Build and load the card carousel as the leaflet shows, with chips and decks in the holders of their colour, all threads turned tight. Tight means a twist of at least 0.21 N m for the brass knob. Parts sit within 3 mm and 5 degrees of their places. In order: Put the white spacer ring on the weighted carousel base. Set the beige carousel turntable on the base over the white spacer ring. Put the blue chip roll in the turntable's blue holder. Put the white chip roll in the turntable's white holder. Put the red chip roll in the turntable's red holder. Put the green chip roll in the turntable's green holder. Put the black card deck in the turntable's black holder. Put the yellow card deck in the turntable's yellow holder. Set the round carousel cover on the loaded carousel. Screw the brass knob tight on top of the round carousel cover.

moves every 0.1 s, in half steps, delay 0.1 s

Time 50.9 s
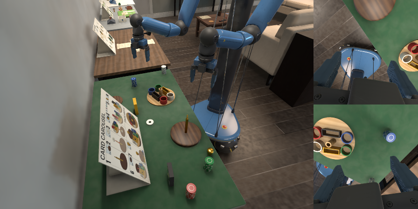C542 R471632504500600500415500553094e538597540 L554630426500600500415500553094e618589470

hold
L514494492498502502500
L533488477494506504500
L555480461486510508500
L573472448478516515500
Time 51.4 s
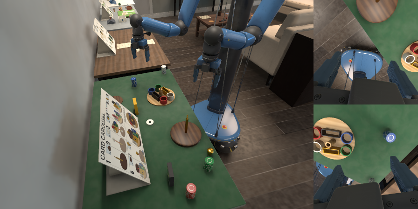C542 R471632504500600500415500553094e538597540 L558628423498600497417500556094e621590470

L585466440474522521500
L587464438471526525500
L585464438471528527500
L583464438473526527500
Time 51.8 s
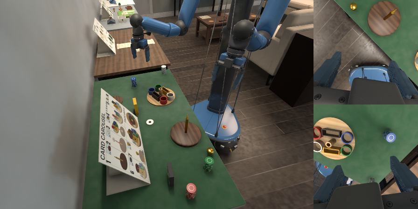C542 R471632504500600500415500553094e538597540 L577621409478595479428499570094e636598474

L579466440475524525500
L575468446479520523500
L565472456484514518500
L549480467490510512500
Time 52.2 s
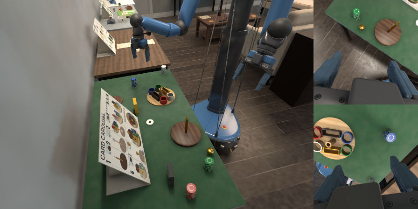C542 R471632504500600500415500553094e538597540 L594613397457585469441500581094e649601478

L528490481
L510496492
hold
L498500500500500500500
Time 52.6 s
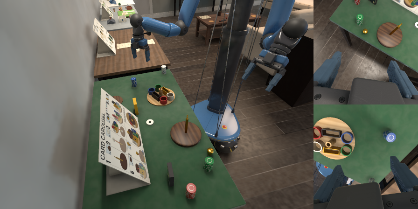C542 R471632504500600500415500553094e538597540 L599611393453582468444500583094e652601477

hold
hold
B501501498
B505504494
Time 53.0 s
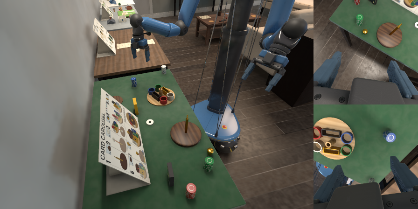C542 R471632504500600500415500553094e538597540 L599611393452582468444500583094e652601477

B510509488
B515514482
B519518476
B523521472
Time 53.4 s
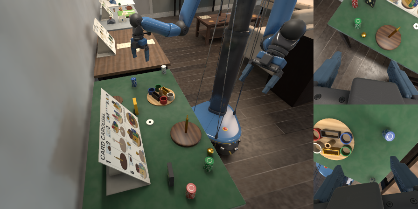C542 R470632506500600500417500556094e539597538 L594610390451582469447500585094e651601471

L502502496 B526524467
B529526463
B532528460
B534530458
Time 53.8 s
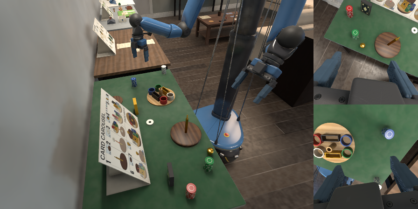C542 R470631505500600500424500565094e541597531 L580611376448582475457500590094e646601454

B536531456
B537532454
B537532454
B536531456
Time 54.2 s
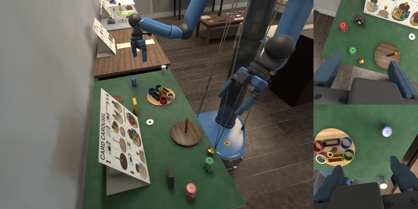C542 R468632506500600500434500575094e543597522 L560611363445582483470500595094e636601431

B534530458
B532528460
B530526462
B527524466
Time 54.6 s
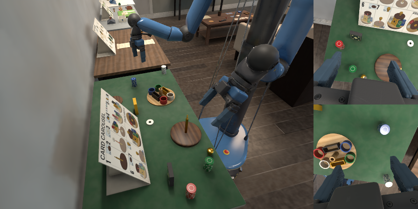C542 R467632507500600500444500583094e543597513 L539611353444582490482500598094e624601410

B523521470
B519518476
B515514481
B510509487
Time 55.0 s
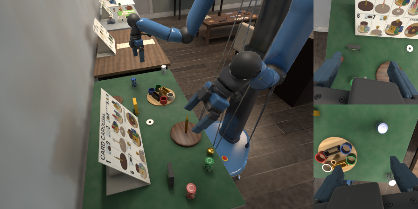C542 R467632507500600500451500587094e543597507 L525611348443582495491500600094e613601397

R502498504 B505505493
hold
hold
hold
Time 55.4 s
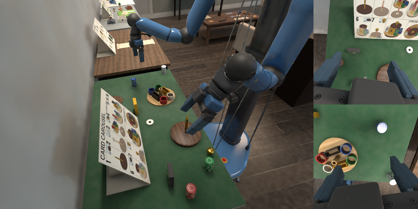C542 R467632508500600500453500588094e543597505 L522611347443582496493500600094e610601393

hold
hold
hold
hold
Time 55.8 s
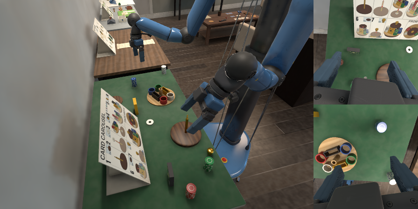C542 R467631508500600500453500588094e543597505 L522611348443582496493500600094e611601394

hold
hold
R507512478498498502466
R513526452496498506500
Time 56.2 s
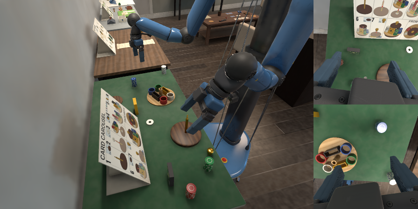C542 R467632507500600500453500588094e543597505 L522611348443582496493500600094e611601394

R520538425494496512500
R524546409492494516500
R526550401488494518500
R526550401486492520500
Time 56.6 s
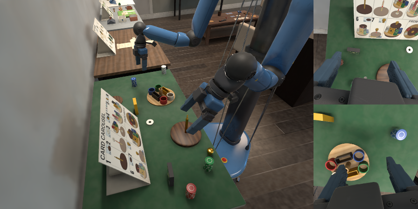C542 R471641490490599495450499586072e553601501 L522611347443582496493500600094e611601394

R524552401485492524500
R524552399483492524500
R524552399483490524500
R524550399483490524500
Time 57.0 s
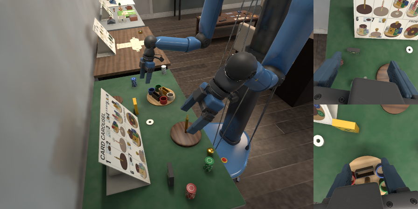C542 R477652468474595483445500583060e567604500 L522611348443582496493500600094e611601394

R524550399483490524500
R522552399483490522500
R522554399482492520500
R522552401482492518500
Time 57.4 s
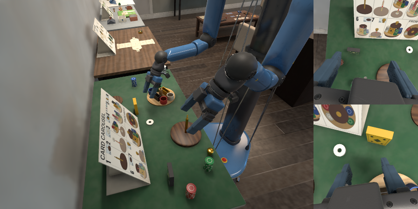C542 R481664446460587470439499579060e574604501 L522611347443582496493500600094e611601394

R520552409484492516500
R516550418488494514500
R510542438492496510500
R503532460494498506500
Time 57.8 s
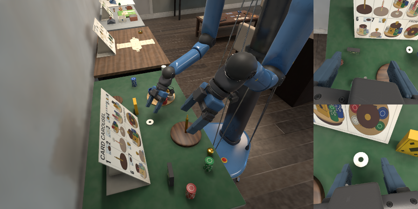C542 R486675427452578460435500576060e573604499 L522611348443582496493500600094e611601394

R500516480496498502500
R500504494
hold
hold
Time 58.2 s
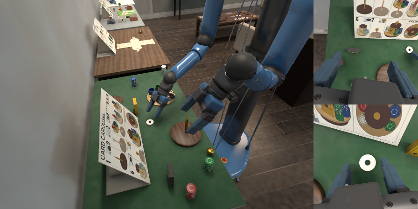C542 R486679423451577458434500575060e570604496 L522611347443582496493500600094e611601394

R492518494
R484536486
R480546484
R482546484
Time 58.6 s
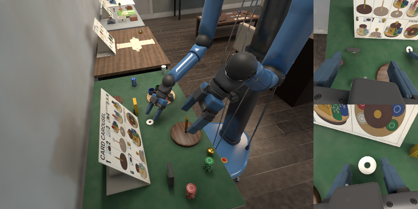C542 R483684421451576458434500575060e567603494 L522611348443582496493500600094e611601394

R486536488
R492524492
R496512496
hold
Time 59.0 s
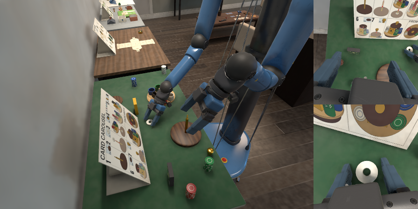C542 R480691419452577458434500575060e559601487 L522611347443582496493500600094e611601394

hold
hold
R500500500500500500480
hold
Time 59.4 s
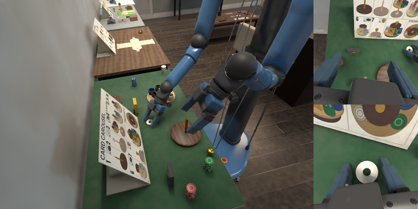C542 R480691419452577458434500575060e559601486 L522611348443582496493500600094e611601394

hold
hold
R500500500
hold
hold
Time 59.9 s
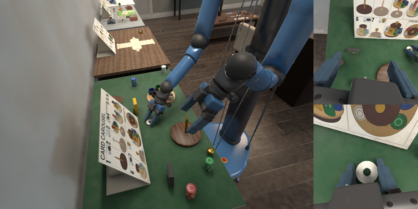C542 R480691419452577458434500575043e559601486 L522611347443582496493500600094e611601394

hold
R502486500
R508470496500496500500
R528450485500486500500
R547436477500476500500
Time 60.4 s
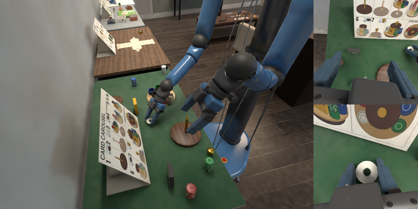C542 R482687418453577457432500574043e561602488 L522611347443582496493500600094e611601394

R565428468500464500500
R577424462500454500500
R581422458500446500500
R581424458498442500500
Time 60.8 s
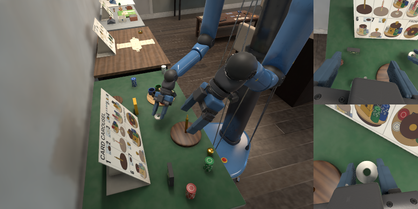C542 R497671411467577445414500551043e570604496 L522611348443582496493500600094e611601394

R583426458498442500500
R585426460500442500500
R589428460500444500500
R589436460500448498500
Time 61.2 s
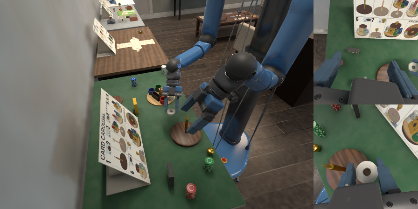C542 R515654402493577436401499510043e573604498 L522611347443582496493500600094e611601394

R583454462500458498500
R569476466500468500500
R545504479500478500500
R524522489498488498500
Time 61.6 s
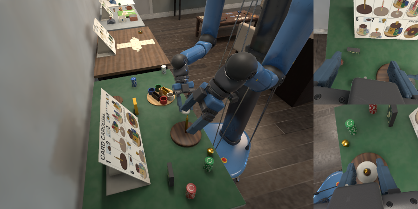C542 R532646394511577437402499481040e572604496 L522611347443582496493500600094e611601394

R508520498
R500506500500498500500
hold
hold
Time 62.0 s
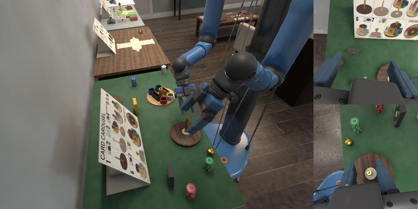C542 R534649394514577437403500477040e572604495 L522611348443582496493500600094e611601394

R486508518500506500520
R469520541500512500500
R453532561500524500500
R442538575500534500500
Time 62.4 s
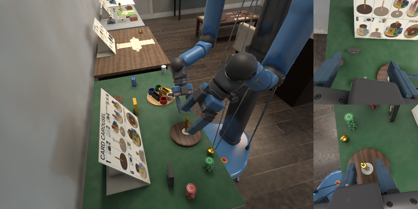C542 R529652399510577437401500484041e573604497 L522611347443582496493500600094e611601394

R436544584500540500500
R436548584500542500500
R442550577500540500500
R448550567500534502500
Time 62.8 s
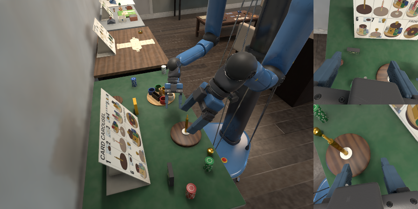C542 R515662417491576436401501514060e580604505 L522611348443582496493500600094e611601394

R463546547502524502500
R479536529502514500500
R490520512
R496506504
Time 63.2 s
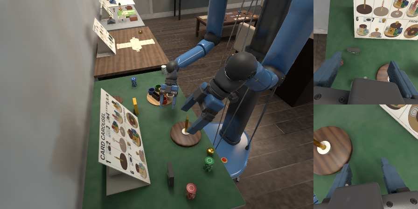C542 R508671427482577439404500529060e582604506 L522611347443582496493500600094e611601394

hold
hold
R497494530506502500486
R492486564512502496500
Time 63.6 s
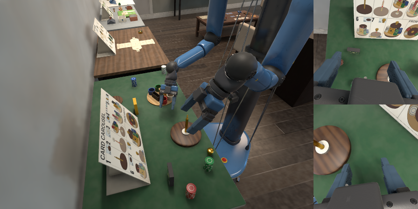C542 R508671428481577439404500529060e582604506 L522611347443582496493500600094e611601394

R488480594522504493500
R485478616532506491500
R483480630538506487500
R481480632542506485500
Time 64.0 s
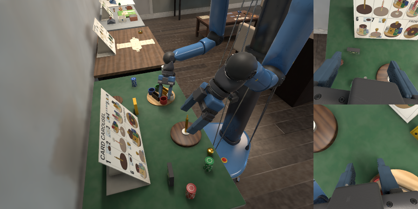C542 R505667450484588455405500532046e587604507 L522611348443582496493500600094e611601394

R481484628538508487500
R483488618532506489500
R488500590524504491500
R491510560516502494500
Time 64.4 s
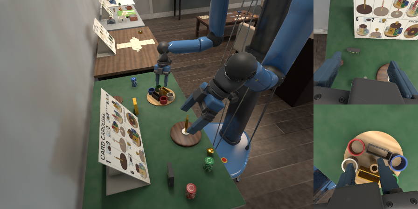C542 R502664476491597479407500537046e585604505 L522611347443582496493500600094e611601394

R495510530
hold
hold
hold
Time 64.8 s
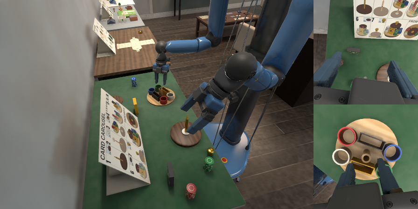C542 R501666482493598483407500537046e583604504 L522611348443582496493500600094e611601394

hold
R500522500
R498544498
R498552494
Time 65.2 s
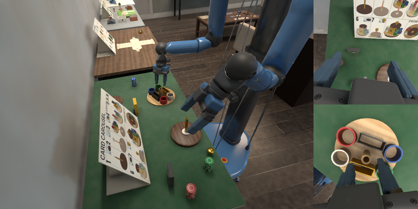C542 R501669482494598484407500537046e583604504 L522611347443582496493500600094e611601394

R498552494
R498542496
R498528496
R500514498
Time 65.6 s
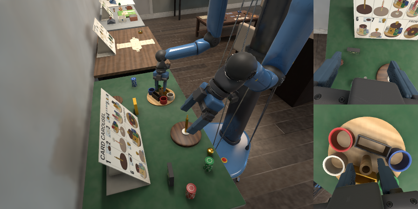C542 R500680481494598484407500537046e581604504 L522611347443582496493500600094e611601394

hold
hold
hold
R500500500502500500472
hold
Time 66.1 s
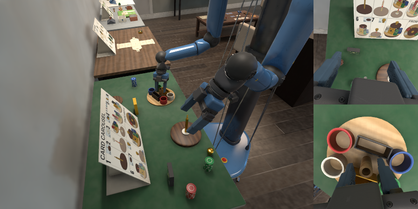C542 R500681481493598484407500537046e581604504 L522611348443582496493500600094e611601394

R500500500500500500500
hold
hold
hold
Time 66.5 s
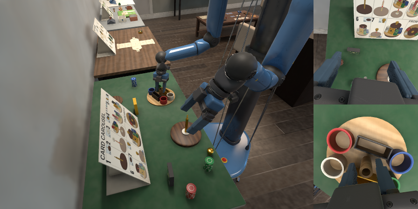C542 R500681481493599484407500537032e580604504 L522611347443582496493500600094e611601394

hold
hold
R500498500500500500492
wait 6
R502482496
R506466488500502500500
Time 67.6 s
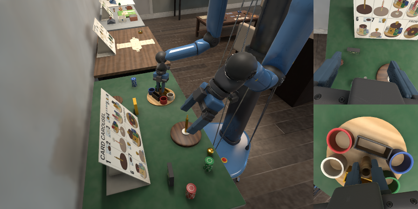C542 R500681481493599484407500537023e580604504 L522611347443582496493500600094e611601394

R515450462500504500500
R526436433500506500500
R532430415500508500500
R536430407498510500500
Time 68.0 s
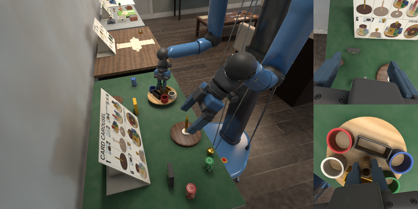C542 R503671472493599485408499540023e583604505 L522611348443582496493500600094e611601394

R538432405498512500500
R538432403498514500500
R538432401498514500500
R538434401498514498500
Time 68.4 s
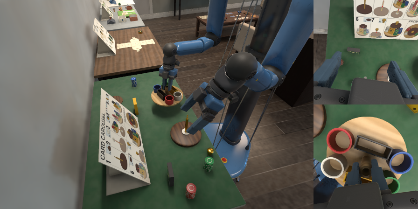C542 R511656452491599486412499548023e582604506 L522611347443582496493500600094e611601394

R538434401500514498500
R538436401500514500500
R538440397498514500500
R539444397498514500500
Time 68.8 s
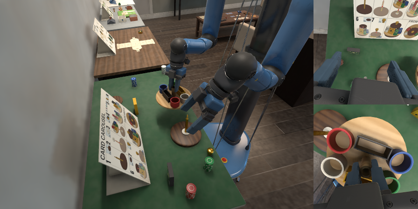C542 R518643433490599487417499556023e574604498 L522611348443582496493500600094e611601394

R541450395498512500500
R541462393498510500500
R538490405500508500500
R530518423500508500500
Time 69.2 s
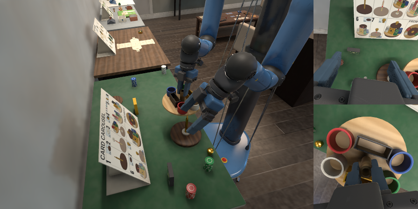C542 R528632407488598487424499565023e568601482 L522611347443582496493500600094e611601394

R519534454
R508536482498502498500
R500522498
hold
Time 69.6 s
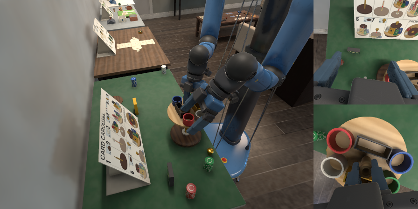C542 R533638395488599488427499568023e567599475 L522611347443582496493500600094e611601394

hold
hold
hold
hold
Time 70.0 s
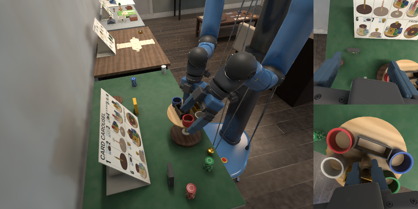C542 R532639396488599488427500568023e567599475 L522611348443582496493500600094e611601394

R502508500
R502518500
R502528502502500502500
R500536502
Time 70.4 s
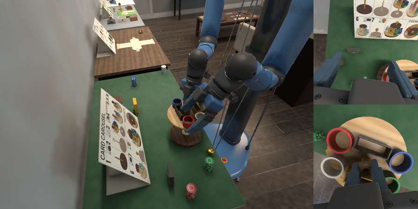C542 R533641395488599488427500568023e568600476 L522611347443582496493500600094e611601394

R500554502500500500500
R500568500
R502574502
R500574502
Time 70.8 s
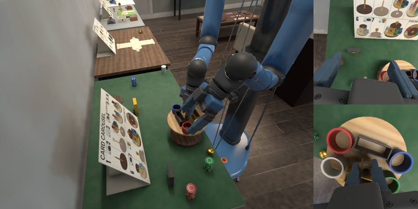C542 R532653395488599488427499568023e568600477 L522611347443582496493500600094e611601394

R500570500
R500562500
R502546500
R502530502
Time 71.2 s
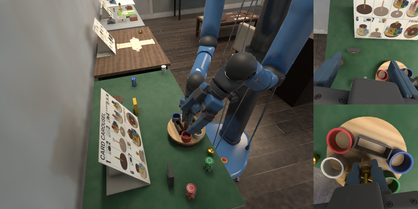C542 R532668395488599488427499568023e568600476 L522611347443582496493500600094e611601394

R500514500
hold
hold
hold
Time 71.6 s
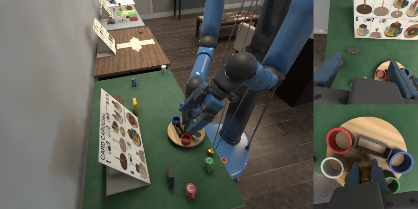C542 R532674395488599488427499568023e568600476 L522611347443582496493500600094e611601394

hold
R500500502500500500531
hold
hold
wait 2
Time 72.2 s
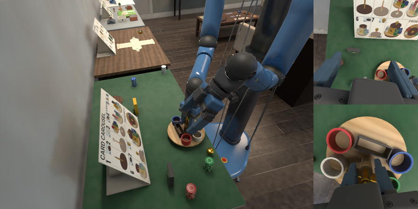C542 R532674396488599488427500568042e568600476 L522611347443582496493500600094e611601394

hold
hold
hold
R502480500
R502458502
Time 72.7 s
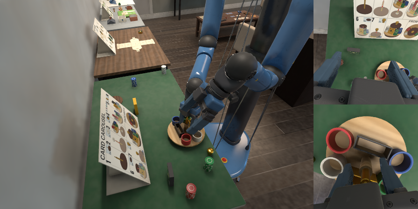C542 R532674396488599488427499568054e568600476 L522611347443582496493500600094e611601394

R500432506
R494414510
R478406519
R463408531
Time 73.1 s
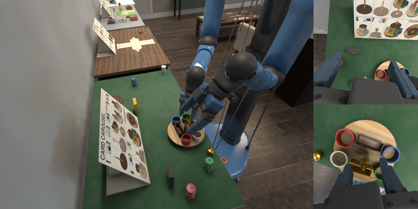C542 R532660397488598488427500568054e568601478 L522611347443582496493500600094e611601394

R441426549
R424446564
R412470572
R408490576
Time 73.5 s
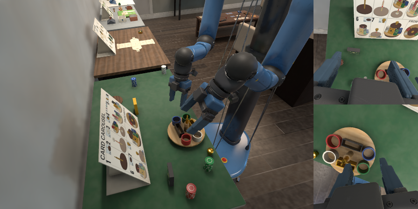C542 R520643407488599488427500568054e566601482 L522611347443582496493500600094e611601394

R408506578
R410514578
R412518580
R414520584502504502500
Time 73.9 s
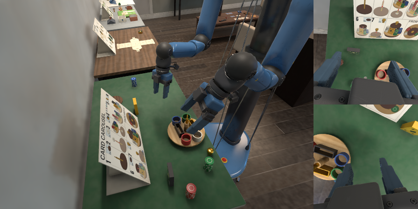C542 R498644426488599488427500568054e562602487 L522611348443582496493500600094e611601394

R420520588502518502500
R424520592500536500500
R426520598500552500500
R430518602500562502500
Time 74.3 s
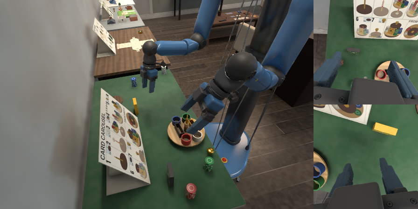C542 R480649446487599490441500581054e558601491 L522611347443582496493500600094e611601394

R438518602502570502500
R444518601502574502500
R451518603500576502500
R457518603500578502500
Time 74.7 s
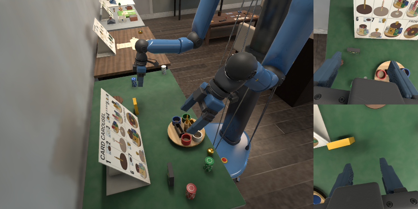C542 R467653468483599499490500600054e553601494 L522611347443582496493500600094e611601394

R461516605502578500500
R463516607500576500500
R463522609500574502500
R463524609502570502500
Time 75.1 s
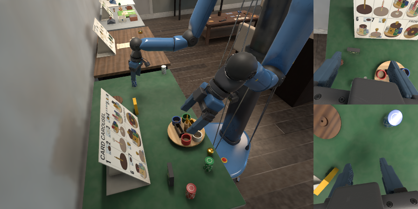C542 R459657492485599508547500588054e547599498 L522611347443582496493500600094e611601394

R465528605502562500500
R468532595500550500500
R478532567500534502500
R487530540502520502500
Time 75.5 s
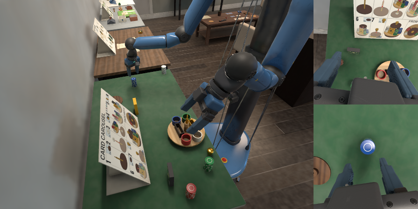C542 R451664514490599514580500560054e537595504 L522611348443582496493500600094e611601394

R494518518502510500500
hold
hold
hold
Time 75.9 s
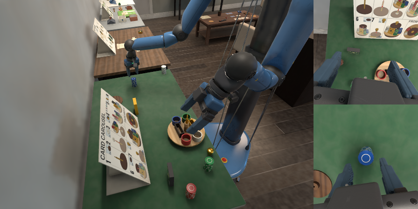C542 R450667517491598515584500554054e534593505 L522611347443582496493500600094e611601394

hold
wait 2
R500502500
hold
hold
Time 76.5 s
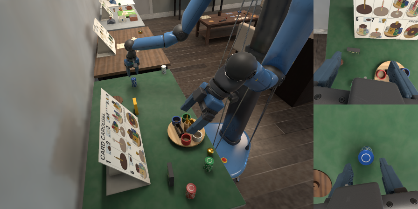C542 R450667517491598515584500554054e534593505 L522611348443582496493500600094e611601394

hold
R500520504
R498542506
R496552506
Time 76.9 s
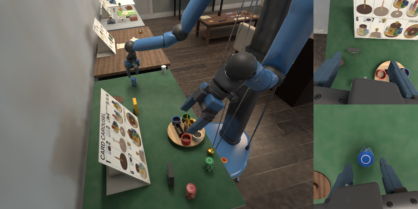C542 R450671518491598515584500554054e533593505 L522611347443582496493500600094e611601394

R494552506
R498544504
R498528502
R498512502
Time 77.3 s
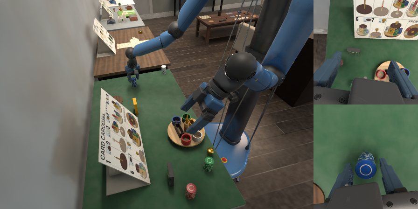C542 R449681519491598515584499554054e527589506 L522611348443582496493500600094e611601394

hold
R502500500
hold
hold
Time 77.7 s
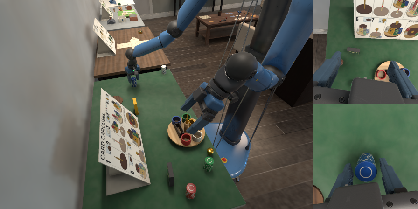C542 R449682519491598515584500554054e526588506 L522611347443582496493500600094e611601394

hold
R500498500498500500481
hold
R500500500500500500500
hold
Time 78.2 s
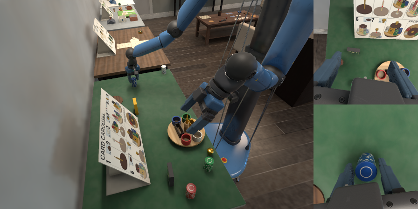C542 R449682519491599514584500554050e526588506 L522611347443582496493500600094e611601394

hold
hold
R500500500500500500496
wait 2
R504486496500498500500
R510474488500496500500
R525470461500486500500
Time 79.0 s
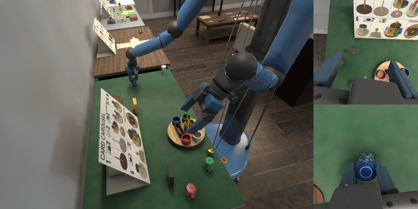C542 R449681519491599514584500555038e527589506 L522611348443582496493500600094e611602394

R542468433500476500500
R556470417500466502500
R562472406500458500500
R564476402500452500500
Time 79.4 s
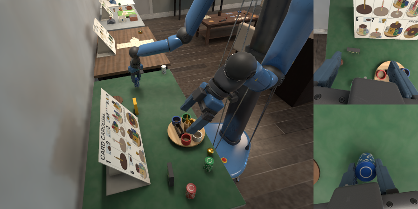C542 R458675506488598512573500568038e542597502 L522611348443582496493500600094e611601394

R562478402500446500500
R564480402500442500500
R564480400500440500500
R564480400500438498500
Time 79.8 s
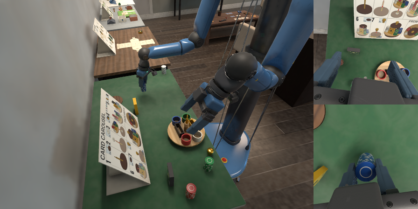C542 R472670484484598507540500591038e559602499 L522611347443582496493500600094e611601394

R564480400500436498500
R564480398498436500500
R564480398498434500500
R564482400500436500500
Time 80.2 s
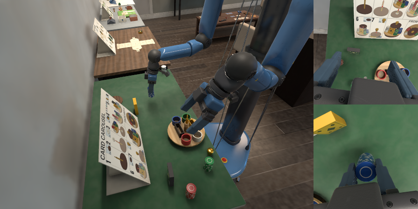C542 R486665462482598499494499600038e568604498 L522611347443582496493500600094e611601394

R564482398500438498500
R566484398498440498500
R564484398498442500500
R566486398500446500500
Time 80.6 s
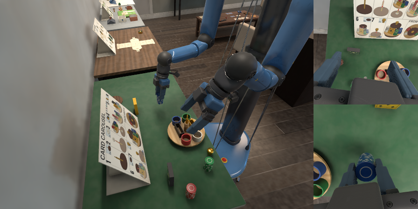C542 R500662440485599492449500586038e570604497 L522611348443582496493500600094e611601394

R566488398500452500500
R564494404498458498500
R556498413498466498500
R540506437500478500500
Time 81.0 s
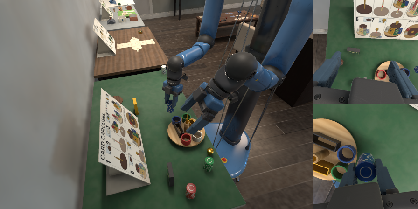C542 R515660419489599487421499561038e569603491 L522611347443582496493500600094e611601394

R523512461500486500500
R510510482
hold
hold
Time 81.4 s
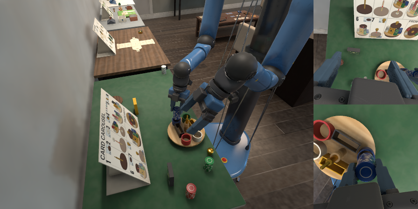C542 R521662409491599486414499551038e568602486 L522611347443582496493500600094e611601394

hold
R500506500
R500518500
R500530500
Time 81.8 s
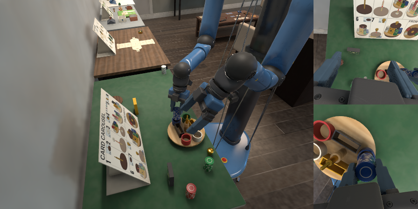C542 R521662409491599486414500552038e568602486 L522611348443582496493500600094e611601394

R500538500498500500500
R500540500
R500534500
R500518500
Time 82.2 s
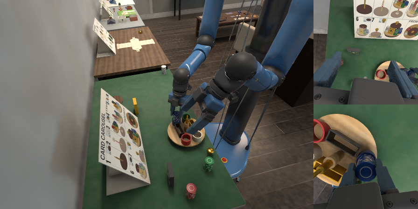C542 R521671409491598485414500552038e567602486 L522611347443582496493500600094e611601394

hold
hold
hold
hold
R500500500500500500517
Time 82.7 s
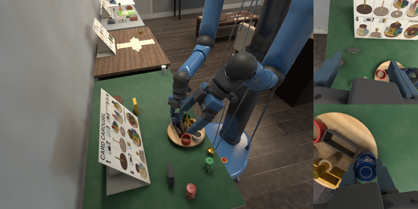C542 R521673409491598485414500552038e567602485 L522611347443582496493500600094e611601394

hold
hold
hold
hold
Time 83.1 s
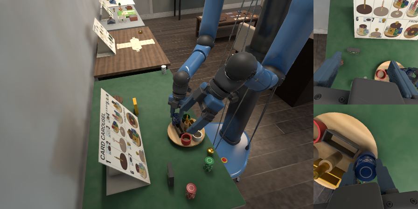C542 R521673409491598485414500552044e567602485 L522611347443582496493500600094e611601394

hold
hold
hold
R502482502
R502466506
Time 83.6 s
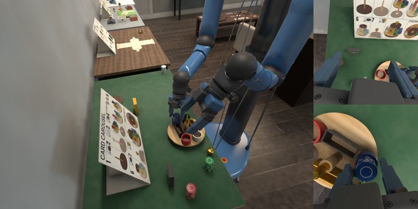C542 R521673409491598485414500552055e567602485 L522611347443582496493500600094e611601394

R498462516500504500500
R491464532500508500500
R476472563500518500500
R464484593500530500500
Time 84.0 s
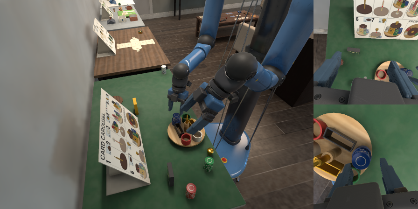C542 R519664414490598485417500556055e569603489 L522611347443582496493500600094e611601394

R459490609500538500500
R457494613502544500500
R457496613502548500500
R457498613502552500500
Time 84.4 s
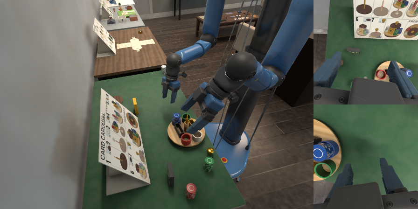C542 R510662438487598489437500578055e575604500 L522611348443582496493500600094e611601394

R461500615502556502500
R465500617502558502500
R469498619500560500500
R475498619500562500500
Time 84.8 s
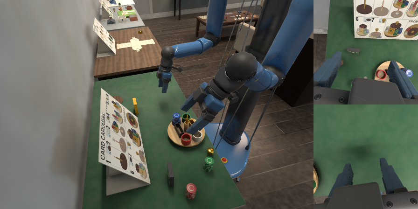C542 R502662464483599495475500597055e581604505 L522611347443582496493500600094e611601394

R481500621502562502500
R487500622502562502500
R493498622502564500500
R499498622502564500500
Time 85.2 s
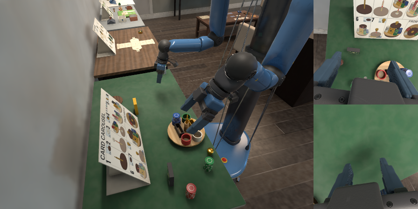C542 R499662490483598503522501598055e587604505 L522611348443582496493500600094e611601394

R505498622502560500500
R511500622502560500500
R517500622502558500500
R521500622502554500500
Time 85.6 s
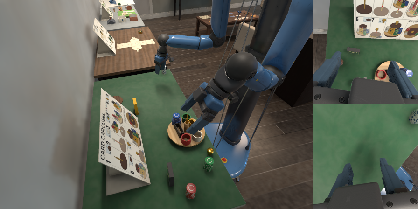C542 R501661517486599510563501577055e588604503 L522611347443582496493500600094e611601394

R521502620502550500500
R519506620502546500500
R517510614502540500500
R517516604502532500500
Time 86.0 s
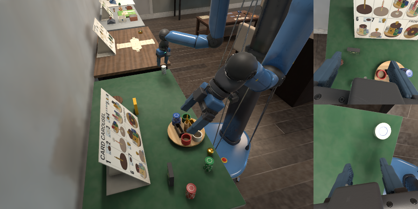C542 R505662543491599514587501550055e584604501 L522611347443582496493500600094e611601394

R512522578502524500500
R507526548502516498500
R503518524
hold
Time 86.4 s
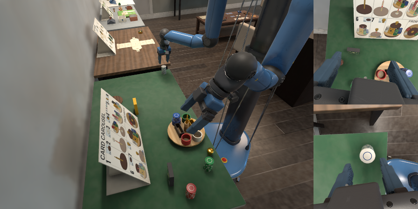C542 R508667557494599516593500536055e578605503 L522611348443582496493500600094e611601394

hold
hold
R500520502
R500542506
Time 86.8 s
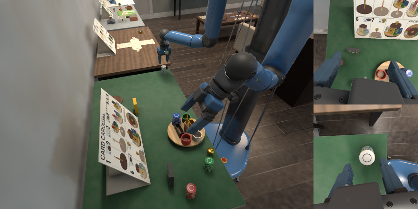C542 R508668558494598516594500535055e578605504 L522611347443582496493500600094e611601394

R500552508
R500554508
R500544506
R500528504
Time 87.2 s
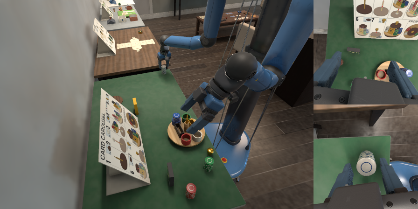C542 R508679559494599516594500535055e576604505 L522611348443582496493500600094e611601394

R500514502
hold
hold
hold
R500500500500500502480
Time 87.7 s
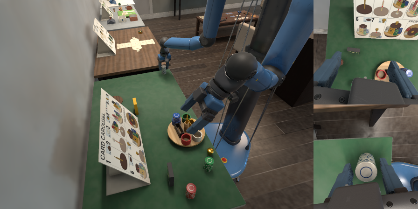C542 R508682560494598516594500535055e575604506 L522611347443582496493500600094e611601394

hold
hold
hold
hold
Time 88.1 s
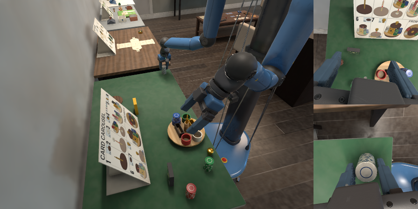C542 R508682560493598516594500535038e575604505 L522611348443582496493500600094e611601394

hold
R500498500500500500496
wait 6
R498484496
R494470486500496500500
R483464456500488500500
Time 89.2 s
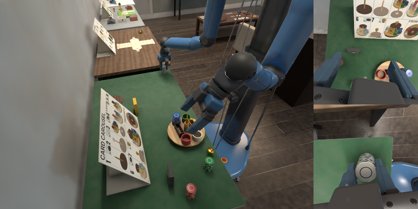C542 R507681559493598516594501535038e575604505 L522611348443582496493500600094e611601394

R472462427500482500500
R462462407500476500500
R457466397500470500500
R457468393500466500500
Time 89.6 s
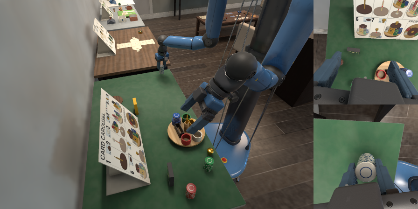C542 R501673545491598516588500547038e579605503 L522611348443582496493500600094e611601394

R455468391498464500500
R455468391498460500500
R455470391500458500500
R455470389500456500500
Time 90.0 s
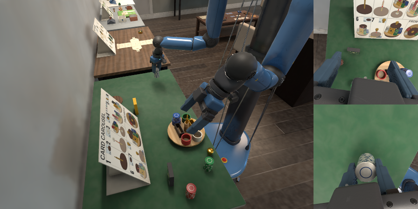C542 R492666521488598513572500569038e578605503 L522611348443582496493500600094e611601394

R457470387498454500500
R463470387498452500500
R471468387498450500500
R479466384498450500500
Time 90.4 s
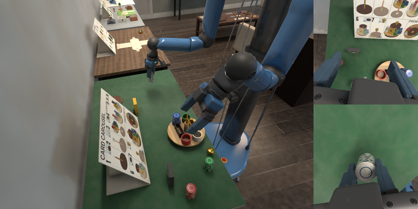C542 R483660497484598508544500590038e572604502 L522611347443582496493500600094e611601394

R487466382500450500500
R499468382500448500500
R507466382498446500500
R519464383498446500500
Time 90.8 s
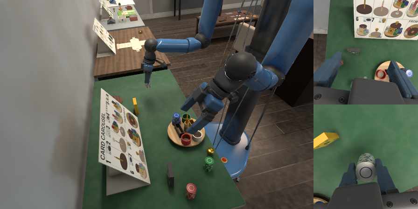C542 R480653471482598502507499600038e565603498 L522611348443582496493500600094e611601394

R529464387500446500500
R541466391500446500500
R549466393498446498500
R557466397498446498500
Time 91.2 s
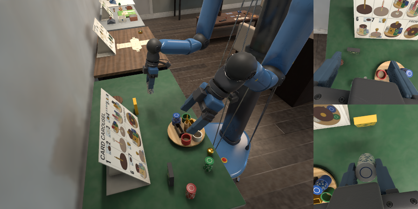C542 R486646447483598495467499594038e562602493 L522611347443582496493500600094e611601394

R566468402500448500500
R574470408500450500500
R580470412498450500500
R584472416498450498500
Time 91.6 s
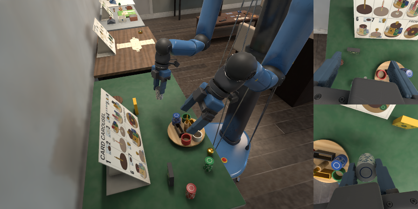C542 R501639425487598489433499574038e562602487 L522611347443582496493500600094e611601394

R586476418500452498500
R586484416500456500500
R586494416500456500500
R586508418498458498500
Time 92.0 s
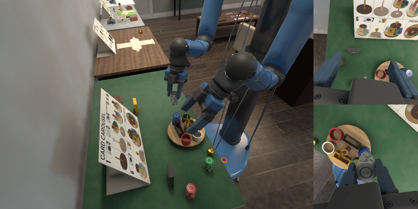C542 R519634406492599485411499546038e564600480 L522611348443582496493500600094e611601394

R584522420498462498500
R574546428500464500500
R565570438500466500500
R547586455498470498500
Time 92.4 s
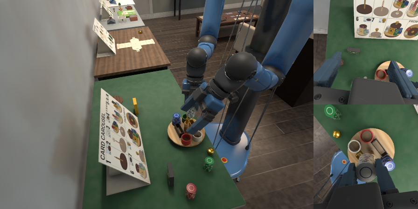C542 R537640389497599484401500517038e566598472 L522611347443582496493500600094e611601394

R527592473498476498500
R512576490498484500500
R504550498498490500500
R500524500500494500500
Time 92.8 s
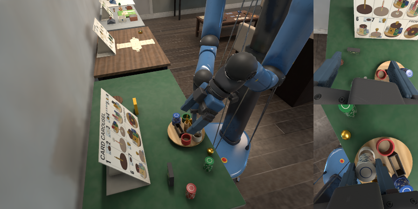C542 R545659382501599483400500498038e568597468 L522611347443582496493500600094e611601394

hold
hold
R500500502
hold
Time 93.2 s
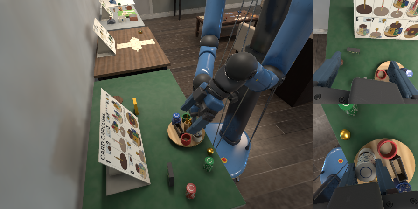C542 R545662382501599483400500495038e567597468 L522611347443582496493500600094e611601394

R500506502
R500516502498502500500
R500528500
R500538500
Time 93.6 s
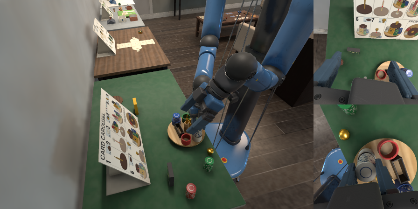C542 R545665382501598482400500496038e567597468 L522611347443582496493500600094e611601394

R500540500
R500534500
R500518500
hold
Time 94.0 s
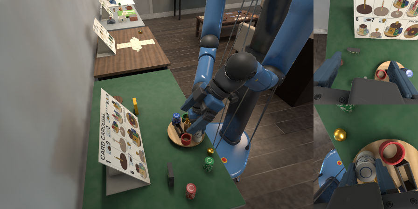C542 R545673382501598482400501496038e567596467 L522611347443582496493500600094e611601394

hold
R502500502500500500513
hold
hold
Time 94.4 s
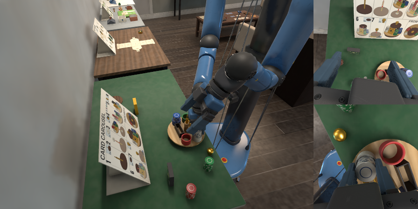C542 R545673382501598482400500496039e567596467 L522611347443582496493500600094e611601394

R500500500
hold
hold
R500484502 L504522488500494498461
R500466502 L507550472500488496500
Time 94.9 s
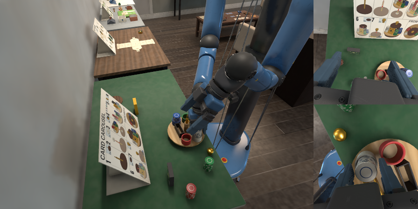C542 R545673382501598482400500496051e567596467 L522611347443582496493500600094e611601394

R498448504500504500500 L511576458502478492500
R494430504500512500500 L515594448504468488500
R476414511500522500500 L517602446504462486500
R454410517500532500500 L517604444504456484500
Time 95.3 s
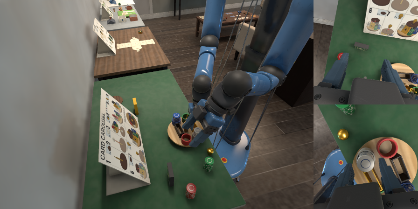C542 R544662383500598482400500501051e568597469 L524627339449585489477499597060e612602394

R425432526502540500500 L517604444506456484500
R401460534502546500500 L515602446508456484500
R389490541500552500500 L513600450508462486500
R389510547500556500500 L511592456506468490500
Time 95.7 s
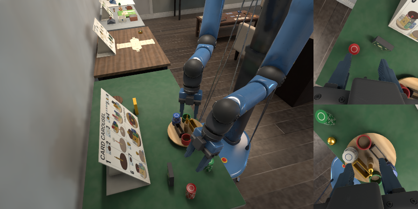C542 R529647388495598483404500529051e564597471 L528650327465591479447499585055e609601391

R397520563502558500500 L507572468504478494500
R408520576502556502500 L504546482502488496500
R420522588500556502500 L502522492500494498500
R428522598500556502500
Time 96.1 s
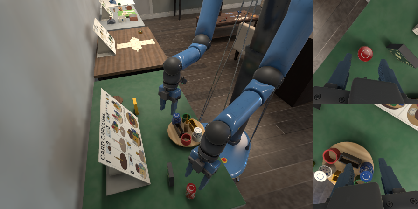C542 R506651401489598487425500567051e558598475 L530667319475594477433500574055e603598385

R437522604500552500500
R443520603500548500500 L500500502
R448520601502542502500
R456518597502536502500
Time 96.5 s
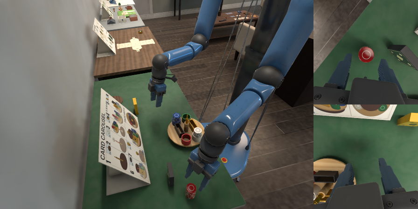C542 R492655424485598492458501591051e558600484 L530667319475594477432500574055e603598385

R468514577500524500500
R479510557500514500500
R491504528
R498502508502502500500
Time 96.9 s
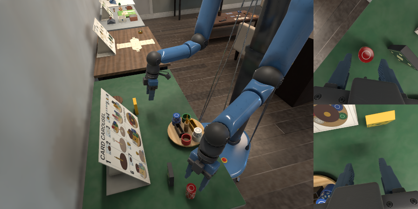C542 R484659441483598495477501597051e559602490 L530667319475594477432500574055e603598385

R500500500
hold
hold
hold
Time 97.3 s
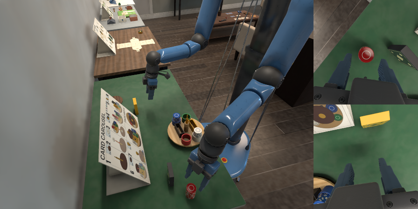C542 R484659442483598496478500597051e559602490 L530667319475594477432500574055e603598385

hold
hold
hold
L496520498
L492542496
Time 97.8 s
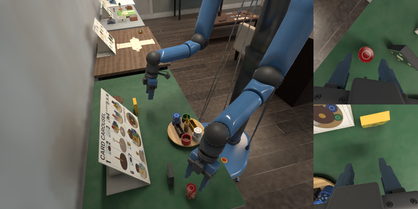C542 R484659442483598496478500597051e559602490 L530667319475594477432500574055e603598385

L490550494
L490550492
L494540494
L496528496
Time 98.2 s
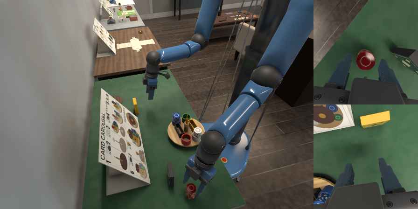C542 R484659442483598496478500597051e559602490 L527678318475594477432500574055e598595381

hold
L500502502
hold
hold
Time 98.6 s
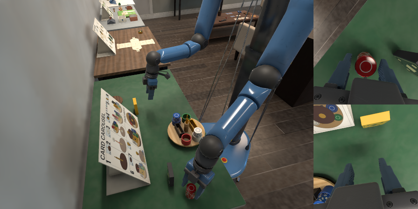C542 R484659442483598496478500597051e559602490 L527682317475594477432500574055e596593379

L500500500500500502480
hold
hold
hold
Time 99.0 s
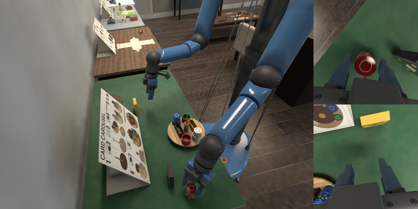C542 R484659442483598496478500597051e559602490 L527682318474594477432500574051e597594380

hold
hold
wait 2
L502484500
L502466506500502498500
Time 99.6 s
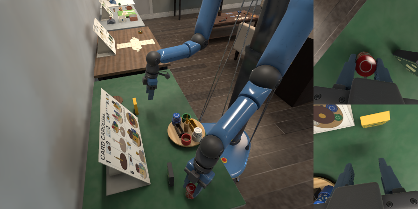C542 R484659442483598496478500597051e559602490 L527682318474594477432500574038e597594380

L501448530500508500500
L501436560500514500500
L504438588500522500500
L505448604500526502500
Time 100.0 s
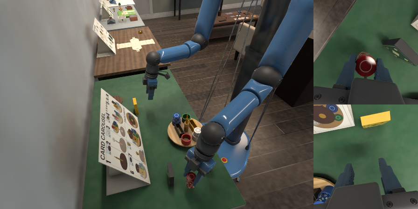C542 R484659442483599496478500597051e559602490 L527670326473594479438500579038e603598387

L505460612500528502500
L503468616500530500500
L503472618500532500500
L505476618502530500500
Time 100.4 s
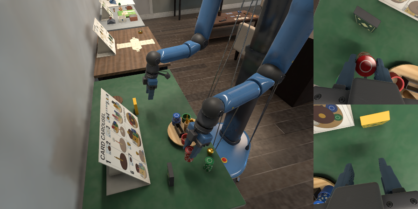C542 R484659442483598496478500597051e559602490 L528661351469594485457500590038e614603399

L505486612502526500500
L504494602500522500500
L504508572500514500500
L501516542502508502500
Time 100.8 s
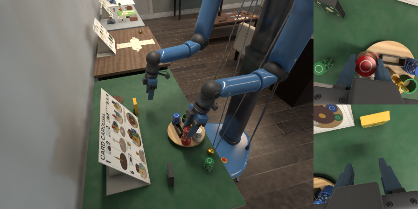C542 R484659442483598496478500597051e559602490 L530659374467594491474500597038e624604406

L500514518
hold
hold
hold
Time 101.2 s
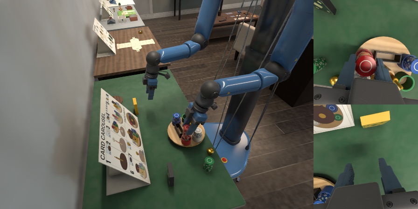C542 R484659442483599496478500597051e559602490 L530661378466594492476499597038e626604407

L500506502
L502518502498500498500
L502530502
L500538500
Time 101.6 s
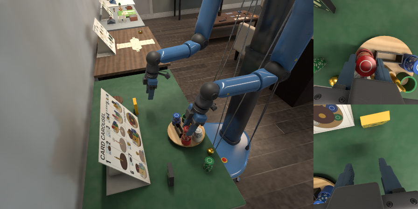C542 R484659442483598496478500597051e559602490 L530664378467594492476500597038e626604407

L500540500
L502534500
L502520502
hold
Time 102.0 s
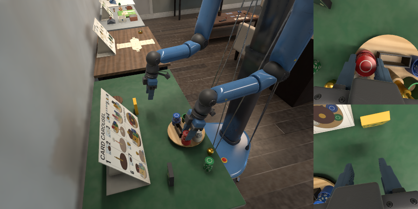C542 R484659442483599496478500597051e559602490 L530673378467594492476500597038e625604407

hold
hold
L500500500500500500517
hold
hold
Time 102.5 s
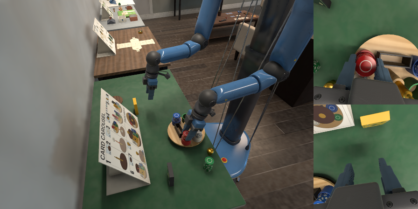C542 R484659442483598496478500597051e559602490 L530673378467594492476500597038e625604407

hold
hold
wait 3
L502484500
L506468500
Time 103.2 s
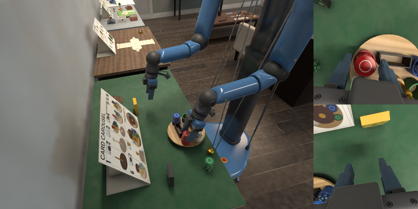C542 R484659442483598496478500597051e559602490 L530673378467594492476500597055e625604407

L512462498500496500500
L520462490500488502500
L537470463498470506500
L557480439496452510500
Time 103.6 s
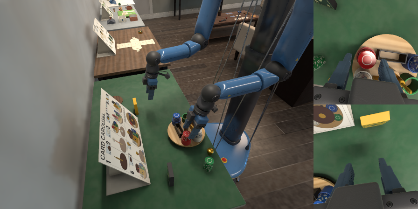C542 R484659442483598496478500597051e559602490 L532665377466594490472500596055e628605408

L564488428492440512500
L564494426490434512500
L560504427490436510500
R500500500 L554514431492444508500
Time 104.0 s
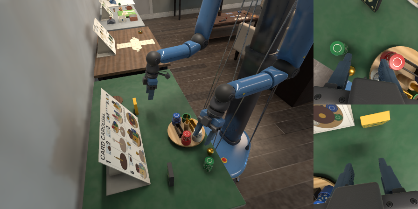C542 R484659442483598496478500597051e559602490 L546662362467590471435500576055e638604412

L537524447492460504500
L517528466494476502500
L506516484498488500500
L502504496
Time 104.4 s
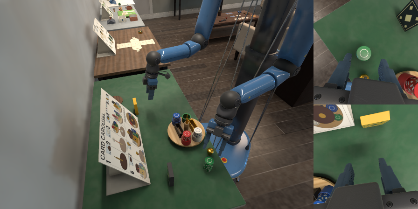C542 R484659442483598496478500597051e559602490 L554667350474587458414500552055e638604413

hold
L500500500498500500500
L500500500
hold
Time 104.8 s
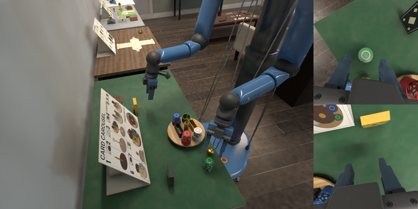C542 R484659442483598496478500597051e559602490 L554667350475587457413500550055e638604413

L500504500
L496520496
L492538490
L492546486
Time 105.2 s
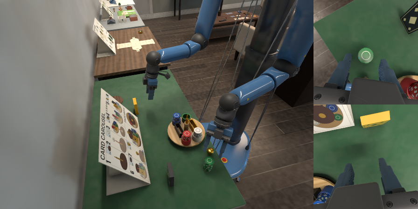C542 R484659442483598496478500597051e559602490 L554669349475587456413500550055e637604413

L492548486
L494540488
L494526490
L498512496
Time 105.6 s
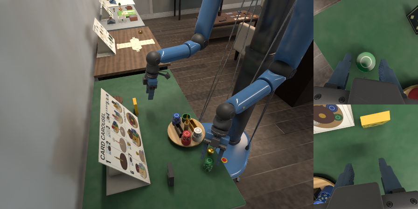C542 R484659442483598496478500597051e559602490 L552679346475587456413500550055e632604410

L500502500
hold
hold
L500500500502500500480
hold
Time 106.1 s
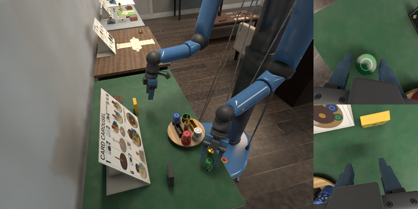C542 R484659442483598496478500597051e559602490 L552681346475587456413500550055e631604410

hold
hold
hold
hold
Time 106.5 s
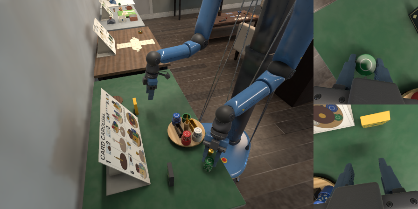C542 R484659442483598496478500597051e559602490 L551681346475587457413500550039e631604410

hold
L500500500500500500496
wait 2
L500482500500502502500
L500460502500506502500
L500430510500516500500
L505406522498526500500
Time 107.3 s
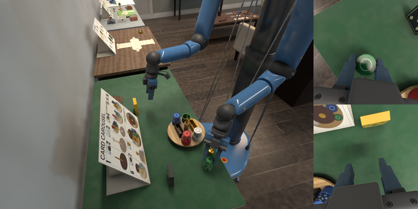C542 R484659442483599496478500597051e559602490 L551677346474587458415499552039e633604411

L511402546498536500500
L518414574500544500500
L524440595500550500500
L525464611500554500500
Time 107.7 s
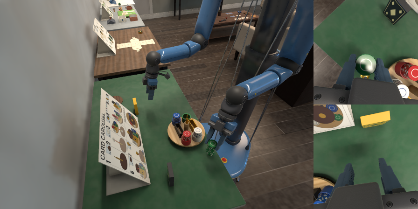C542 R484659442483599496478500597051e559602490 L554658356464587466431500572039e644603417

L513480622500556500500
L495486624500558500500
L471490621502558500500
L449490615502556500500
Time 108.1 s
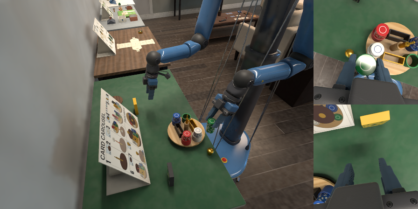C542 R484659442483598496478500597051e559602490 L557652382453587483466501594039e659599419

L431494606502554500500
L420502596502550500500
L426522580500542500500
L442540565500532500500
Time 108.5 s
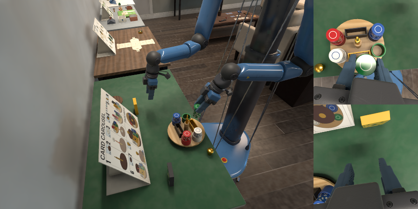C542 R484659442483598496478500597051e559602490 L543651405451587503506500600039e651602410

L465546541500522502500
L486540518502514502500
L498522504
L500506500
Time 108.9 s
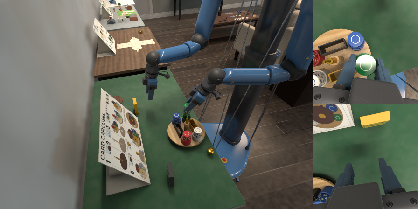C542 R484659442483599496478500597051e559602490 L534660414452587512524500597039e643603408

hold
hold
hold
hold
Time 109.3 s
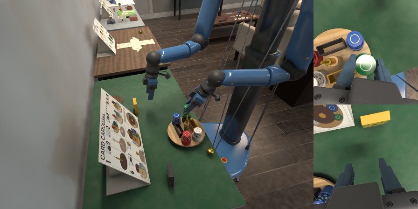C542 R484659442483598496478500597051e559602490 L534661414452587512524500597039e642604408

L502508500498500500500
L502518500
L500530500
L500538500
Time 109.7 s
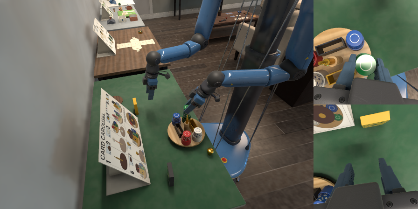C542 R484659442483598496478500597051e559602490 L534663414452587512524500597039e642604408

L500540500
L500534500
L500518500
L502504500
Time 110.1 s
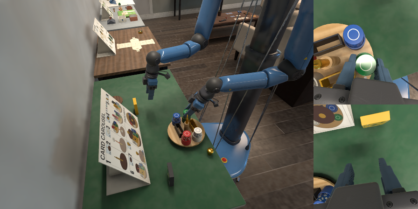C542 R484659442483598496478500597051e559602490 L534672414452587512524500597039e641604408

hold
hold
L500500500500500498540
L500500500500500498540
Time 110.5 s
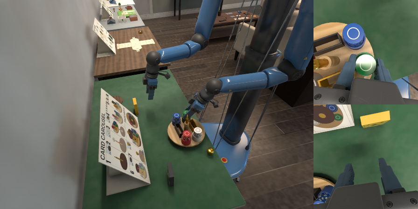C542 R484659442483598496478500597051e559602490 L534672414452587512524500597039e641604408

L500500500500500500540
L500500500500500500540
L500500500500500500532
hold
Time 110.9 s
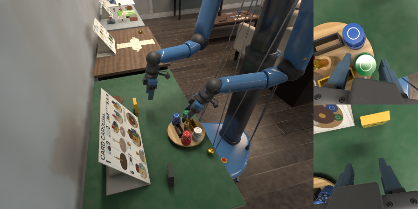C542 R484659442483598496478500597051e559602490 L534672414452587512524500597064e640604408

hold
hold
hold
hold
L506480500
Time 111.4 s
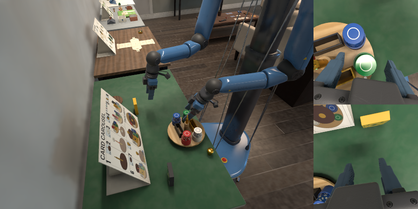C542 R484659442483598496478500597051e559602490 L534672414452587512524500597082e640604408

L510458498
L508436496
L506418494498496498500
L502400490498494498500
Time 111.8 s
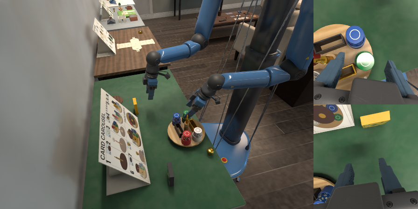C542 R484659442483598496478500597051e559602490 L536664414452587512524500597082e643603408

L496390482500492496500
L489390464500490496500
L485396444500490494500
L478420421500490494500
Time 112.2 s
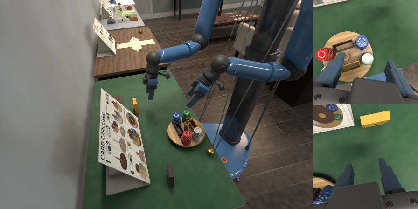C542 R484659442483598496478500597051e559602490 L535641409454588508518501598082e641604409

L470446401500488494500
L465476389498486494500
L463504385498486494500
L463526385500488494500
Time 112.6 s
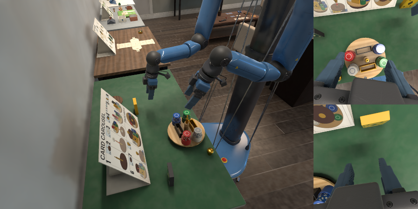C542 R484659442483598496478500597051e559602490 L529628389457590504509500600082e626604407

L465538387500488494500
L467546389498486494500
L465550391498486494500
L465554395498488496500
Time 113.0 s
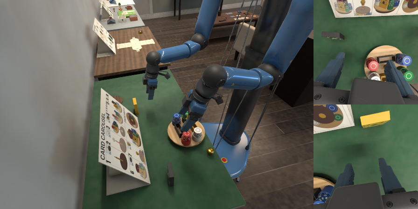C542 R484659442483598496478500597051e559602490 L521636364461592500500500600082e613603400

L465560397500490496500
L468568407500490496500
L472570423498492496500
L481562448498494498500
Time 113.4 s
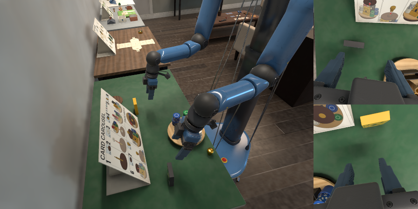C542 R484659442483598496478500597051e559602490 L514649342465594498492499600082e600598389

L487550474
L494530492
hold
hold
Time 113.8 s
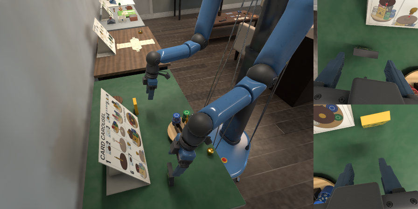C542 R484659442483598496478500597051e559602490 L511659334466594496489500599082e595594383

hold
L496522500
L490542500500498498500
L488552502
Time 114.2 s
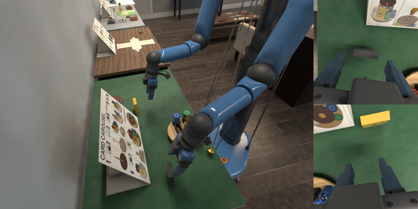C542 R484659442483598496478500597051e559602490 L510661334466594496489500599082e595594383

L488550500
L490542500
L492528500
L498514500
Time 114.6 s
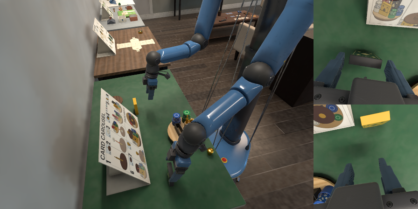C542 R484659442483598496478500597051e559602490 L508672334467594496489500599082e589591380

hold
hold
hold
L500500500500500500481
hold
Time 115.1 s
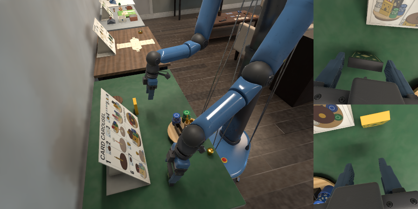C542 R484659442483598496478500597051e559602490 L507674334466594496488500599082e588590380

hold
hold
hold
hold
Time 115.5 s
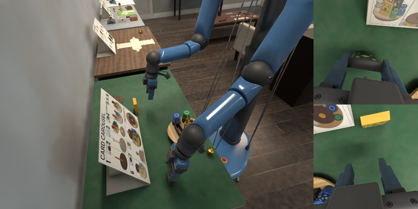C542 R484659442483598496478500597051e559602490 L507674334466594496489500599065e588590380

hold
L502498502500500500497
hold
L500500500
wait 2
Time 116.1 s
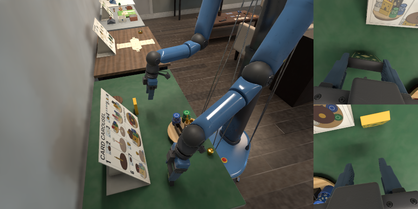C542 R484659442483598496478500597051e559602490 L507674334466594496489500599065e588590380

L502484504
L502468512
L509454534500498500500
L516444562500496500500
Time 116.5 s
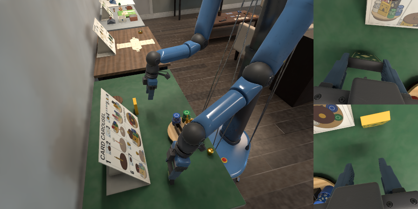C542 R484659442483599496478500597051e559602490 L508671336466594496488500599065e590592382

L520438584500494500500
L524438591500492500500
L524440595500490500500
L524442597500490500500
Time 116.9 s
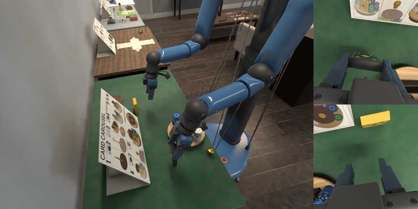C542 R484659442483598496478500597051e559602490 L512658352467594494484501599065e602599393

L524444599500490500500
L524450601502490500500
L525464605502492500500
L524484601500492500500
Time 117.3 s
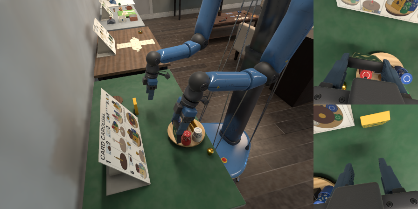C542 R484659442483599496478500597051e559602490 L518646373467594491476501597065e612603403

L520514584500494500500
L513540558500496500500
L509548530
L504540510502498500500
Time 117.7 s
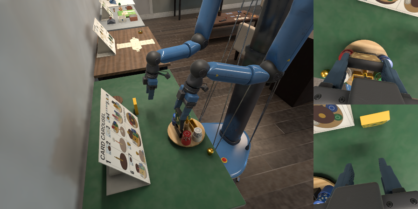C542 R484659442483598496478500597051e559602490 L522648391468594489471501596065e619604407

L500522502
hold
hold
hold
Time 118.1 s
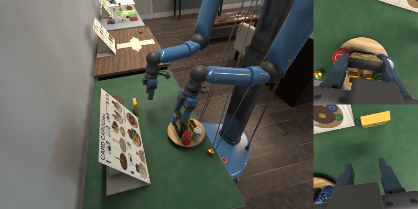C542 R484659442483598496478500597051e559602490 L522654393468594489470501595065e621604407

hold
L502506500500500502500
L502518500
L502532500
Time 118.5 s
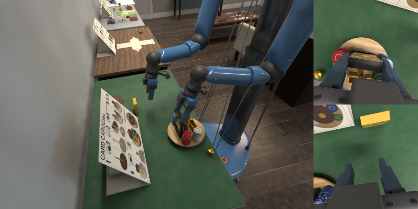C542 R484659442483598496478500597051e559602490 L523654393468594489470500596065e621604407

L502540500
L502542500
L502536500
L500520500
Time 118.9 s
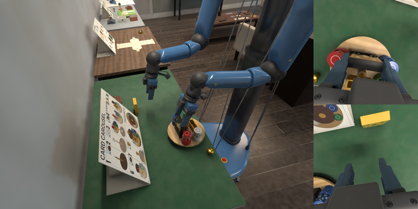C542 R484659442483598496478500597051e559602490 L523662393467594490470500596065e621604407

L500506500
hold
L502500502500502500500
hold
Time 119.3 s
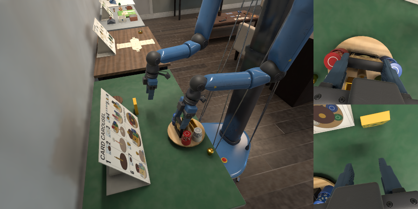C542 R484659442483598496478500597051e559602490 L523665393467594489470500596065e621604407

L500500500500500500500
L500500500500500500512
hold
hold
hold
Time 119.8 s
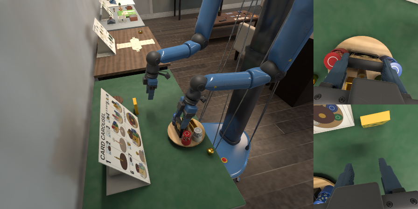C542 R484659442483598496478500597051e559602490 L523665393467594490471501596065e622604407

hold
hold
hold
hold
L502484500
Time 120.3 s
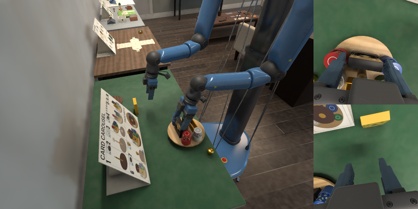C542 R484659442483598496478500597051e559602490 L523665393467594490471501596077e622604407

L506466500
L510446498500502500500
L512434490500504498500
L521442465502508496500
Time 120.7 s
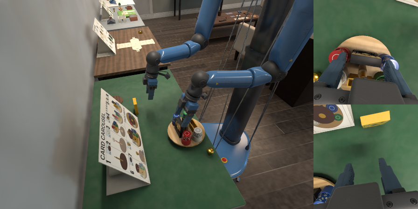C542 R484659442483599496478500597051e559602490 L524658393467594490472501596077e623604408

L535460441502510494500
L546492421502512494500
L550522409502516492500
L550540411500514492500
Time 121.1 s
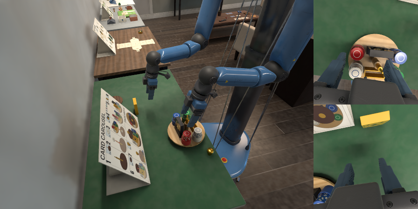C542 R484659442483598496478500597051e559602490 L530649383469595493478500597077e625604407

L544544419500512494500
L534540437500508496500
L523528457500504498500
L512514480
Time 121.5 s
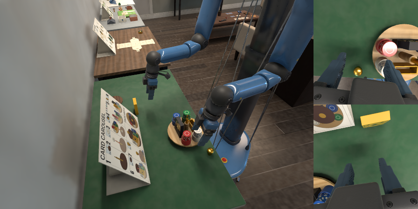C542 R484659442483598496478500597051e559602490 L540659363473596497489500599077e625604406

hold
L500500500
hold
B500500501
B501500507
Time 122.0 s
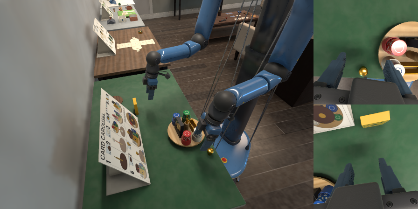C542 R484659442483598496478500597051e559602490 L542661361474596497489500599077e625604405

B502499520
B504498534
B505497547
B507496557
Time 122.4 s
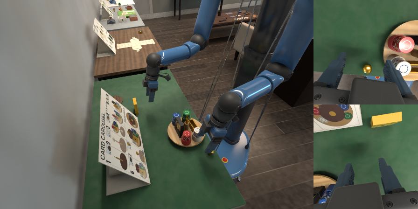C542 R484659437483598495474500596051e557602487 L546661358474596496485500599077e627604406

B508496564
B508496569
B508496572
B508495571
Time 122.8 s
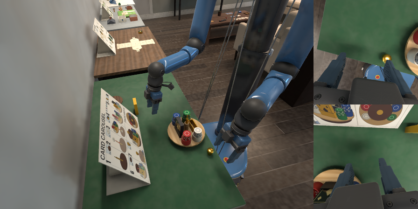C542 R489659408485599492454500589051e550602474 L565661344475596491465500594077e635604408

L502498500 B508496567
B507497560
B506497552
B504497540
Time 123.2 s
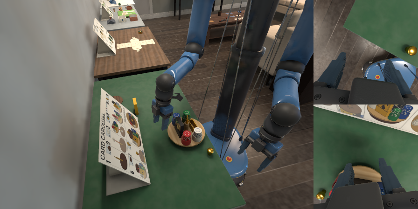C542 R500659382487599489437500578051e546602459 L588661335478596486446500584077e642604412

B503498527
B501499513
hold
hold
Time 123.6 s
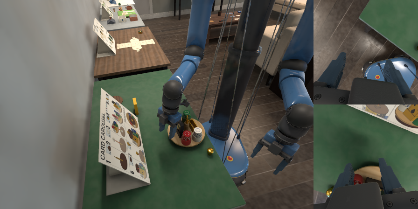C542 R506659372487599488430500572051e545602452 L598661332479596484439500579077e645604414

hold
hold
hold
R487498522500504500531
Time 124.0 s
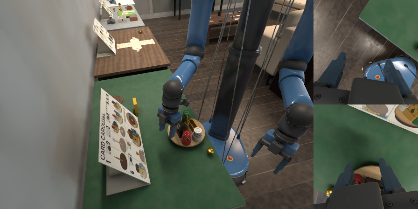C542 R506659372488598488430500572051e545602452 L598661333479596484439500579077e645604414

R471496551500506500500
R456494575500512500500
R446494591500516500500
R440494597500520500500
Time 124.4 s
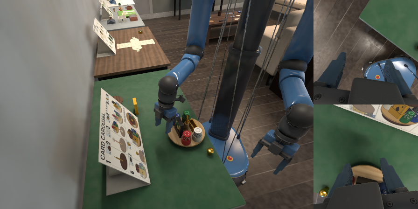C542 R502659379487599489433500574057e546603458 L598661332479596484439500579077e645604414

R440494597500524500500
R440494599500526502500
R440496599502526502500
R438496600502526500500
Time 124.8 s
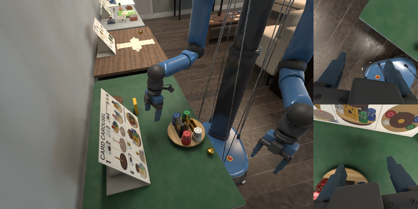C542 R487657404486598490448501585082e550604468 L598661333479596484439500579077e645604414

R438496600502524500500
R438498600502524502500
R438502600500524502500
R442504593500520500500
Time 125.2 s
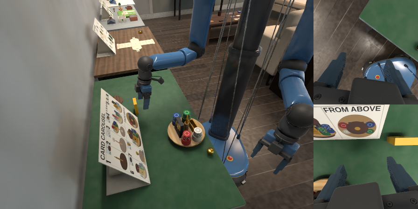C542 R474657426484599494465500594082e551604471 L598661333479596484439500579077e645604414

R448508583502516500500
R458514563502512502500
R471516541502506502500
R486510520
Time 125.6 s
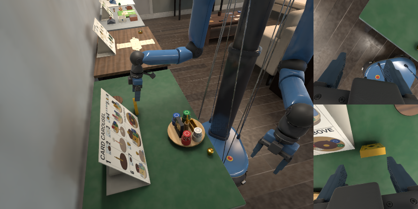C542 R463659443483598495477501597082e549604471 L598661333479596484439500579077e645604414

hold
hold
R500500500500502500500
R498500500
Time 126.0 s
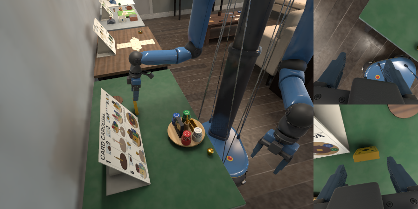C542 R461660446483598496477500597082e548604471 L598661333479596484439500579077e645604414

hold
hold
hold
R498520500
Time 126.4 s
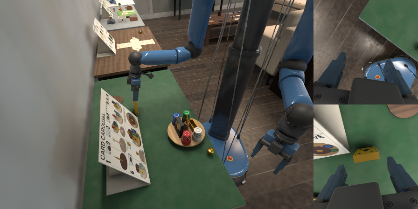C542 R461660446483599496478500598082e548604471 L598661333479596484439500579077e645604414

R496542500500498500500
R494552500
R492552498
R494544498
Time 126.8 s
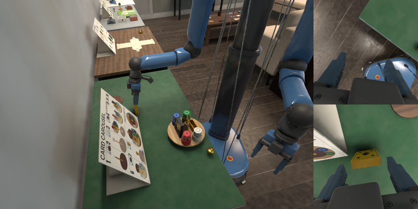C542 R460668446483599496477500597082e546604471 L598661333479596484439500579077e645604414

R498530500
R500514500
hold
hold
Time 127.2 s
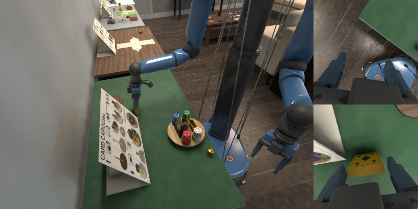C542 R459675446483599496477500597082e545604470 L598661333479596484439500579077e645604414

R500498500500500500480
hold
hold
hold
hold
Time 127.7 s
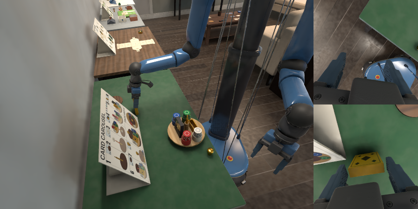C542 R459675446483599496477500597071e545604470 L598661333479596484439500579077e645604414

hold
hold
R500500500500500500497
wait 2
R496484500
R494466496
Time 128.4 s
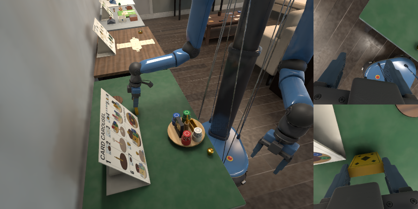C542 R459674446484599496477500597064e545604470 L598661333479596484439500579077e645604414

R506442486
R525420473500498500500
R551414465
R575416460500498500500
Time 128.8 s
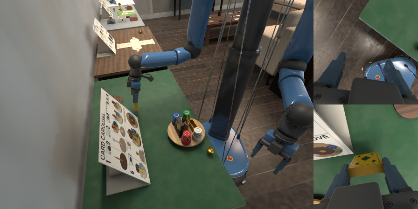C542 R462660442483598496477500597064e547604471 L598661333479596484439500579077e645604414

R591424464
R601436470500498500500
R611454473
R617468475500498498500
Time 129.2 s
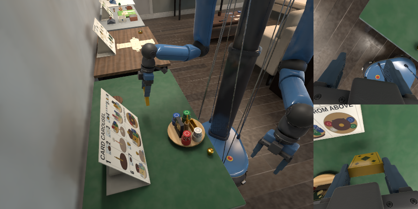C542 R483645434482598496475499597064e558604475 L598661333479596484439500579077e645604414

R619480467500496498500
R617488457
R615494451500498498500
R613496445498498498500
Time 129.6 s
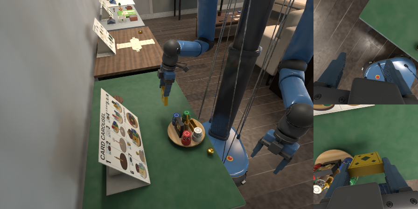C542 R508640426483598496474499596064e567603487 L598661333479596484439500579077e645604414

R613500443498496498500
R611504439
R606512435500498498500
R598522432500498498500
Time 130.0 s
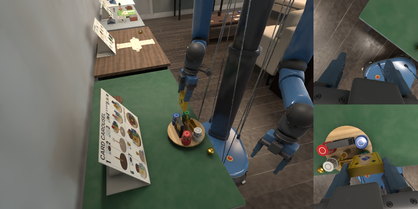C542 R532641413483598495472500596064e560602492 L598661333479596484439500579077e645604414

R568540436
R535554445
R505552464500498498500
R488540482
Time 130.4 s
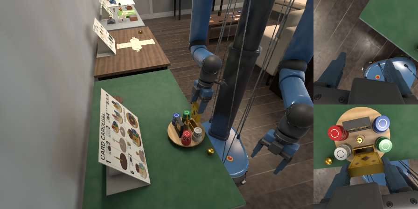C542 R544650400483598496471499596064e555604483 L598661332479596484439500579077e645604414

R488524494
hold
hold
R500498500
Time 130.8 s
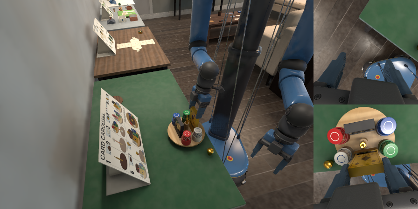C542 R542654399484599495471500596064e555604481 L598661333479596484439500579077e645604414

R500500500
R500508498498500500500
R498518498
R498530500
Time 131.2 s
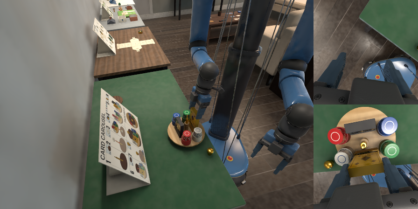C542 R542655398484598495470500596064e555604481 L598661333479596484439500579077e645604414

R500540500
R500544500
R500538500
R500522500
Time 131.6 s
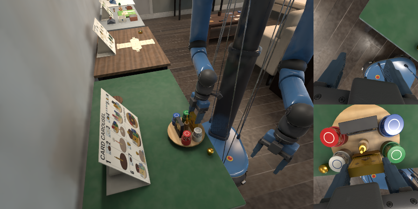C542 R542664398484598495470500596064e555604481 L598661333479596484439500579077e645604414

hold
hold
R500500500500500500512
hold
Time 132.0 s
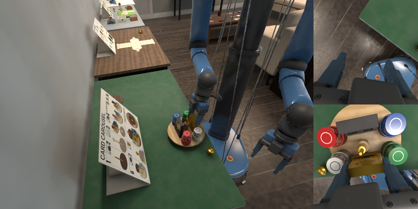C542 R542666399483598494471500596064e555604481 L598661333479596484439500579077e645604414

hold
hold
hold
hold
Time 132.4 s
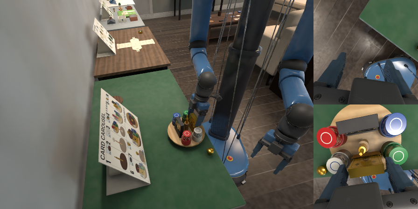C542 R542666398483598495471500596076e555604481 L598661333479596484439500579077e645604414

hold
hold
R500498500
R502486500
R502468502
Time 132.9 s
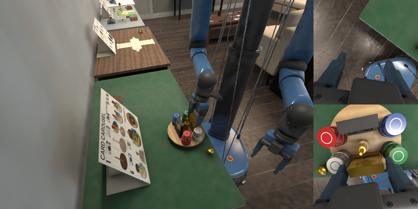C542 R542665398483598495471500596076e555604481 L598661333479596484439500579077e645604414

R496450506
R486438512
R459438527
R431446544
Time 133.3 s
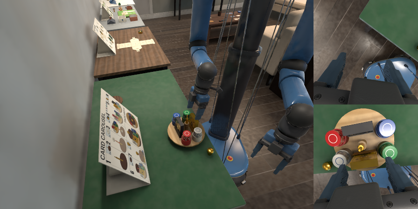C542 R540654400484598494470501596076e555604483 L598661333479596484439500579077e645604414

R413464556
R405484560
R401500562
R399508562
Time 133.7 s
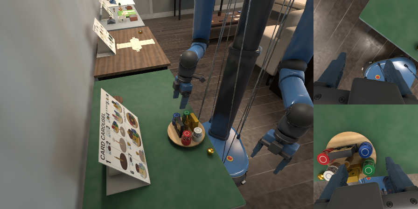C542 R523647411484599494470501596076e560603488 L598661333479596484439500579077e645604414

R401514560
R401518560
R399522560
R399524562500502502500
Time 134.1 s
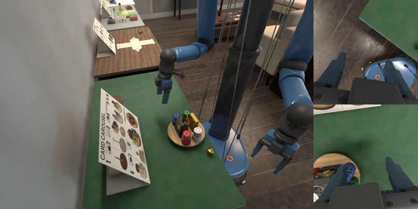C542 R499650426484599494470501596076e566603485 L598661333479596484439500579077e645604414

R401526560500506506500
R399528560500510512500
R399528560498512514500
R397530561496514516500
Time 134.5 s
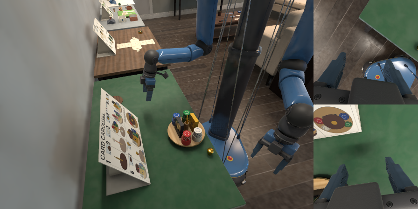C542 R477656439479598494475501597076e563604477 L598661333479596484439500579077e645604414

R397530561498516518500
R399530560498518518500
R397530561498518518500
R397530561498516518500
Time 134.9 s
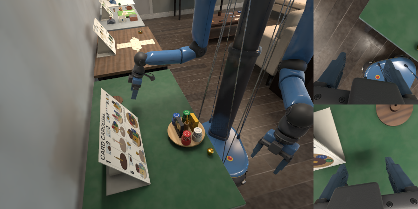C542 R455663453467594495487501599076e554605473 L598661333479596484439500579077e645604414

R399532560500516518500
R401532558500516518500
R405534554500514516500
R415536550500510512500
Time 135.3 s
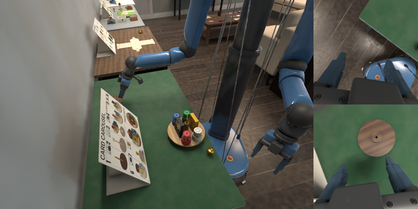C542 R434670466455589499499500600076e541603472 L598661333479596484439500579077e645604414

R437532538500508508500
R459526523500506506500
R480516508
hold
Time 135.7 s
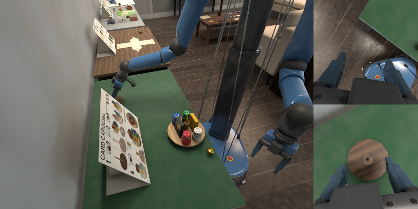C542 R421676473451587502504500600076e527600473 L598661333479596484439500579077e645604414

hold
hold
R500500500
R494510502500500500469
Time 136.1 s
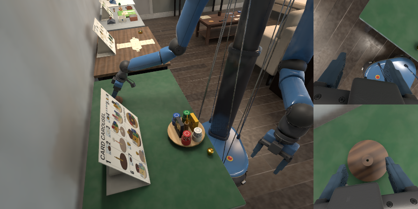C542 R421676473450587502504500600076e526600473 L598661333479596484439500579077e645604414

R488530502
R484544502
R480548502
R482544502
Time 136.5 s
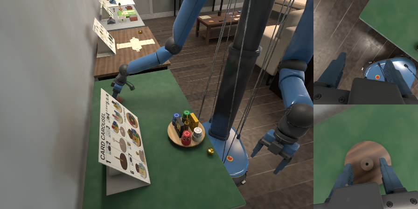C542 R419682473450587502504500600054e521598473 L598661333479596484439500579077e645604414

R488532500
R494518500
R498506500
hold
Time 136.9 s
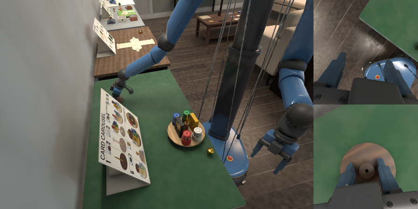C542 R416690473450587502504500600045e511594473 L598661333479596484439500579077e645604414

hold
hold
R500500500500500500480
hold
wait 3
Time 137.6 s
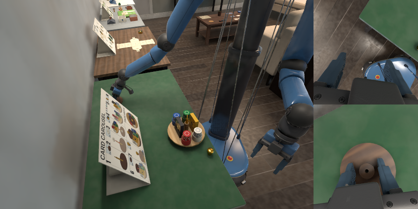C542 R416690473450587502504500600045e511593473 L598661333479596484439500579077e645604414

hold
hold
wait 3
R506486498
R514472492
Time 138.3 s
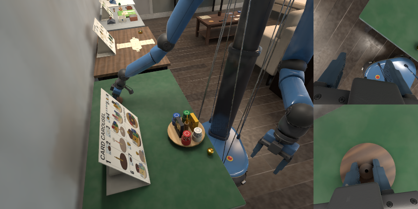C542 R416690473450587502504500600029e511593473 L598661333479596484439500579077e645604414

R535462477
R559454461
R579450448
R589450442
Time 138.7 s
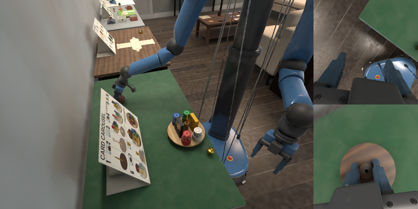C542 R424682469450587502504500600029e526600472 L598661333479596484439500579077e645604414

R593450440
R593450438
R593454438
R593454438
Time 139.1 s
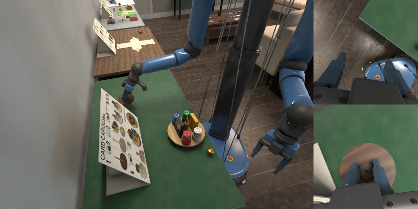C542 R444671455450587502504500600029e549604472 L598661333479596484439500579077e645604414

R595454438
R594454436
R594454434500490500500
R594456434500478498500
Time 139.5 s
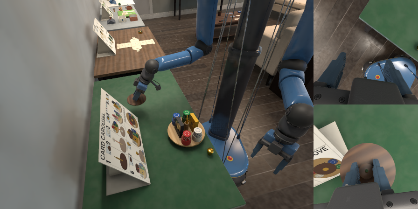C542 R464661442450586502504500600029e564604478 L598661333479596484439500579077e645604414

R594458432498468498500
R594458430498460500500
R596458430500454500500
R598460430500450498500
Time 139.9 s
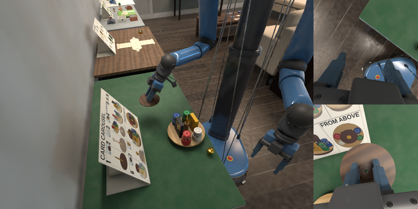C542 R485651427450586491482500598029e570602489 L598661333479596484439500579077e645604414

R600466428498448498500
R602470427498448498500
R604474425500450498500
R604484425500454500500
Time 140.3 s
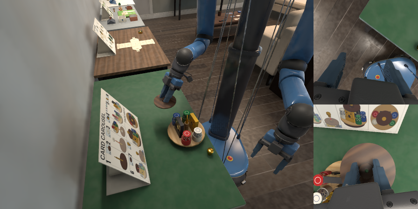C542 R507642412457587474447500585029e567600498 L598661333479596484439500579077e645604414

R598502432500460500500
R589522440500466498500
R561536458498474498500
R530542479498484498500
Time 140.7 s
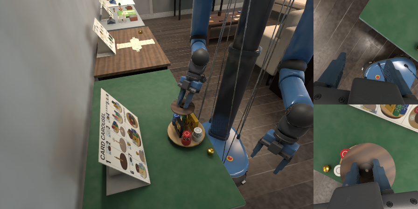C542 R528642397467587463425499566029e558601498 L598661333479596484439500579077e645604414

R512530492500492498500
hold
hold
hold
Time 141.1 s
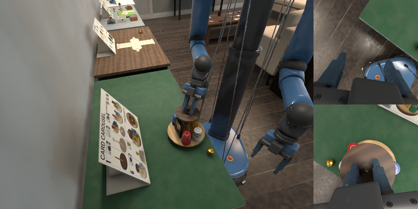C542 R532648394470587460420500560029e557601497 L598661333479596484439500579077e645604414

R500508500
R500518500
R500526500
R500532500
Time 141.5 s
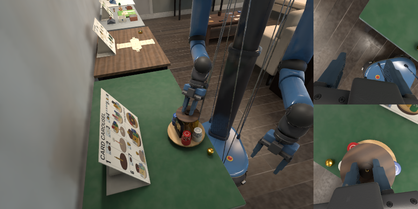C542 R532650394470587460420500560029e557601497 L598661333479596484439500579077e645604414

R500532500
R500526500
R502516500
hold
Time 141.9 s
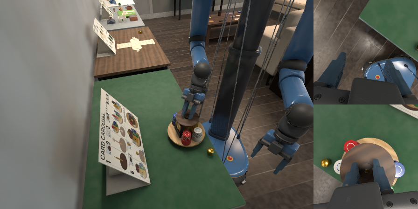C542 R532657394470587460420500560029e557601497 L598661333479596484439500579077e645604414

hold
R500500500
R500500500500500500519
hold
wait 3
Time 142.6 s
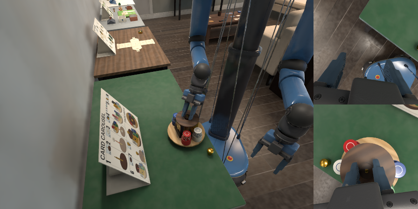C542 R532658394470587460420500560034e557601497 L598661333479596484439500579077e645604414

hold
hold
hold
R502484502
R506470502502498500500
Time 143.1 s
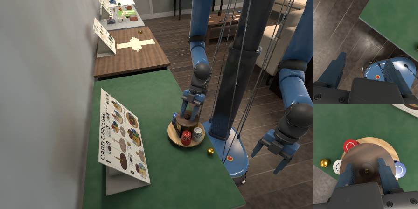C542 R532657394470587460420500560048e557601497 L598661333479596484439500579077e645604414

R516462492506494496500
R527460473510488494500
R545474447516478492500
R562496426522470487500
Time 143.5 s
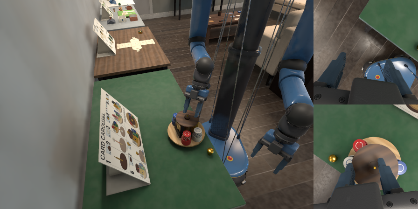C542 R537649391476590463416500554048e556602494 L598660333479596484439500579077e645604414

R568512418528464485500
R566526420532462487500
R560544429532462489500
R553560439530462491500
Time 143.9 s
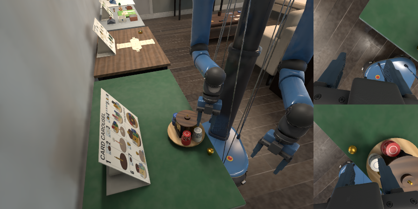C542 R551654373493598479404499529048e555604468 L598661332479596484439500579077e645604414

R537574457528468493500
R523578475522474495500
R512566490514482498500
R504548498508490500500
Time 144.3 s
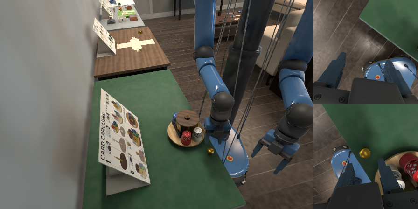C542 R558670364500600498400500506048e556600446 L598661332479596484439500579077e645604414

R500526502
hold
hold
R500498500500500500500
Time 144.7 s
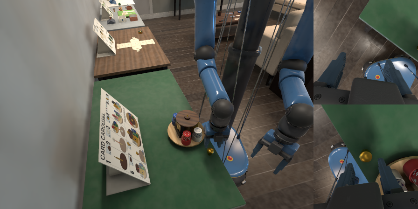C542 R558674364500600500400500504048e556599443 L598661333479596484439500579077e645604414

R500504500
R500522500
R500540500
R500552502
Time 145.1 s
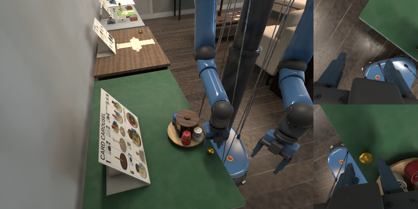C542 R559676364500600500400500504048e556599442 L598661333479596484439500579077e645604414

R498554502
R500542500
R500528500
R500514500
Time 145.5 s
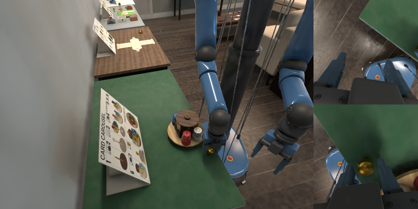C542 R558688365500600500400500504048e556597438 L598661333479596484439500579077e645604414

hold
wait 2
R500500500500500500479
hold
hold
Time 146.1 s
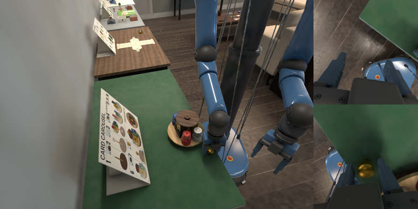C542 R558689365500600500400500504048e556597437 L598661333479596484439500579077e645604414

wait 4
R500498500500500500495
hold
hold
R500484502
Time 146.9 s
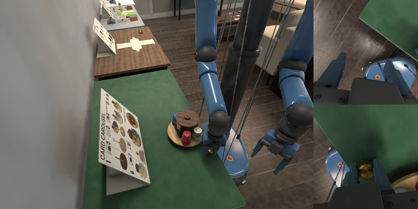C542 R558689364500600500400500504031e556597437 L598661333479596484439500579077e645604414

R500462502500498500500
R498432504500496500500
R494406508500494500500
R486394516500492500500
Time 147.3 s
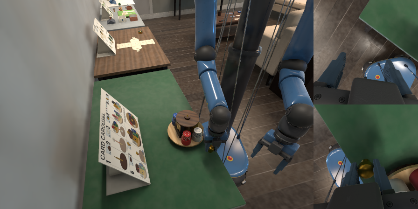C542 R558681365500600500400500502031e556599441 L598661332479596484439500579077e645604414

R477392529502490500500
R465400543502488500500
R453412557502488500500
R442430571502488500500
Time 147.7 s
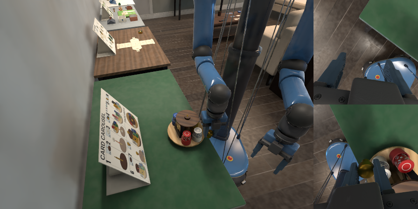C542 R553658371500600500400500495031e554602451 L598661333479596484439500579077e645604414

R432448582500490502500
R432466584500492502500
R438482578502492500500
R455502553502494500500
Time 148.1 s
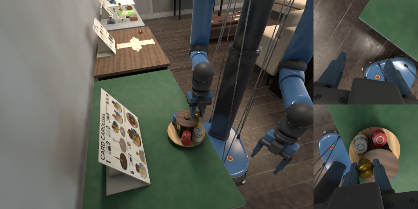C542 R540646388500600499401500487031e553604465 L598661333479596484439500579077e645604414

R475516531
R488514512
hold
hold
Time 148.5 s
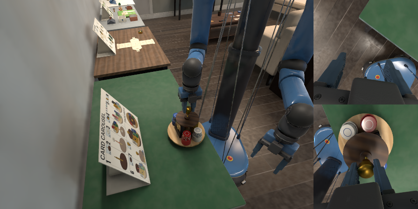C542 R533647396500600500401500484031e554604471 L598661333479596484439500579077e645604414

hold
R500508502
R500516502
R500520502
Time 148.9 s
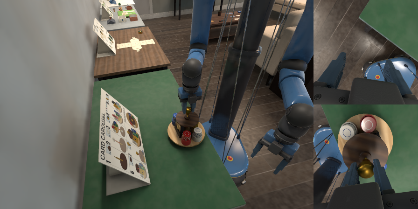C542 R533648396500600500401500484031e554604471 L598661333479596484439500579077e645604414

R500520502500498502500
R500512502
R502502500500500500500
hold
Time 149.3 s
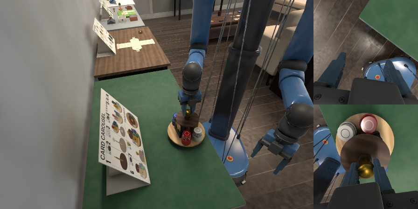C542 R533652396499600500401499483031e554604472 L598661333479596484439500579077e645604414

hold
R500502502500546500500
R500502502500594500500
R500502502500610500500
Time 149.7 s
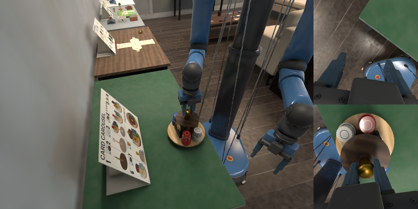C542 R533652396499600500401499488031e554605472 L598661333479596484439500579077e645604414

R500502502500610500500
R500502502500612498500
R500502502500612498500
R500502502500612500500
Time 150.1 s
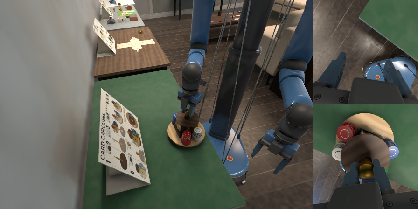C542 R533652396500600501431499572031e554605472 L598661333479596484439500579077e645604414

R500502502500612500500
R500502502500610500500
R500502502500612500500
R500502502498612500500
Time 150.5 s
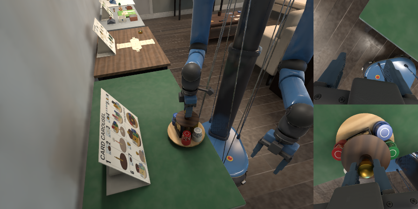C542 R533652396500600501507499600031e554605472 L598661333479596484439500579077e645604414

R500502502498612500500
R500502500500612500500
R500502500500610500500
R500502500500610500500
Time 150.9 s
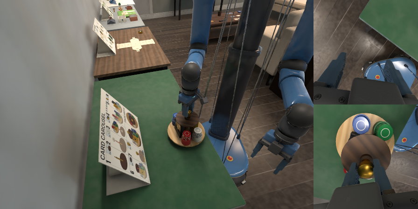C542 R533652396501600500579499561031e554605472 L598661333479596484439500579077e645604414

R500502502500604500500
R500502502500566500500
R500502500500524500500
hold
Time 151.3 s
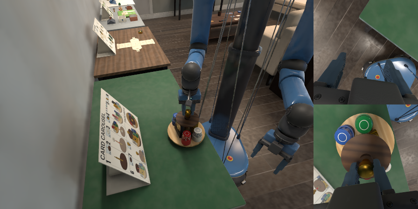C542 R533652396501600500600499500031e554605472 L598661333479596484439500579077e645604414

hold
R500502500500500500510
hold
hold
hold
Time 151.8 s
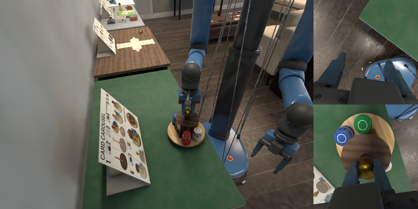C542 R533652396501600500600499495031e554605472 L598661333479596484439500579077e645604414

hold
hold
R500500502500492500500
R500500502500452500500
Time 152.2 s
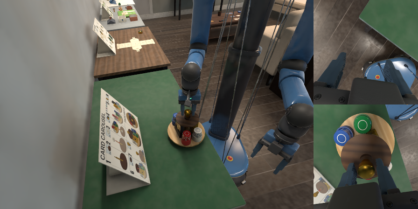C542 R533652396501600500600499495041e554605472 L598661333479596484439500579077e645604414

R500498500500410500500
R500498498500390500500
R500500498500386500500
R500500500500386500500
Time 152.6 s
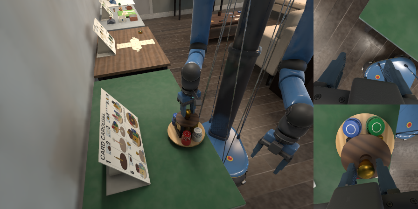C542 R533652396501600500591499540041e554605472 L598661333479596484439500579077e645604414

R500500500500386500500
R500500500500386500500
R500498500500386500500
R500498500500386500500
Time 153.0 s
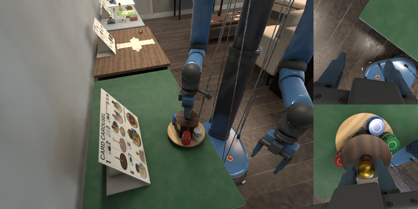C542 R533653396500600500517499598041e554605472 L598661333479596484439500579077e645604414

R500500498500386500500
R500500500500386500500
R500500500500386500500
R500500500500386500500
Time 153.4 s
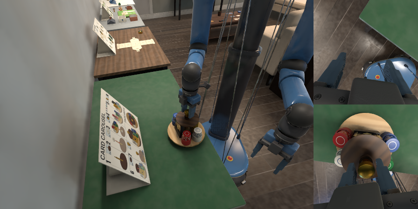C542 R533652396500600500436500577041e554605472 L598661333479596484439500579077e645604414

R502498500500386500500
R502498502500386500500
R500500502500386500500
R500500500500388500500
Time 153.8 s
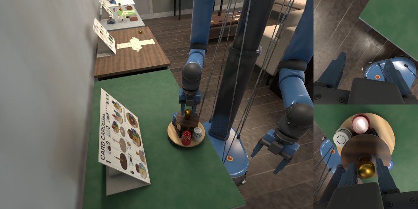C542 R533652396500600500400500501041e554605472 L598661333479596484439500579077e645604414

R500500500500388500500
R500498500500386500500
R500498500500386500500
R500500500500386500500
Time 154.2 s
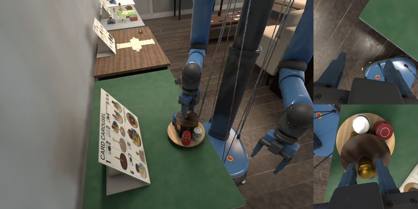C542 R533652396500600500434500425041e554605472 L598661333479596484439500579077e645604414

R500500500500386500500
R500500500500386500500
R500498500500386500500
R500498500500386500500
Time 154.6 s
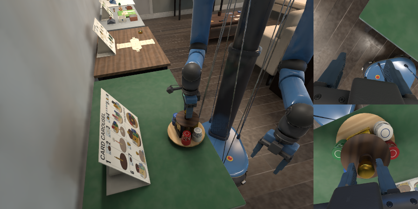C542 R533652396500600500516500401041e554605472 L598661333479596484439500579077e645604414

R500500500500394500500
R500500502500434500500
hold
hold
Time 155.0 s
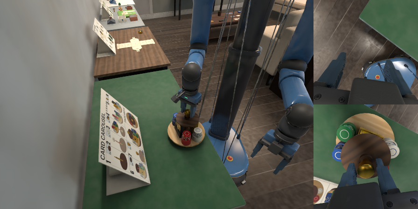C542 R533652396500600500576500436041e554605472 L598661333479596484439500579077e645604414

R500500500500500500500
hold
R500500500500500500486
hold
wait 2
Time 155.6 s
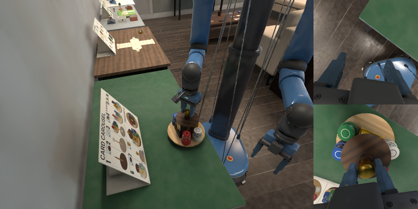C542 R533652396500600500577500437031e554605472 L598661333479596484439500579077e645604414

hold
hold
R500498500500508500495
R500498500500548500500
R500498500500592500500
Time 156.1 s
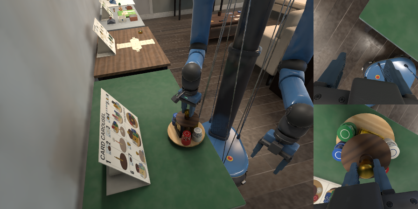C542 R533652396500600500572500431031e554605472 L598661333479596484439500579077e645604414

R500500500500610500500
R500500500500612500500
R500500500500614500500
R500500500500614500500
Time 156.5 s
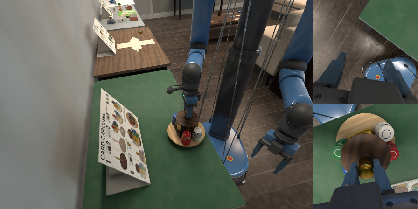C542 R533652396500600500499500400031e554605472 L598661333479596484439500579077e645604414

R500500500500614500500
R500500500500614500500
R500500502500614500500
R500500502500614500500
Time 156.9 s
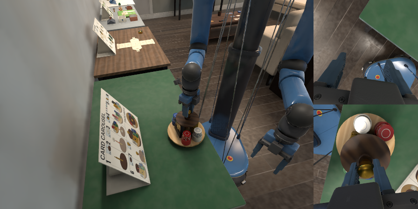C542 R533652396500600500423500437031e554605472 L598661333479596484439500579077e645604414

R500500502500614500500
R500500502500614500500
R500500502500614500500
R500500502500614500500
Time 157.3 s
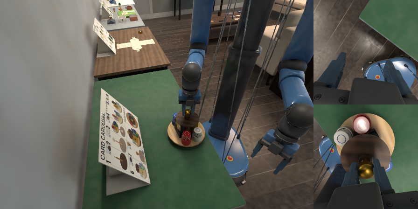C542 R533652396500600500402500518031e554605472 L598661333479596484439500579077e645604414

R500500502500614500500
R500500502500614500500
R502500502500614500500
R502500502500614500500
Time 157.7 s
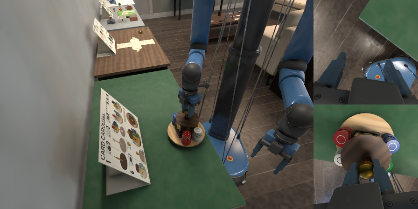C542 R533652396500600500450500587031e554605472 L598661333479596484439500579077e645604414

R502500500500614500500
R502500500500614500500
R502500500500614500500
R502500500500614500500
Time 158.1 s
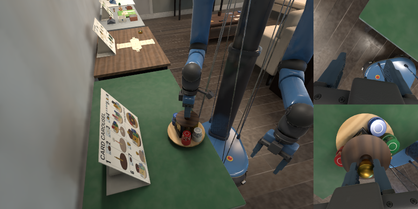C542 R533652396500600500534500594031e554605472 L598661333479596484439500579077e645604414

R502500500498614500500
R502500500498614500500
R500500500500614500500
R500500500500606500500
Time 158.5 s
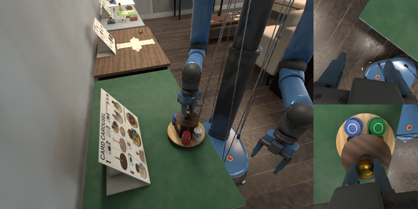C542 R533652396500600500594500535031e554605472 L598661333479596484439500579077e645604414

R500500500500566500500
hold
hold
hold
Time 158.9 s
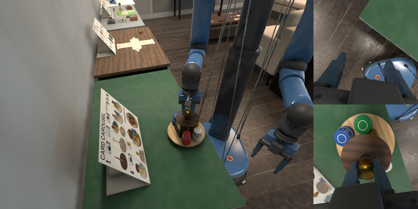C542 R533652396500600500600500495031e554605472 L598661333479596484439500579077e645604414

R500500500500500500510
hold
hold
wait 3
R500498500500474500500
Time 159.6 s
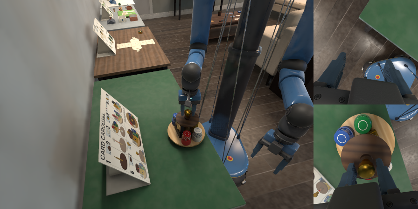C542 R533653396500600500600500495041e554605472 L598661333479596484439500579077e645604414

R500498500500428500500
R500500500500396500500
R502500500500388500500
R502500500500386500500
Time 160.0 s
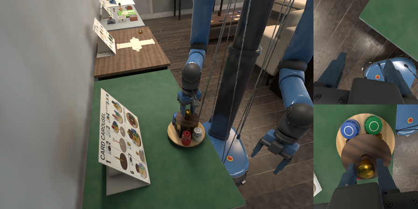C542 R533652396500600500591500541041e554605472 L598661333479596484439500579077e645604414

R500500500500386500500
R500500500500386500500
R500500500500388500500
R500500500500388500500
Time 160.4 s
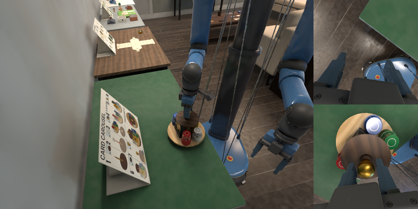C542 R533653396500600500528500596041e554605472 L598661333479596484439500579077e645604414

R500498502500386500500
R500498502500386500500
R500500500502386500500
R500500500502386500500
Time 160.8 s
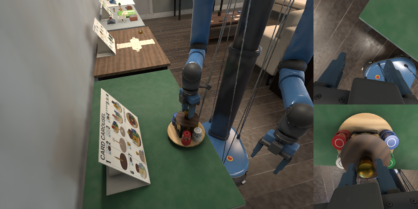C542 R533652396500600500445500584041e554605473 L598661333479596484439500579077e645604414

R500500500500386500500
R500500500500386500500
R500500500500386500500
R500498500500386500500
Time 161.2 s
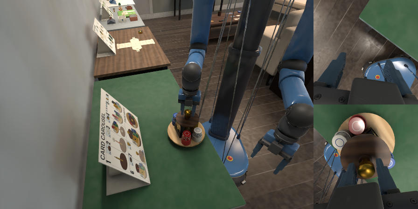C542 R533653396500600500401500512041e554605472 L598661333479596484439500579077e645604414

R500498500500386500500
R500500500502386500500
R500500500502386500500
R500500500500388500500
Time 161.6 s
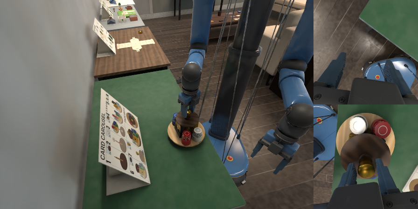C542 R533652396500600500427500432041e554605472 L598661333479596484439500579077e645604414

R500500500500386500500
R500500500500386500500
R500498500500386500500
R500498500500388500500
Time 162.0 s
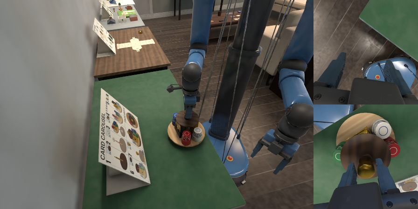C542 R533653396500600500505500400041e554605472 L598661333479596484439500579077e645604414

R500500500500386500500
R500500500500412500500
R500500502500458500500
hold
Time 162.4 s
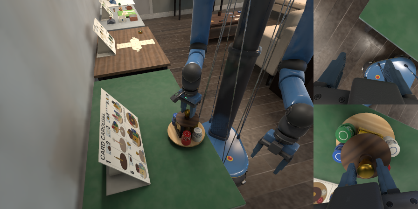C542 R533652396500600500574500433041e554605472 L598661333479596484439500579077e645604414

hold
hold
R500500500500500500486
hold
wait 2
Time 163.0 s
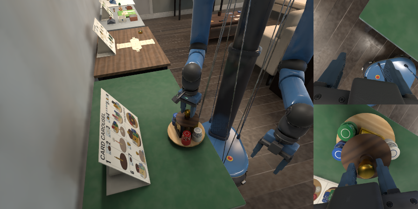C542 R533653396500600500577500437041e554605472 L598661333479596484439500579077e645604414

hold
hold
R500498500500526500495
R500498500500572500500
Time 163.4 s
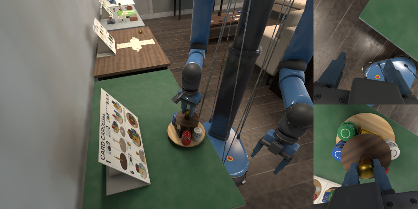C542 R533653396500600500576500435031e554605472 L598661333479596484439500579077e645604414

R500500500500604500500
R500500500500612500500
R500500500500614500500
R500500500500614500500
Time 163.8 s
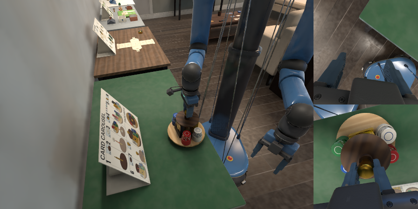C542 R533653396500600500509500400030e554605472 L598661333479596484439500579077e645604414

R500500500500614500500
R500500500500614500500
R500500500500614500500
R500500500500614502500
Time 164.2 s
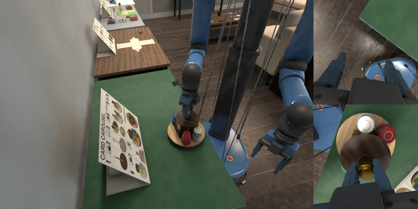C542 R533653396500600500430500429030e554605472 L598661333479596484439500579077e645604414

R500500502500614502500
R500500502498614500500
R500500502498614500500
R500500502500614500500
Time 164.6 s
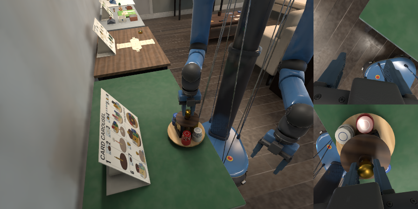C542 R533653396500600500400500508031e554605472 L598661332479596484439500579077e645604414

R500500502502614500500
R500500502500612500500
R500500502500614500500
R500500500500614500500
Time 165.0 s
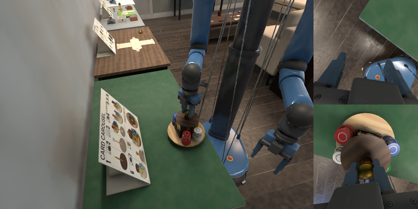C542 R533653396500600500441500581030e554605472 L598661333479596484439500579077e645604414

R502500500500614500500
R502500500500614500500
R502500500500614500500
R502500500500614500500
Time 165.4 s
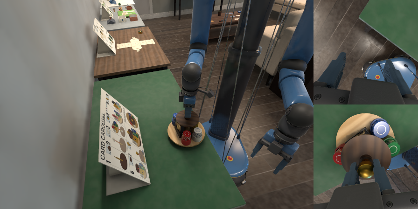C542 R533653396500600500524500597030e554605472 L598661333479596484439500579077e645604414

R500500500500614500500
R500500500500614500500
R500500500500614500500
R500500500498614500500
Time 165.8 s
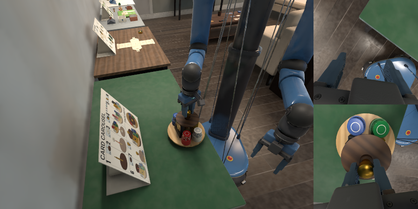C542 R533653396500600500589500545030e554605472 L598661333479596484439500579077e645604414

R500500500498588500500
R500500500500542500500
hold
hold
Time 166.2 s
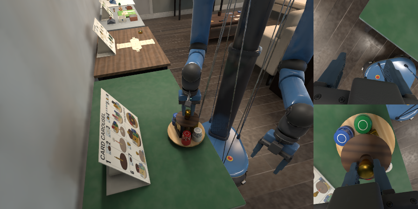C542 R533653396500600500600500496030e554605472 L598661333479596484439500579077e645604414

R500500500500500500510
hold
hold
hold
R500500500500492500500
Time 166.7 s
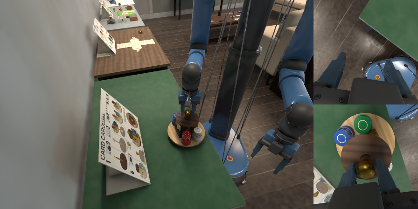C542 R533653396500600500600500495040e554605472 L598661333479596484439500579077e645604414

R500500500500452500500
R500498500500408500500
R500498500500390500500
R500500500500388500500
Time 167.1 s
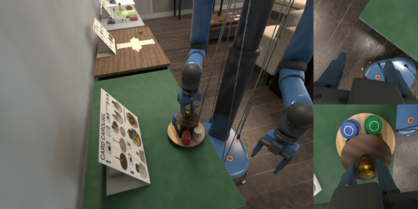C542 R533653396500600500591500541040e554605472 L598661333479596484439500579077e645604414

R500500500500386500500
R502500500500386500500
R502500502500386500500
R500500502500386500500
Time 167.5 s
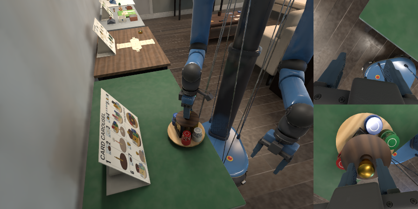C542 R533653396500600500528500596040e554605472 L598661333479596484439500579077e645604414

R500498500500388500500
R500498500500388500500
R500500500502386500500
R500500500502386500500
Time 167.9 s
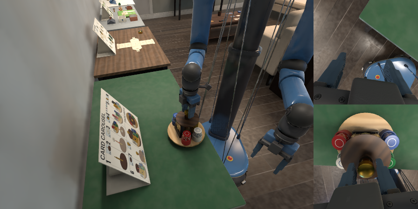C542 R533653396500600500445500584040e554605473 L598661333479596484439500579077e645604414

R500500500500386500500
R500500500500386500500
R500500500500386500500
R500498500500386500500
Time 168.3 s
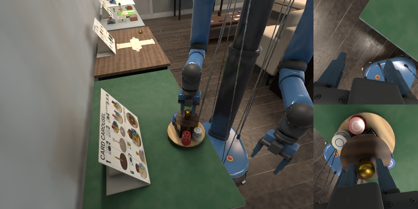C542 R533653396500600500401500512040e554605472 L598661333479596484439500579077e645604414

R500500500500386500500
R500500500500386500500
R500500500500386500500
R500500502500388500500
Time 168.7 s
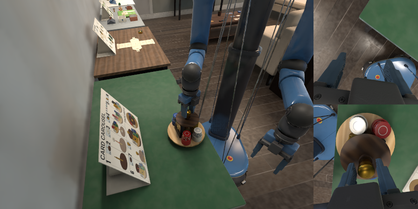C542 R533653396500600500427500432040e554605472 L598661333479596484439500579077e645604414

R500500502500386500500
R500498500500386500500
R500498500500386500500
R500500500500388500500
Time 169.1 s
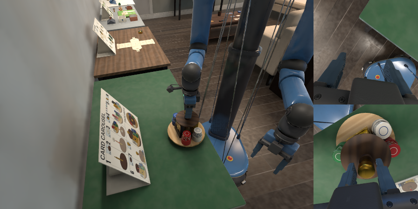C542 R533653396500600500505500400040e554605472 L598661333479596484439500579077e645604414

R500500500500388500500
R500500500500394500500
R500500500500434500500
R500500500500476500500
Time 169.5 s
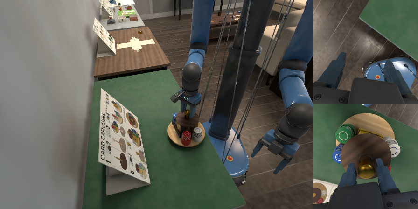C542 R533653396500600500574500433040e554605472 L598661333479596484439500579077e645604414

hold
hold
R500498500500502500486
hold
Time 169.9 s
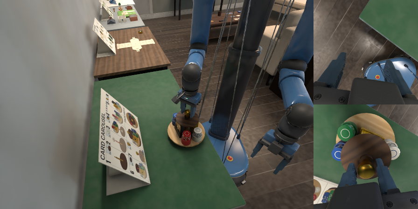C542 R533653396500600500577500437040e554605472 L598661333479596484439500579077e645604414

hold
hold
hold
hold
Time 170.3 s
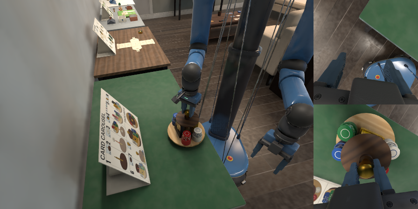C542 R533653396500600500577500436031e554605472 L598661333479596484439500579077e645604414

R500500500500508500500
R500500500500548500495
R500500500500590500500
R500500500500610500500
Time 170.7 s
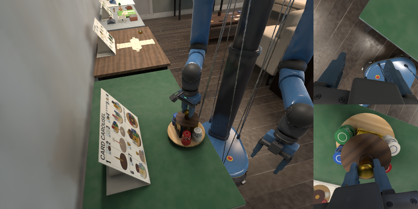C542 R533653396500600500566500425031e554605472 L598661333479596484439500579077e645604414

R500500500500614500500
R500500500500614502500
R500500500500612502500
R500500500500612500500
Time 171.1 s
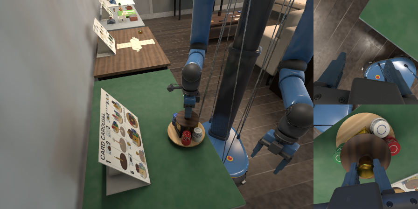C542 R533653396500600500477500403031e554605472 L598661333479596484439500579077e645604414

R500500500498614500500
R500500500498616500500
R500500500500614500500
R500500500500614500500
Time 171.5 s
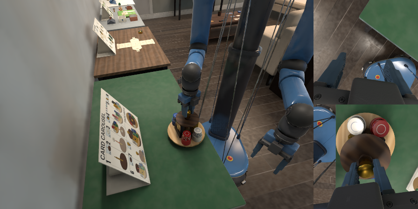C542 R533653396500600500411500455031e554605472 L598661333479596484439500579077e645604414

R500500500500614500500
R500500500500614500500
R500500500500614500500
R500500500500614500500
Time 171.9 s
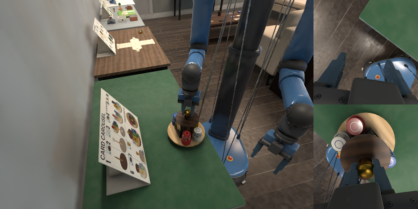C542 R533653396500600500408500539031e554605472 L598661333479596484439500579077e645604414

R500500500500614500500
R500500500500614500500
R500500500500614500500
R500500500500614502500
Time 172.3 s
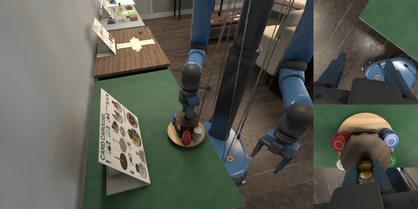C542 R533653396500600500470500595031e554605472 L598661333479596484439500579077e645604414

R500500500500614500500
R500500500500614500500
R500500500500614500500
R500500500500614500500
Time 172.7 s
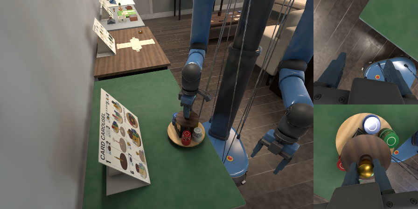C542 R533653396500600500553500585031e554605472 L598661333479596484439500579077e645604414

R500500500500614500500
R500500500500614500500
R500502500500606500500
R500500500500566500500
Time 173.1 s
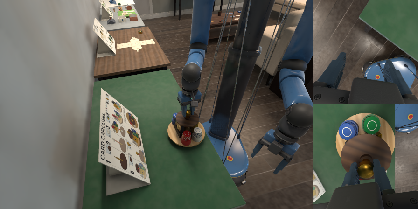C542 R533653396500600500597500525031e554605472 L598661333479596484439500579077e645604414

hold
R500500500500504500500
hold
hold
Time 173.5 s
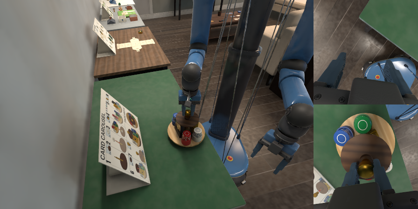C542 R533653396500600500600500495031e554605472 L598661333479596484439500579077e645604414

R500500500500500500510
hold
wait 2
R500500500500492500500
R500500500500452500500
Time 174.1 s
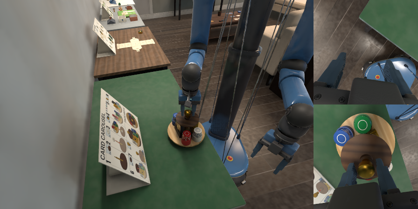C542 R533653396500600500600500495041e554605472 L598661333479596484439500579077e645604414

R500500500500408500500
R500500500500390500500
R500500500500386500500
R500500502500386500500
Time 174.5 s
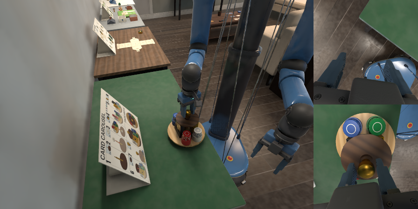C542 R533653396500600500586500550041e554605472 L598661333479596484439500579077e645604414

R500500502500386500500
R500498500500386500500
R500498500500386500500
R502500500500386500500
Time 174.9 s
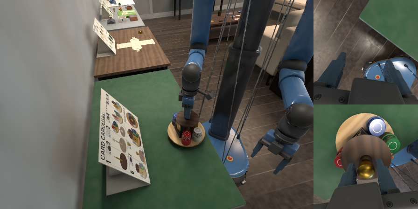C542 R533653396500600500528500596041e554605472 L598661333479596484439500579077e645604414

R502500500500388500500
R500500500500388500500
R500500500502386500500
R500500502502386500500
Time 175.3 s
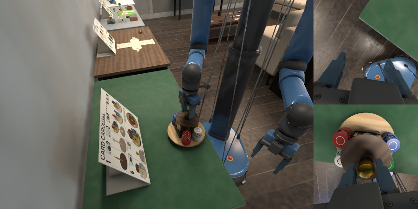C542 R533653396500600500436500577041e554605473 L598661333479596484439500579077e645604414

R500500500500386500500
R500500500500386500500
R500498500500386500500
R500498500500386500500
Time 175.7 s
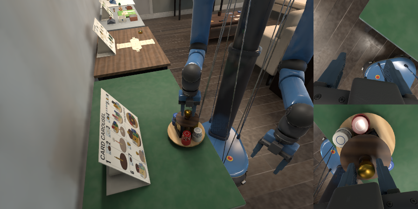C542 R533653396500600500400500501041e554605472 L598661333479596484439500579077e645604414

R500500500500388500500
R500500500500386500500
R500500500500386500500
R500500500500388500500
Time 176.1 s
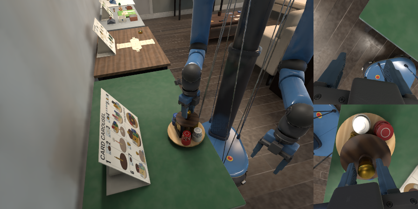C542 R533653396500600500435500424041e554605472 L598661333479596484439500579077e645604414

R500500500500386500500
R500498502500386500500
R500498502500386500500
R500500500500388500500
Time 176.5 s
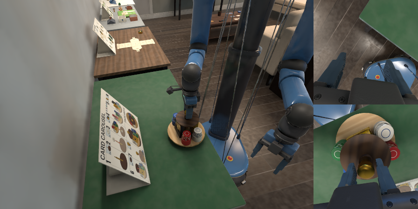C542 R533653396500600500516500401041e554605472 L598661333479596484439500579077e645604414

R500500500500394500500
R500500500500434500500
hold
hold
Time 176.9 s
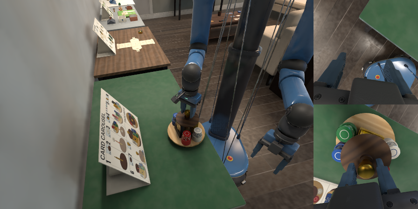C542 R533653396500600500576500435041e554605472 L598661333479596484439500579077e645604414

R500500500500500500500
hold
R500498500500500500486
hold
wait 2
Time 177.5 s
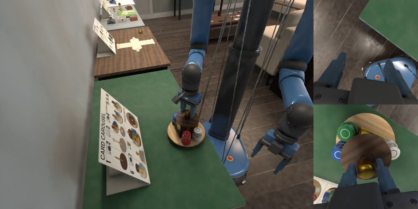C542 R533653396500600500577500436041e554605472 L598661333479596484439500579077e645604414

hold
hold
hold
hold
R500500500500508500500
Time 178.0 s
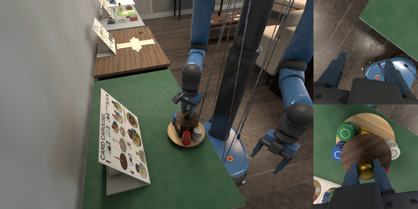C542 R533653396500600500577500436031e554605472 L598661333479596484439500579077e645604414

R500500500500548500495
R500500500500592500500
R500500500500610500500
R500500500500612500500
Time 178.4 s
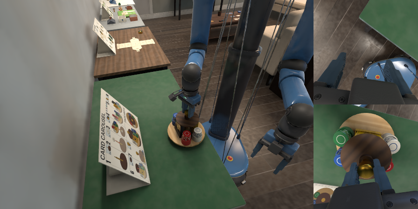C542 R533653396500600500559500419031e554605472 L598661333479596484439500579077e645604414

R500500500500614500500
R500500500500614500500
R500500500500614502500
R500500500500614502500
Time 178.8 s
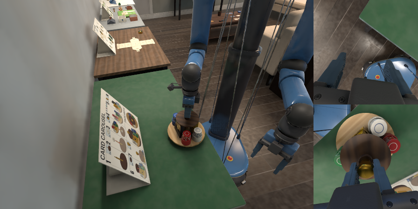C542 R533653396500600500466500406031e554605472 L598661333479596484439500579077e645604414

R500500500500614500500
R500500500498614500500
R500500500498614500500
R500500500500614500500
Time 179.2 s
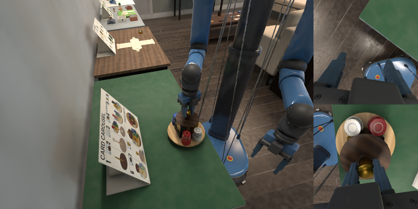C542 R533653396500600500406500465031e554605472 L598661333479596484439500579077e645604414

R500500500500614500500
R500500500500614500500
R500500500500614500500
R500500500500614500500
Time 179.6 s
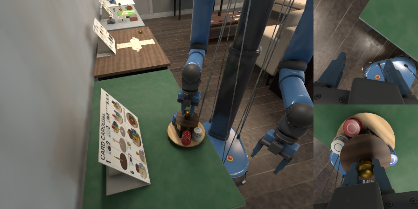C542 R533653396500600500413500549031e554605472 L598661333479596484439500579077e645604414

R500500500500614500500
R500500500500614500500
R500500500500614500500
R500500500500614500500
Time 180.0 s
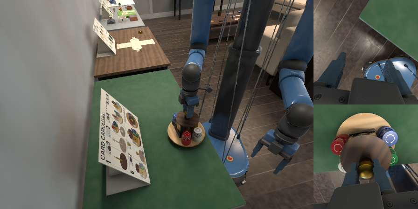C542 R533653396500600500481500598031e554605472 L598661333479596484439500579077e645604414

R500500500500614500500
R500500500500614500500
R500502500500614500500
R500502500500612500500
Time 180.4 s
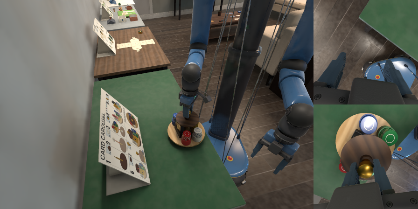C542 R533653396500600500563500578031e554605472 L598661333479596484439500579077e645604414

R500502500500614500500
R500500500500608500500
R500500500500568500500
R500500500500526500500
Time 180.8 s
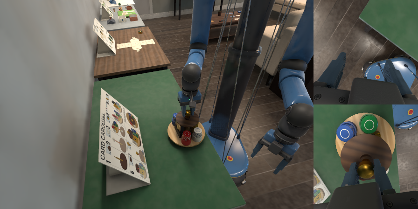C542 R533653396500600500600500507032e554605472 L598661333479596484439500579077e645604414

hold
hold
R500500502500502500529
hold
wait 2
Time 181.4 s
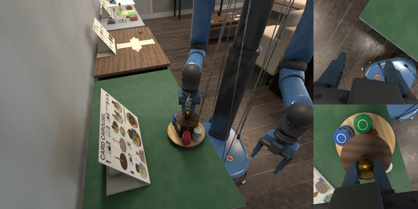C542 R533653396500600500600500496031e554605472 L598661333479596484439500579077e645604414

hold
R500500500
R500496500
R500478500
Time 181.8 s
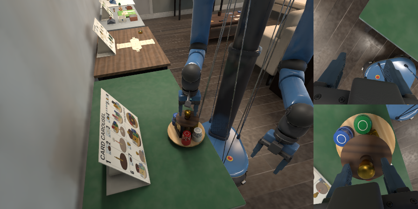C542 R533653396500600500600500495060e554605473 L598661333479596484439500579077e645604414

R500458502500496500500
R502452516500476500500
R505458534500454500500
R505472548500438500500
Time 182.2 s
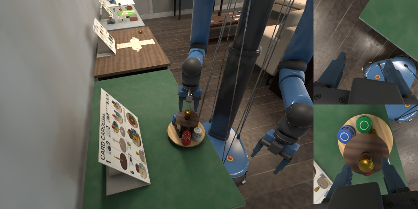C542 R533646398500600500600500503060e555605473 L598661332479596484439500579077e645604414

R505486556500426500500
R505496558502422500500
R503500554502422500500
R503502550500422500500
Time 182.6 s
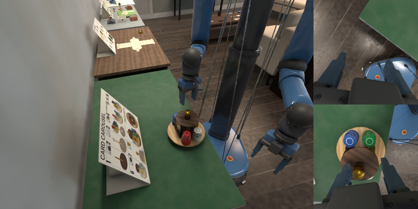C542 R534642409500600500585500553060e558604483 L598661333479596484439500579077e645604414

R505504548500422500500
R505506548500422500500
R505506548500422500500
R505506552500422500500
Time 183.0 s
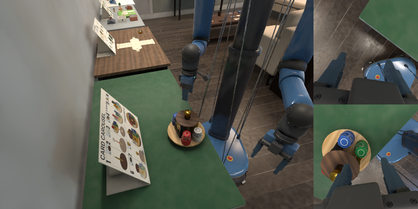C542 R535643420500600500540500592060e562602493 L598661333479596484439500579077e645604414

R503508554500422500500
R505510556500426500500
R505508556500432502500
R505508550502444502500
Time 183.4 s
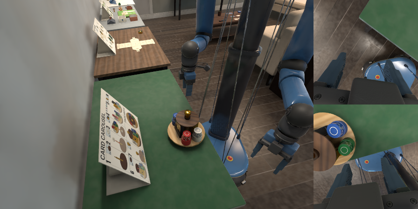C542 R536645432500600499483501598060e569598504 L598661333479596484439500579077e645604414

R503508540502460500500
R503504524500480500500
R502502508500494500500
hold
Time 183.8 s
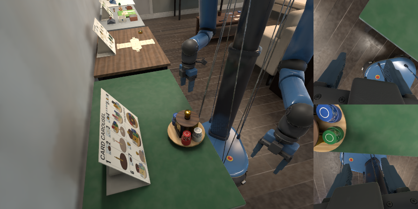C542 R537646441500600500453500588060e575594511 L598661333479596484439500579077e645604414

hold
hold
hold
R500498500
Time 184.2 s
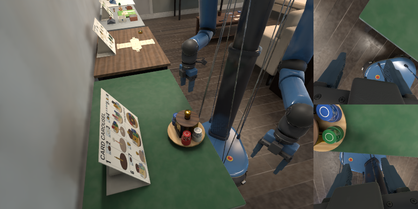C542 R537646440500600500453500588060e575594511 L598661333479596484439500579077e645604414

hold
hold
hold
hold
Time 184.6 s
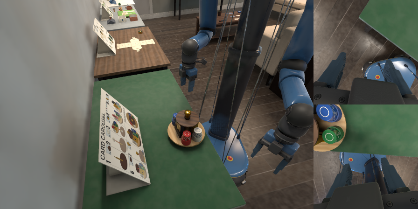C542 R537646441500600500453500588060e575594511 L598661333479596484439500579077e645604414

hold
hold
hold
hold
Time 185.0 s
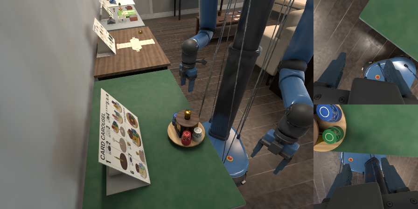C542 R537646440500600500453500588060e575594511 L598661333479596484439500579077e645604414

done
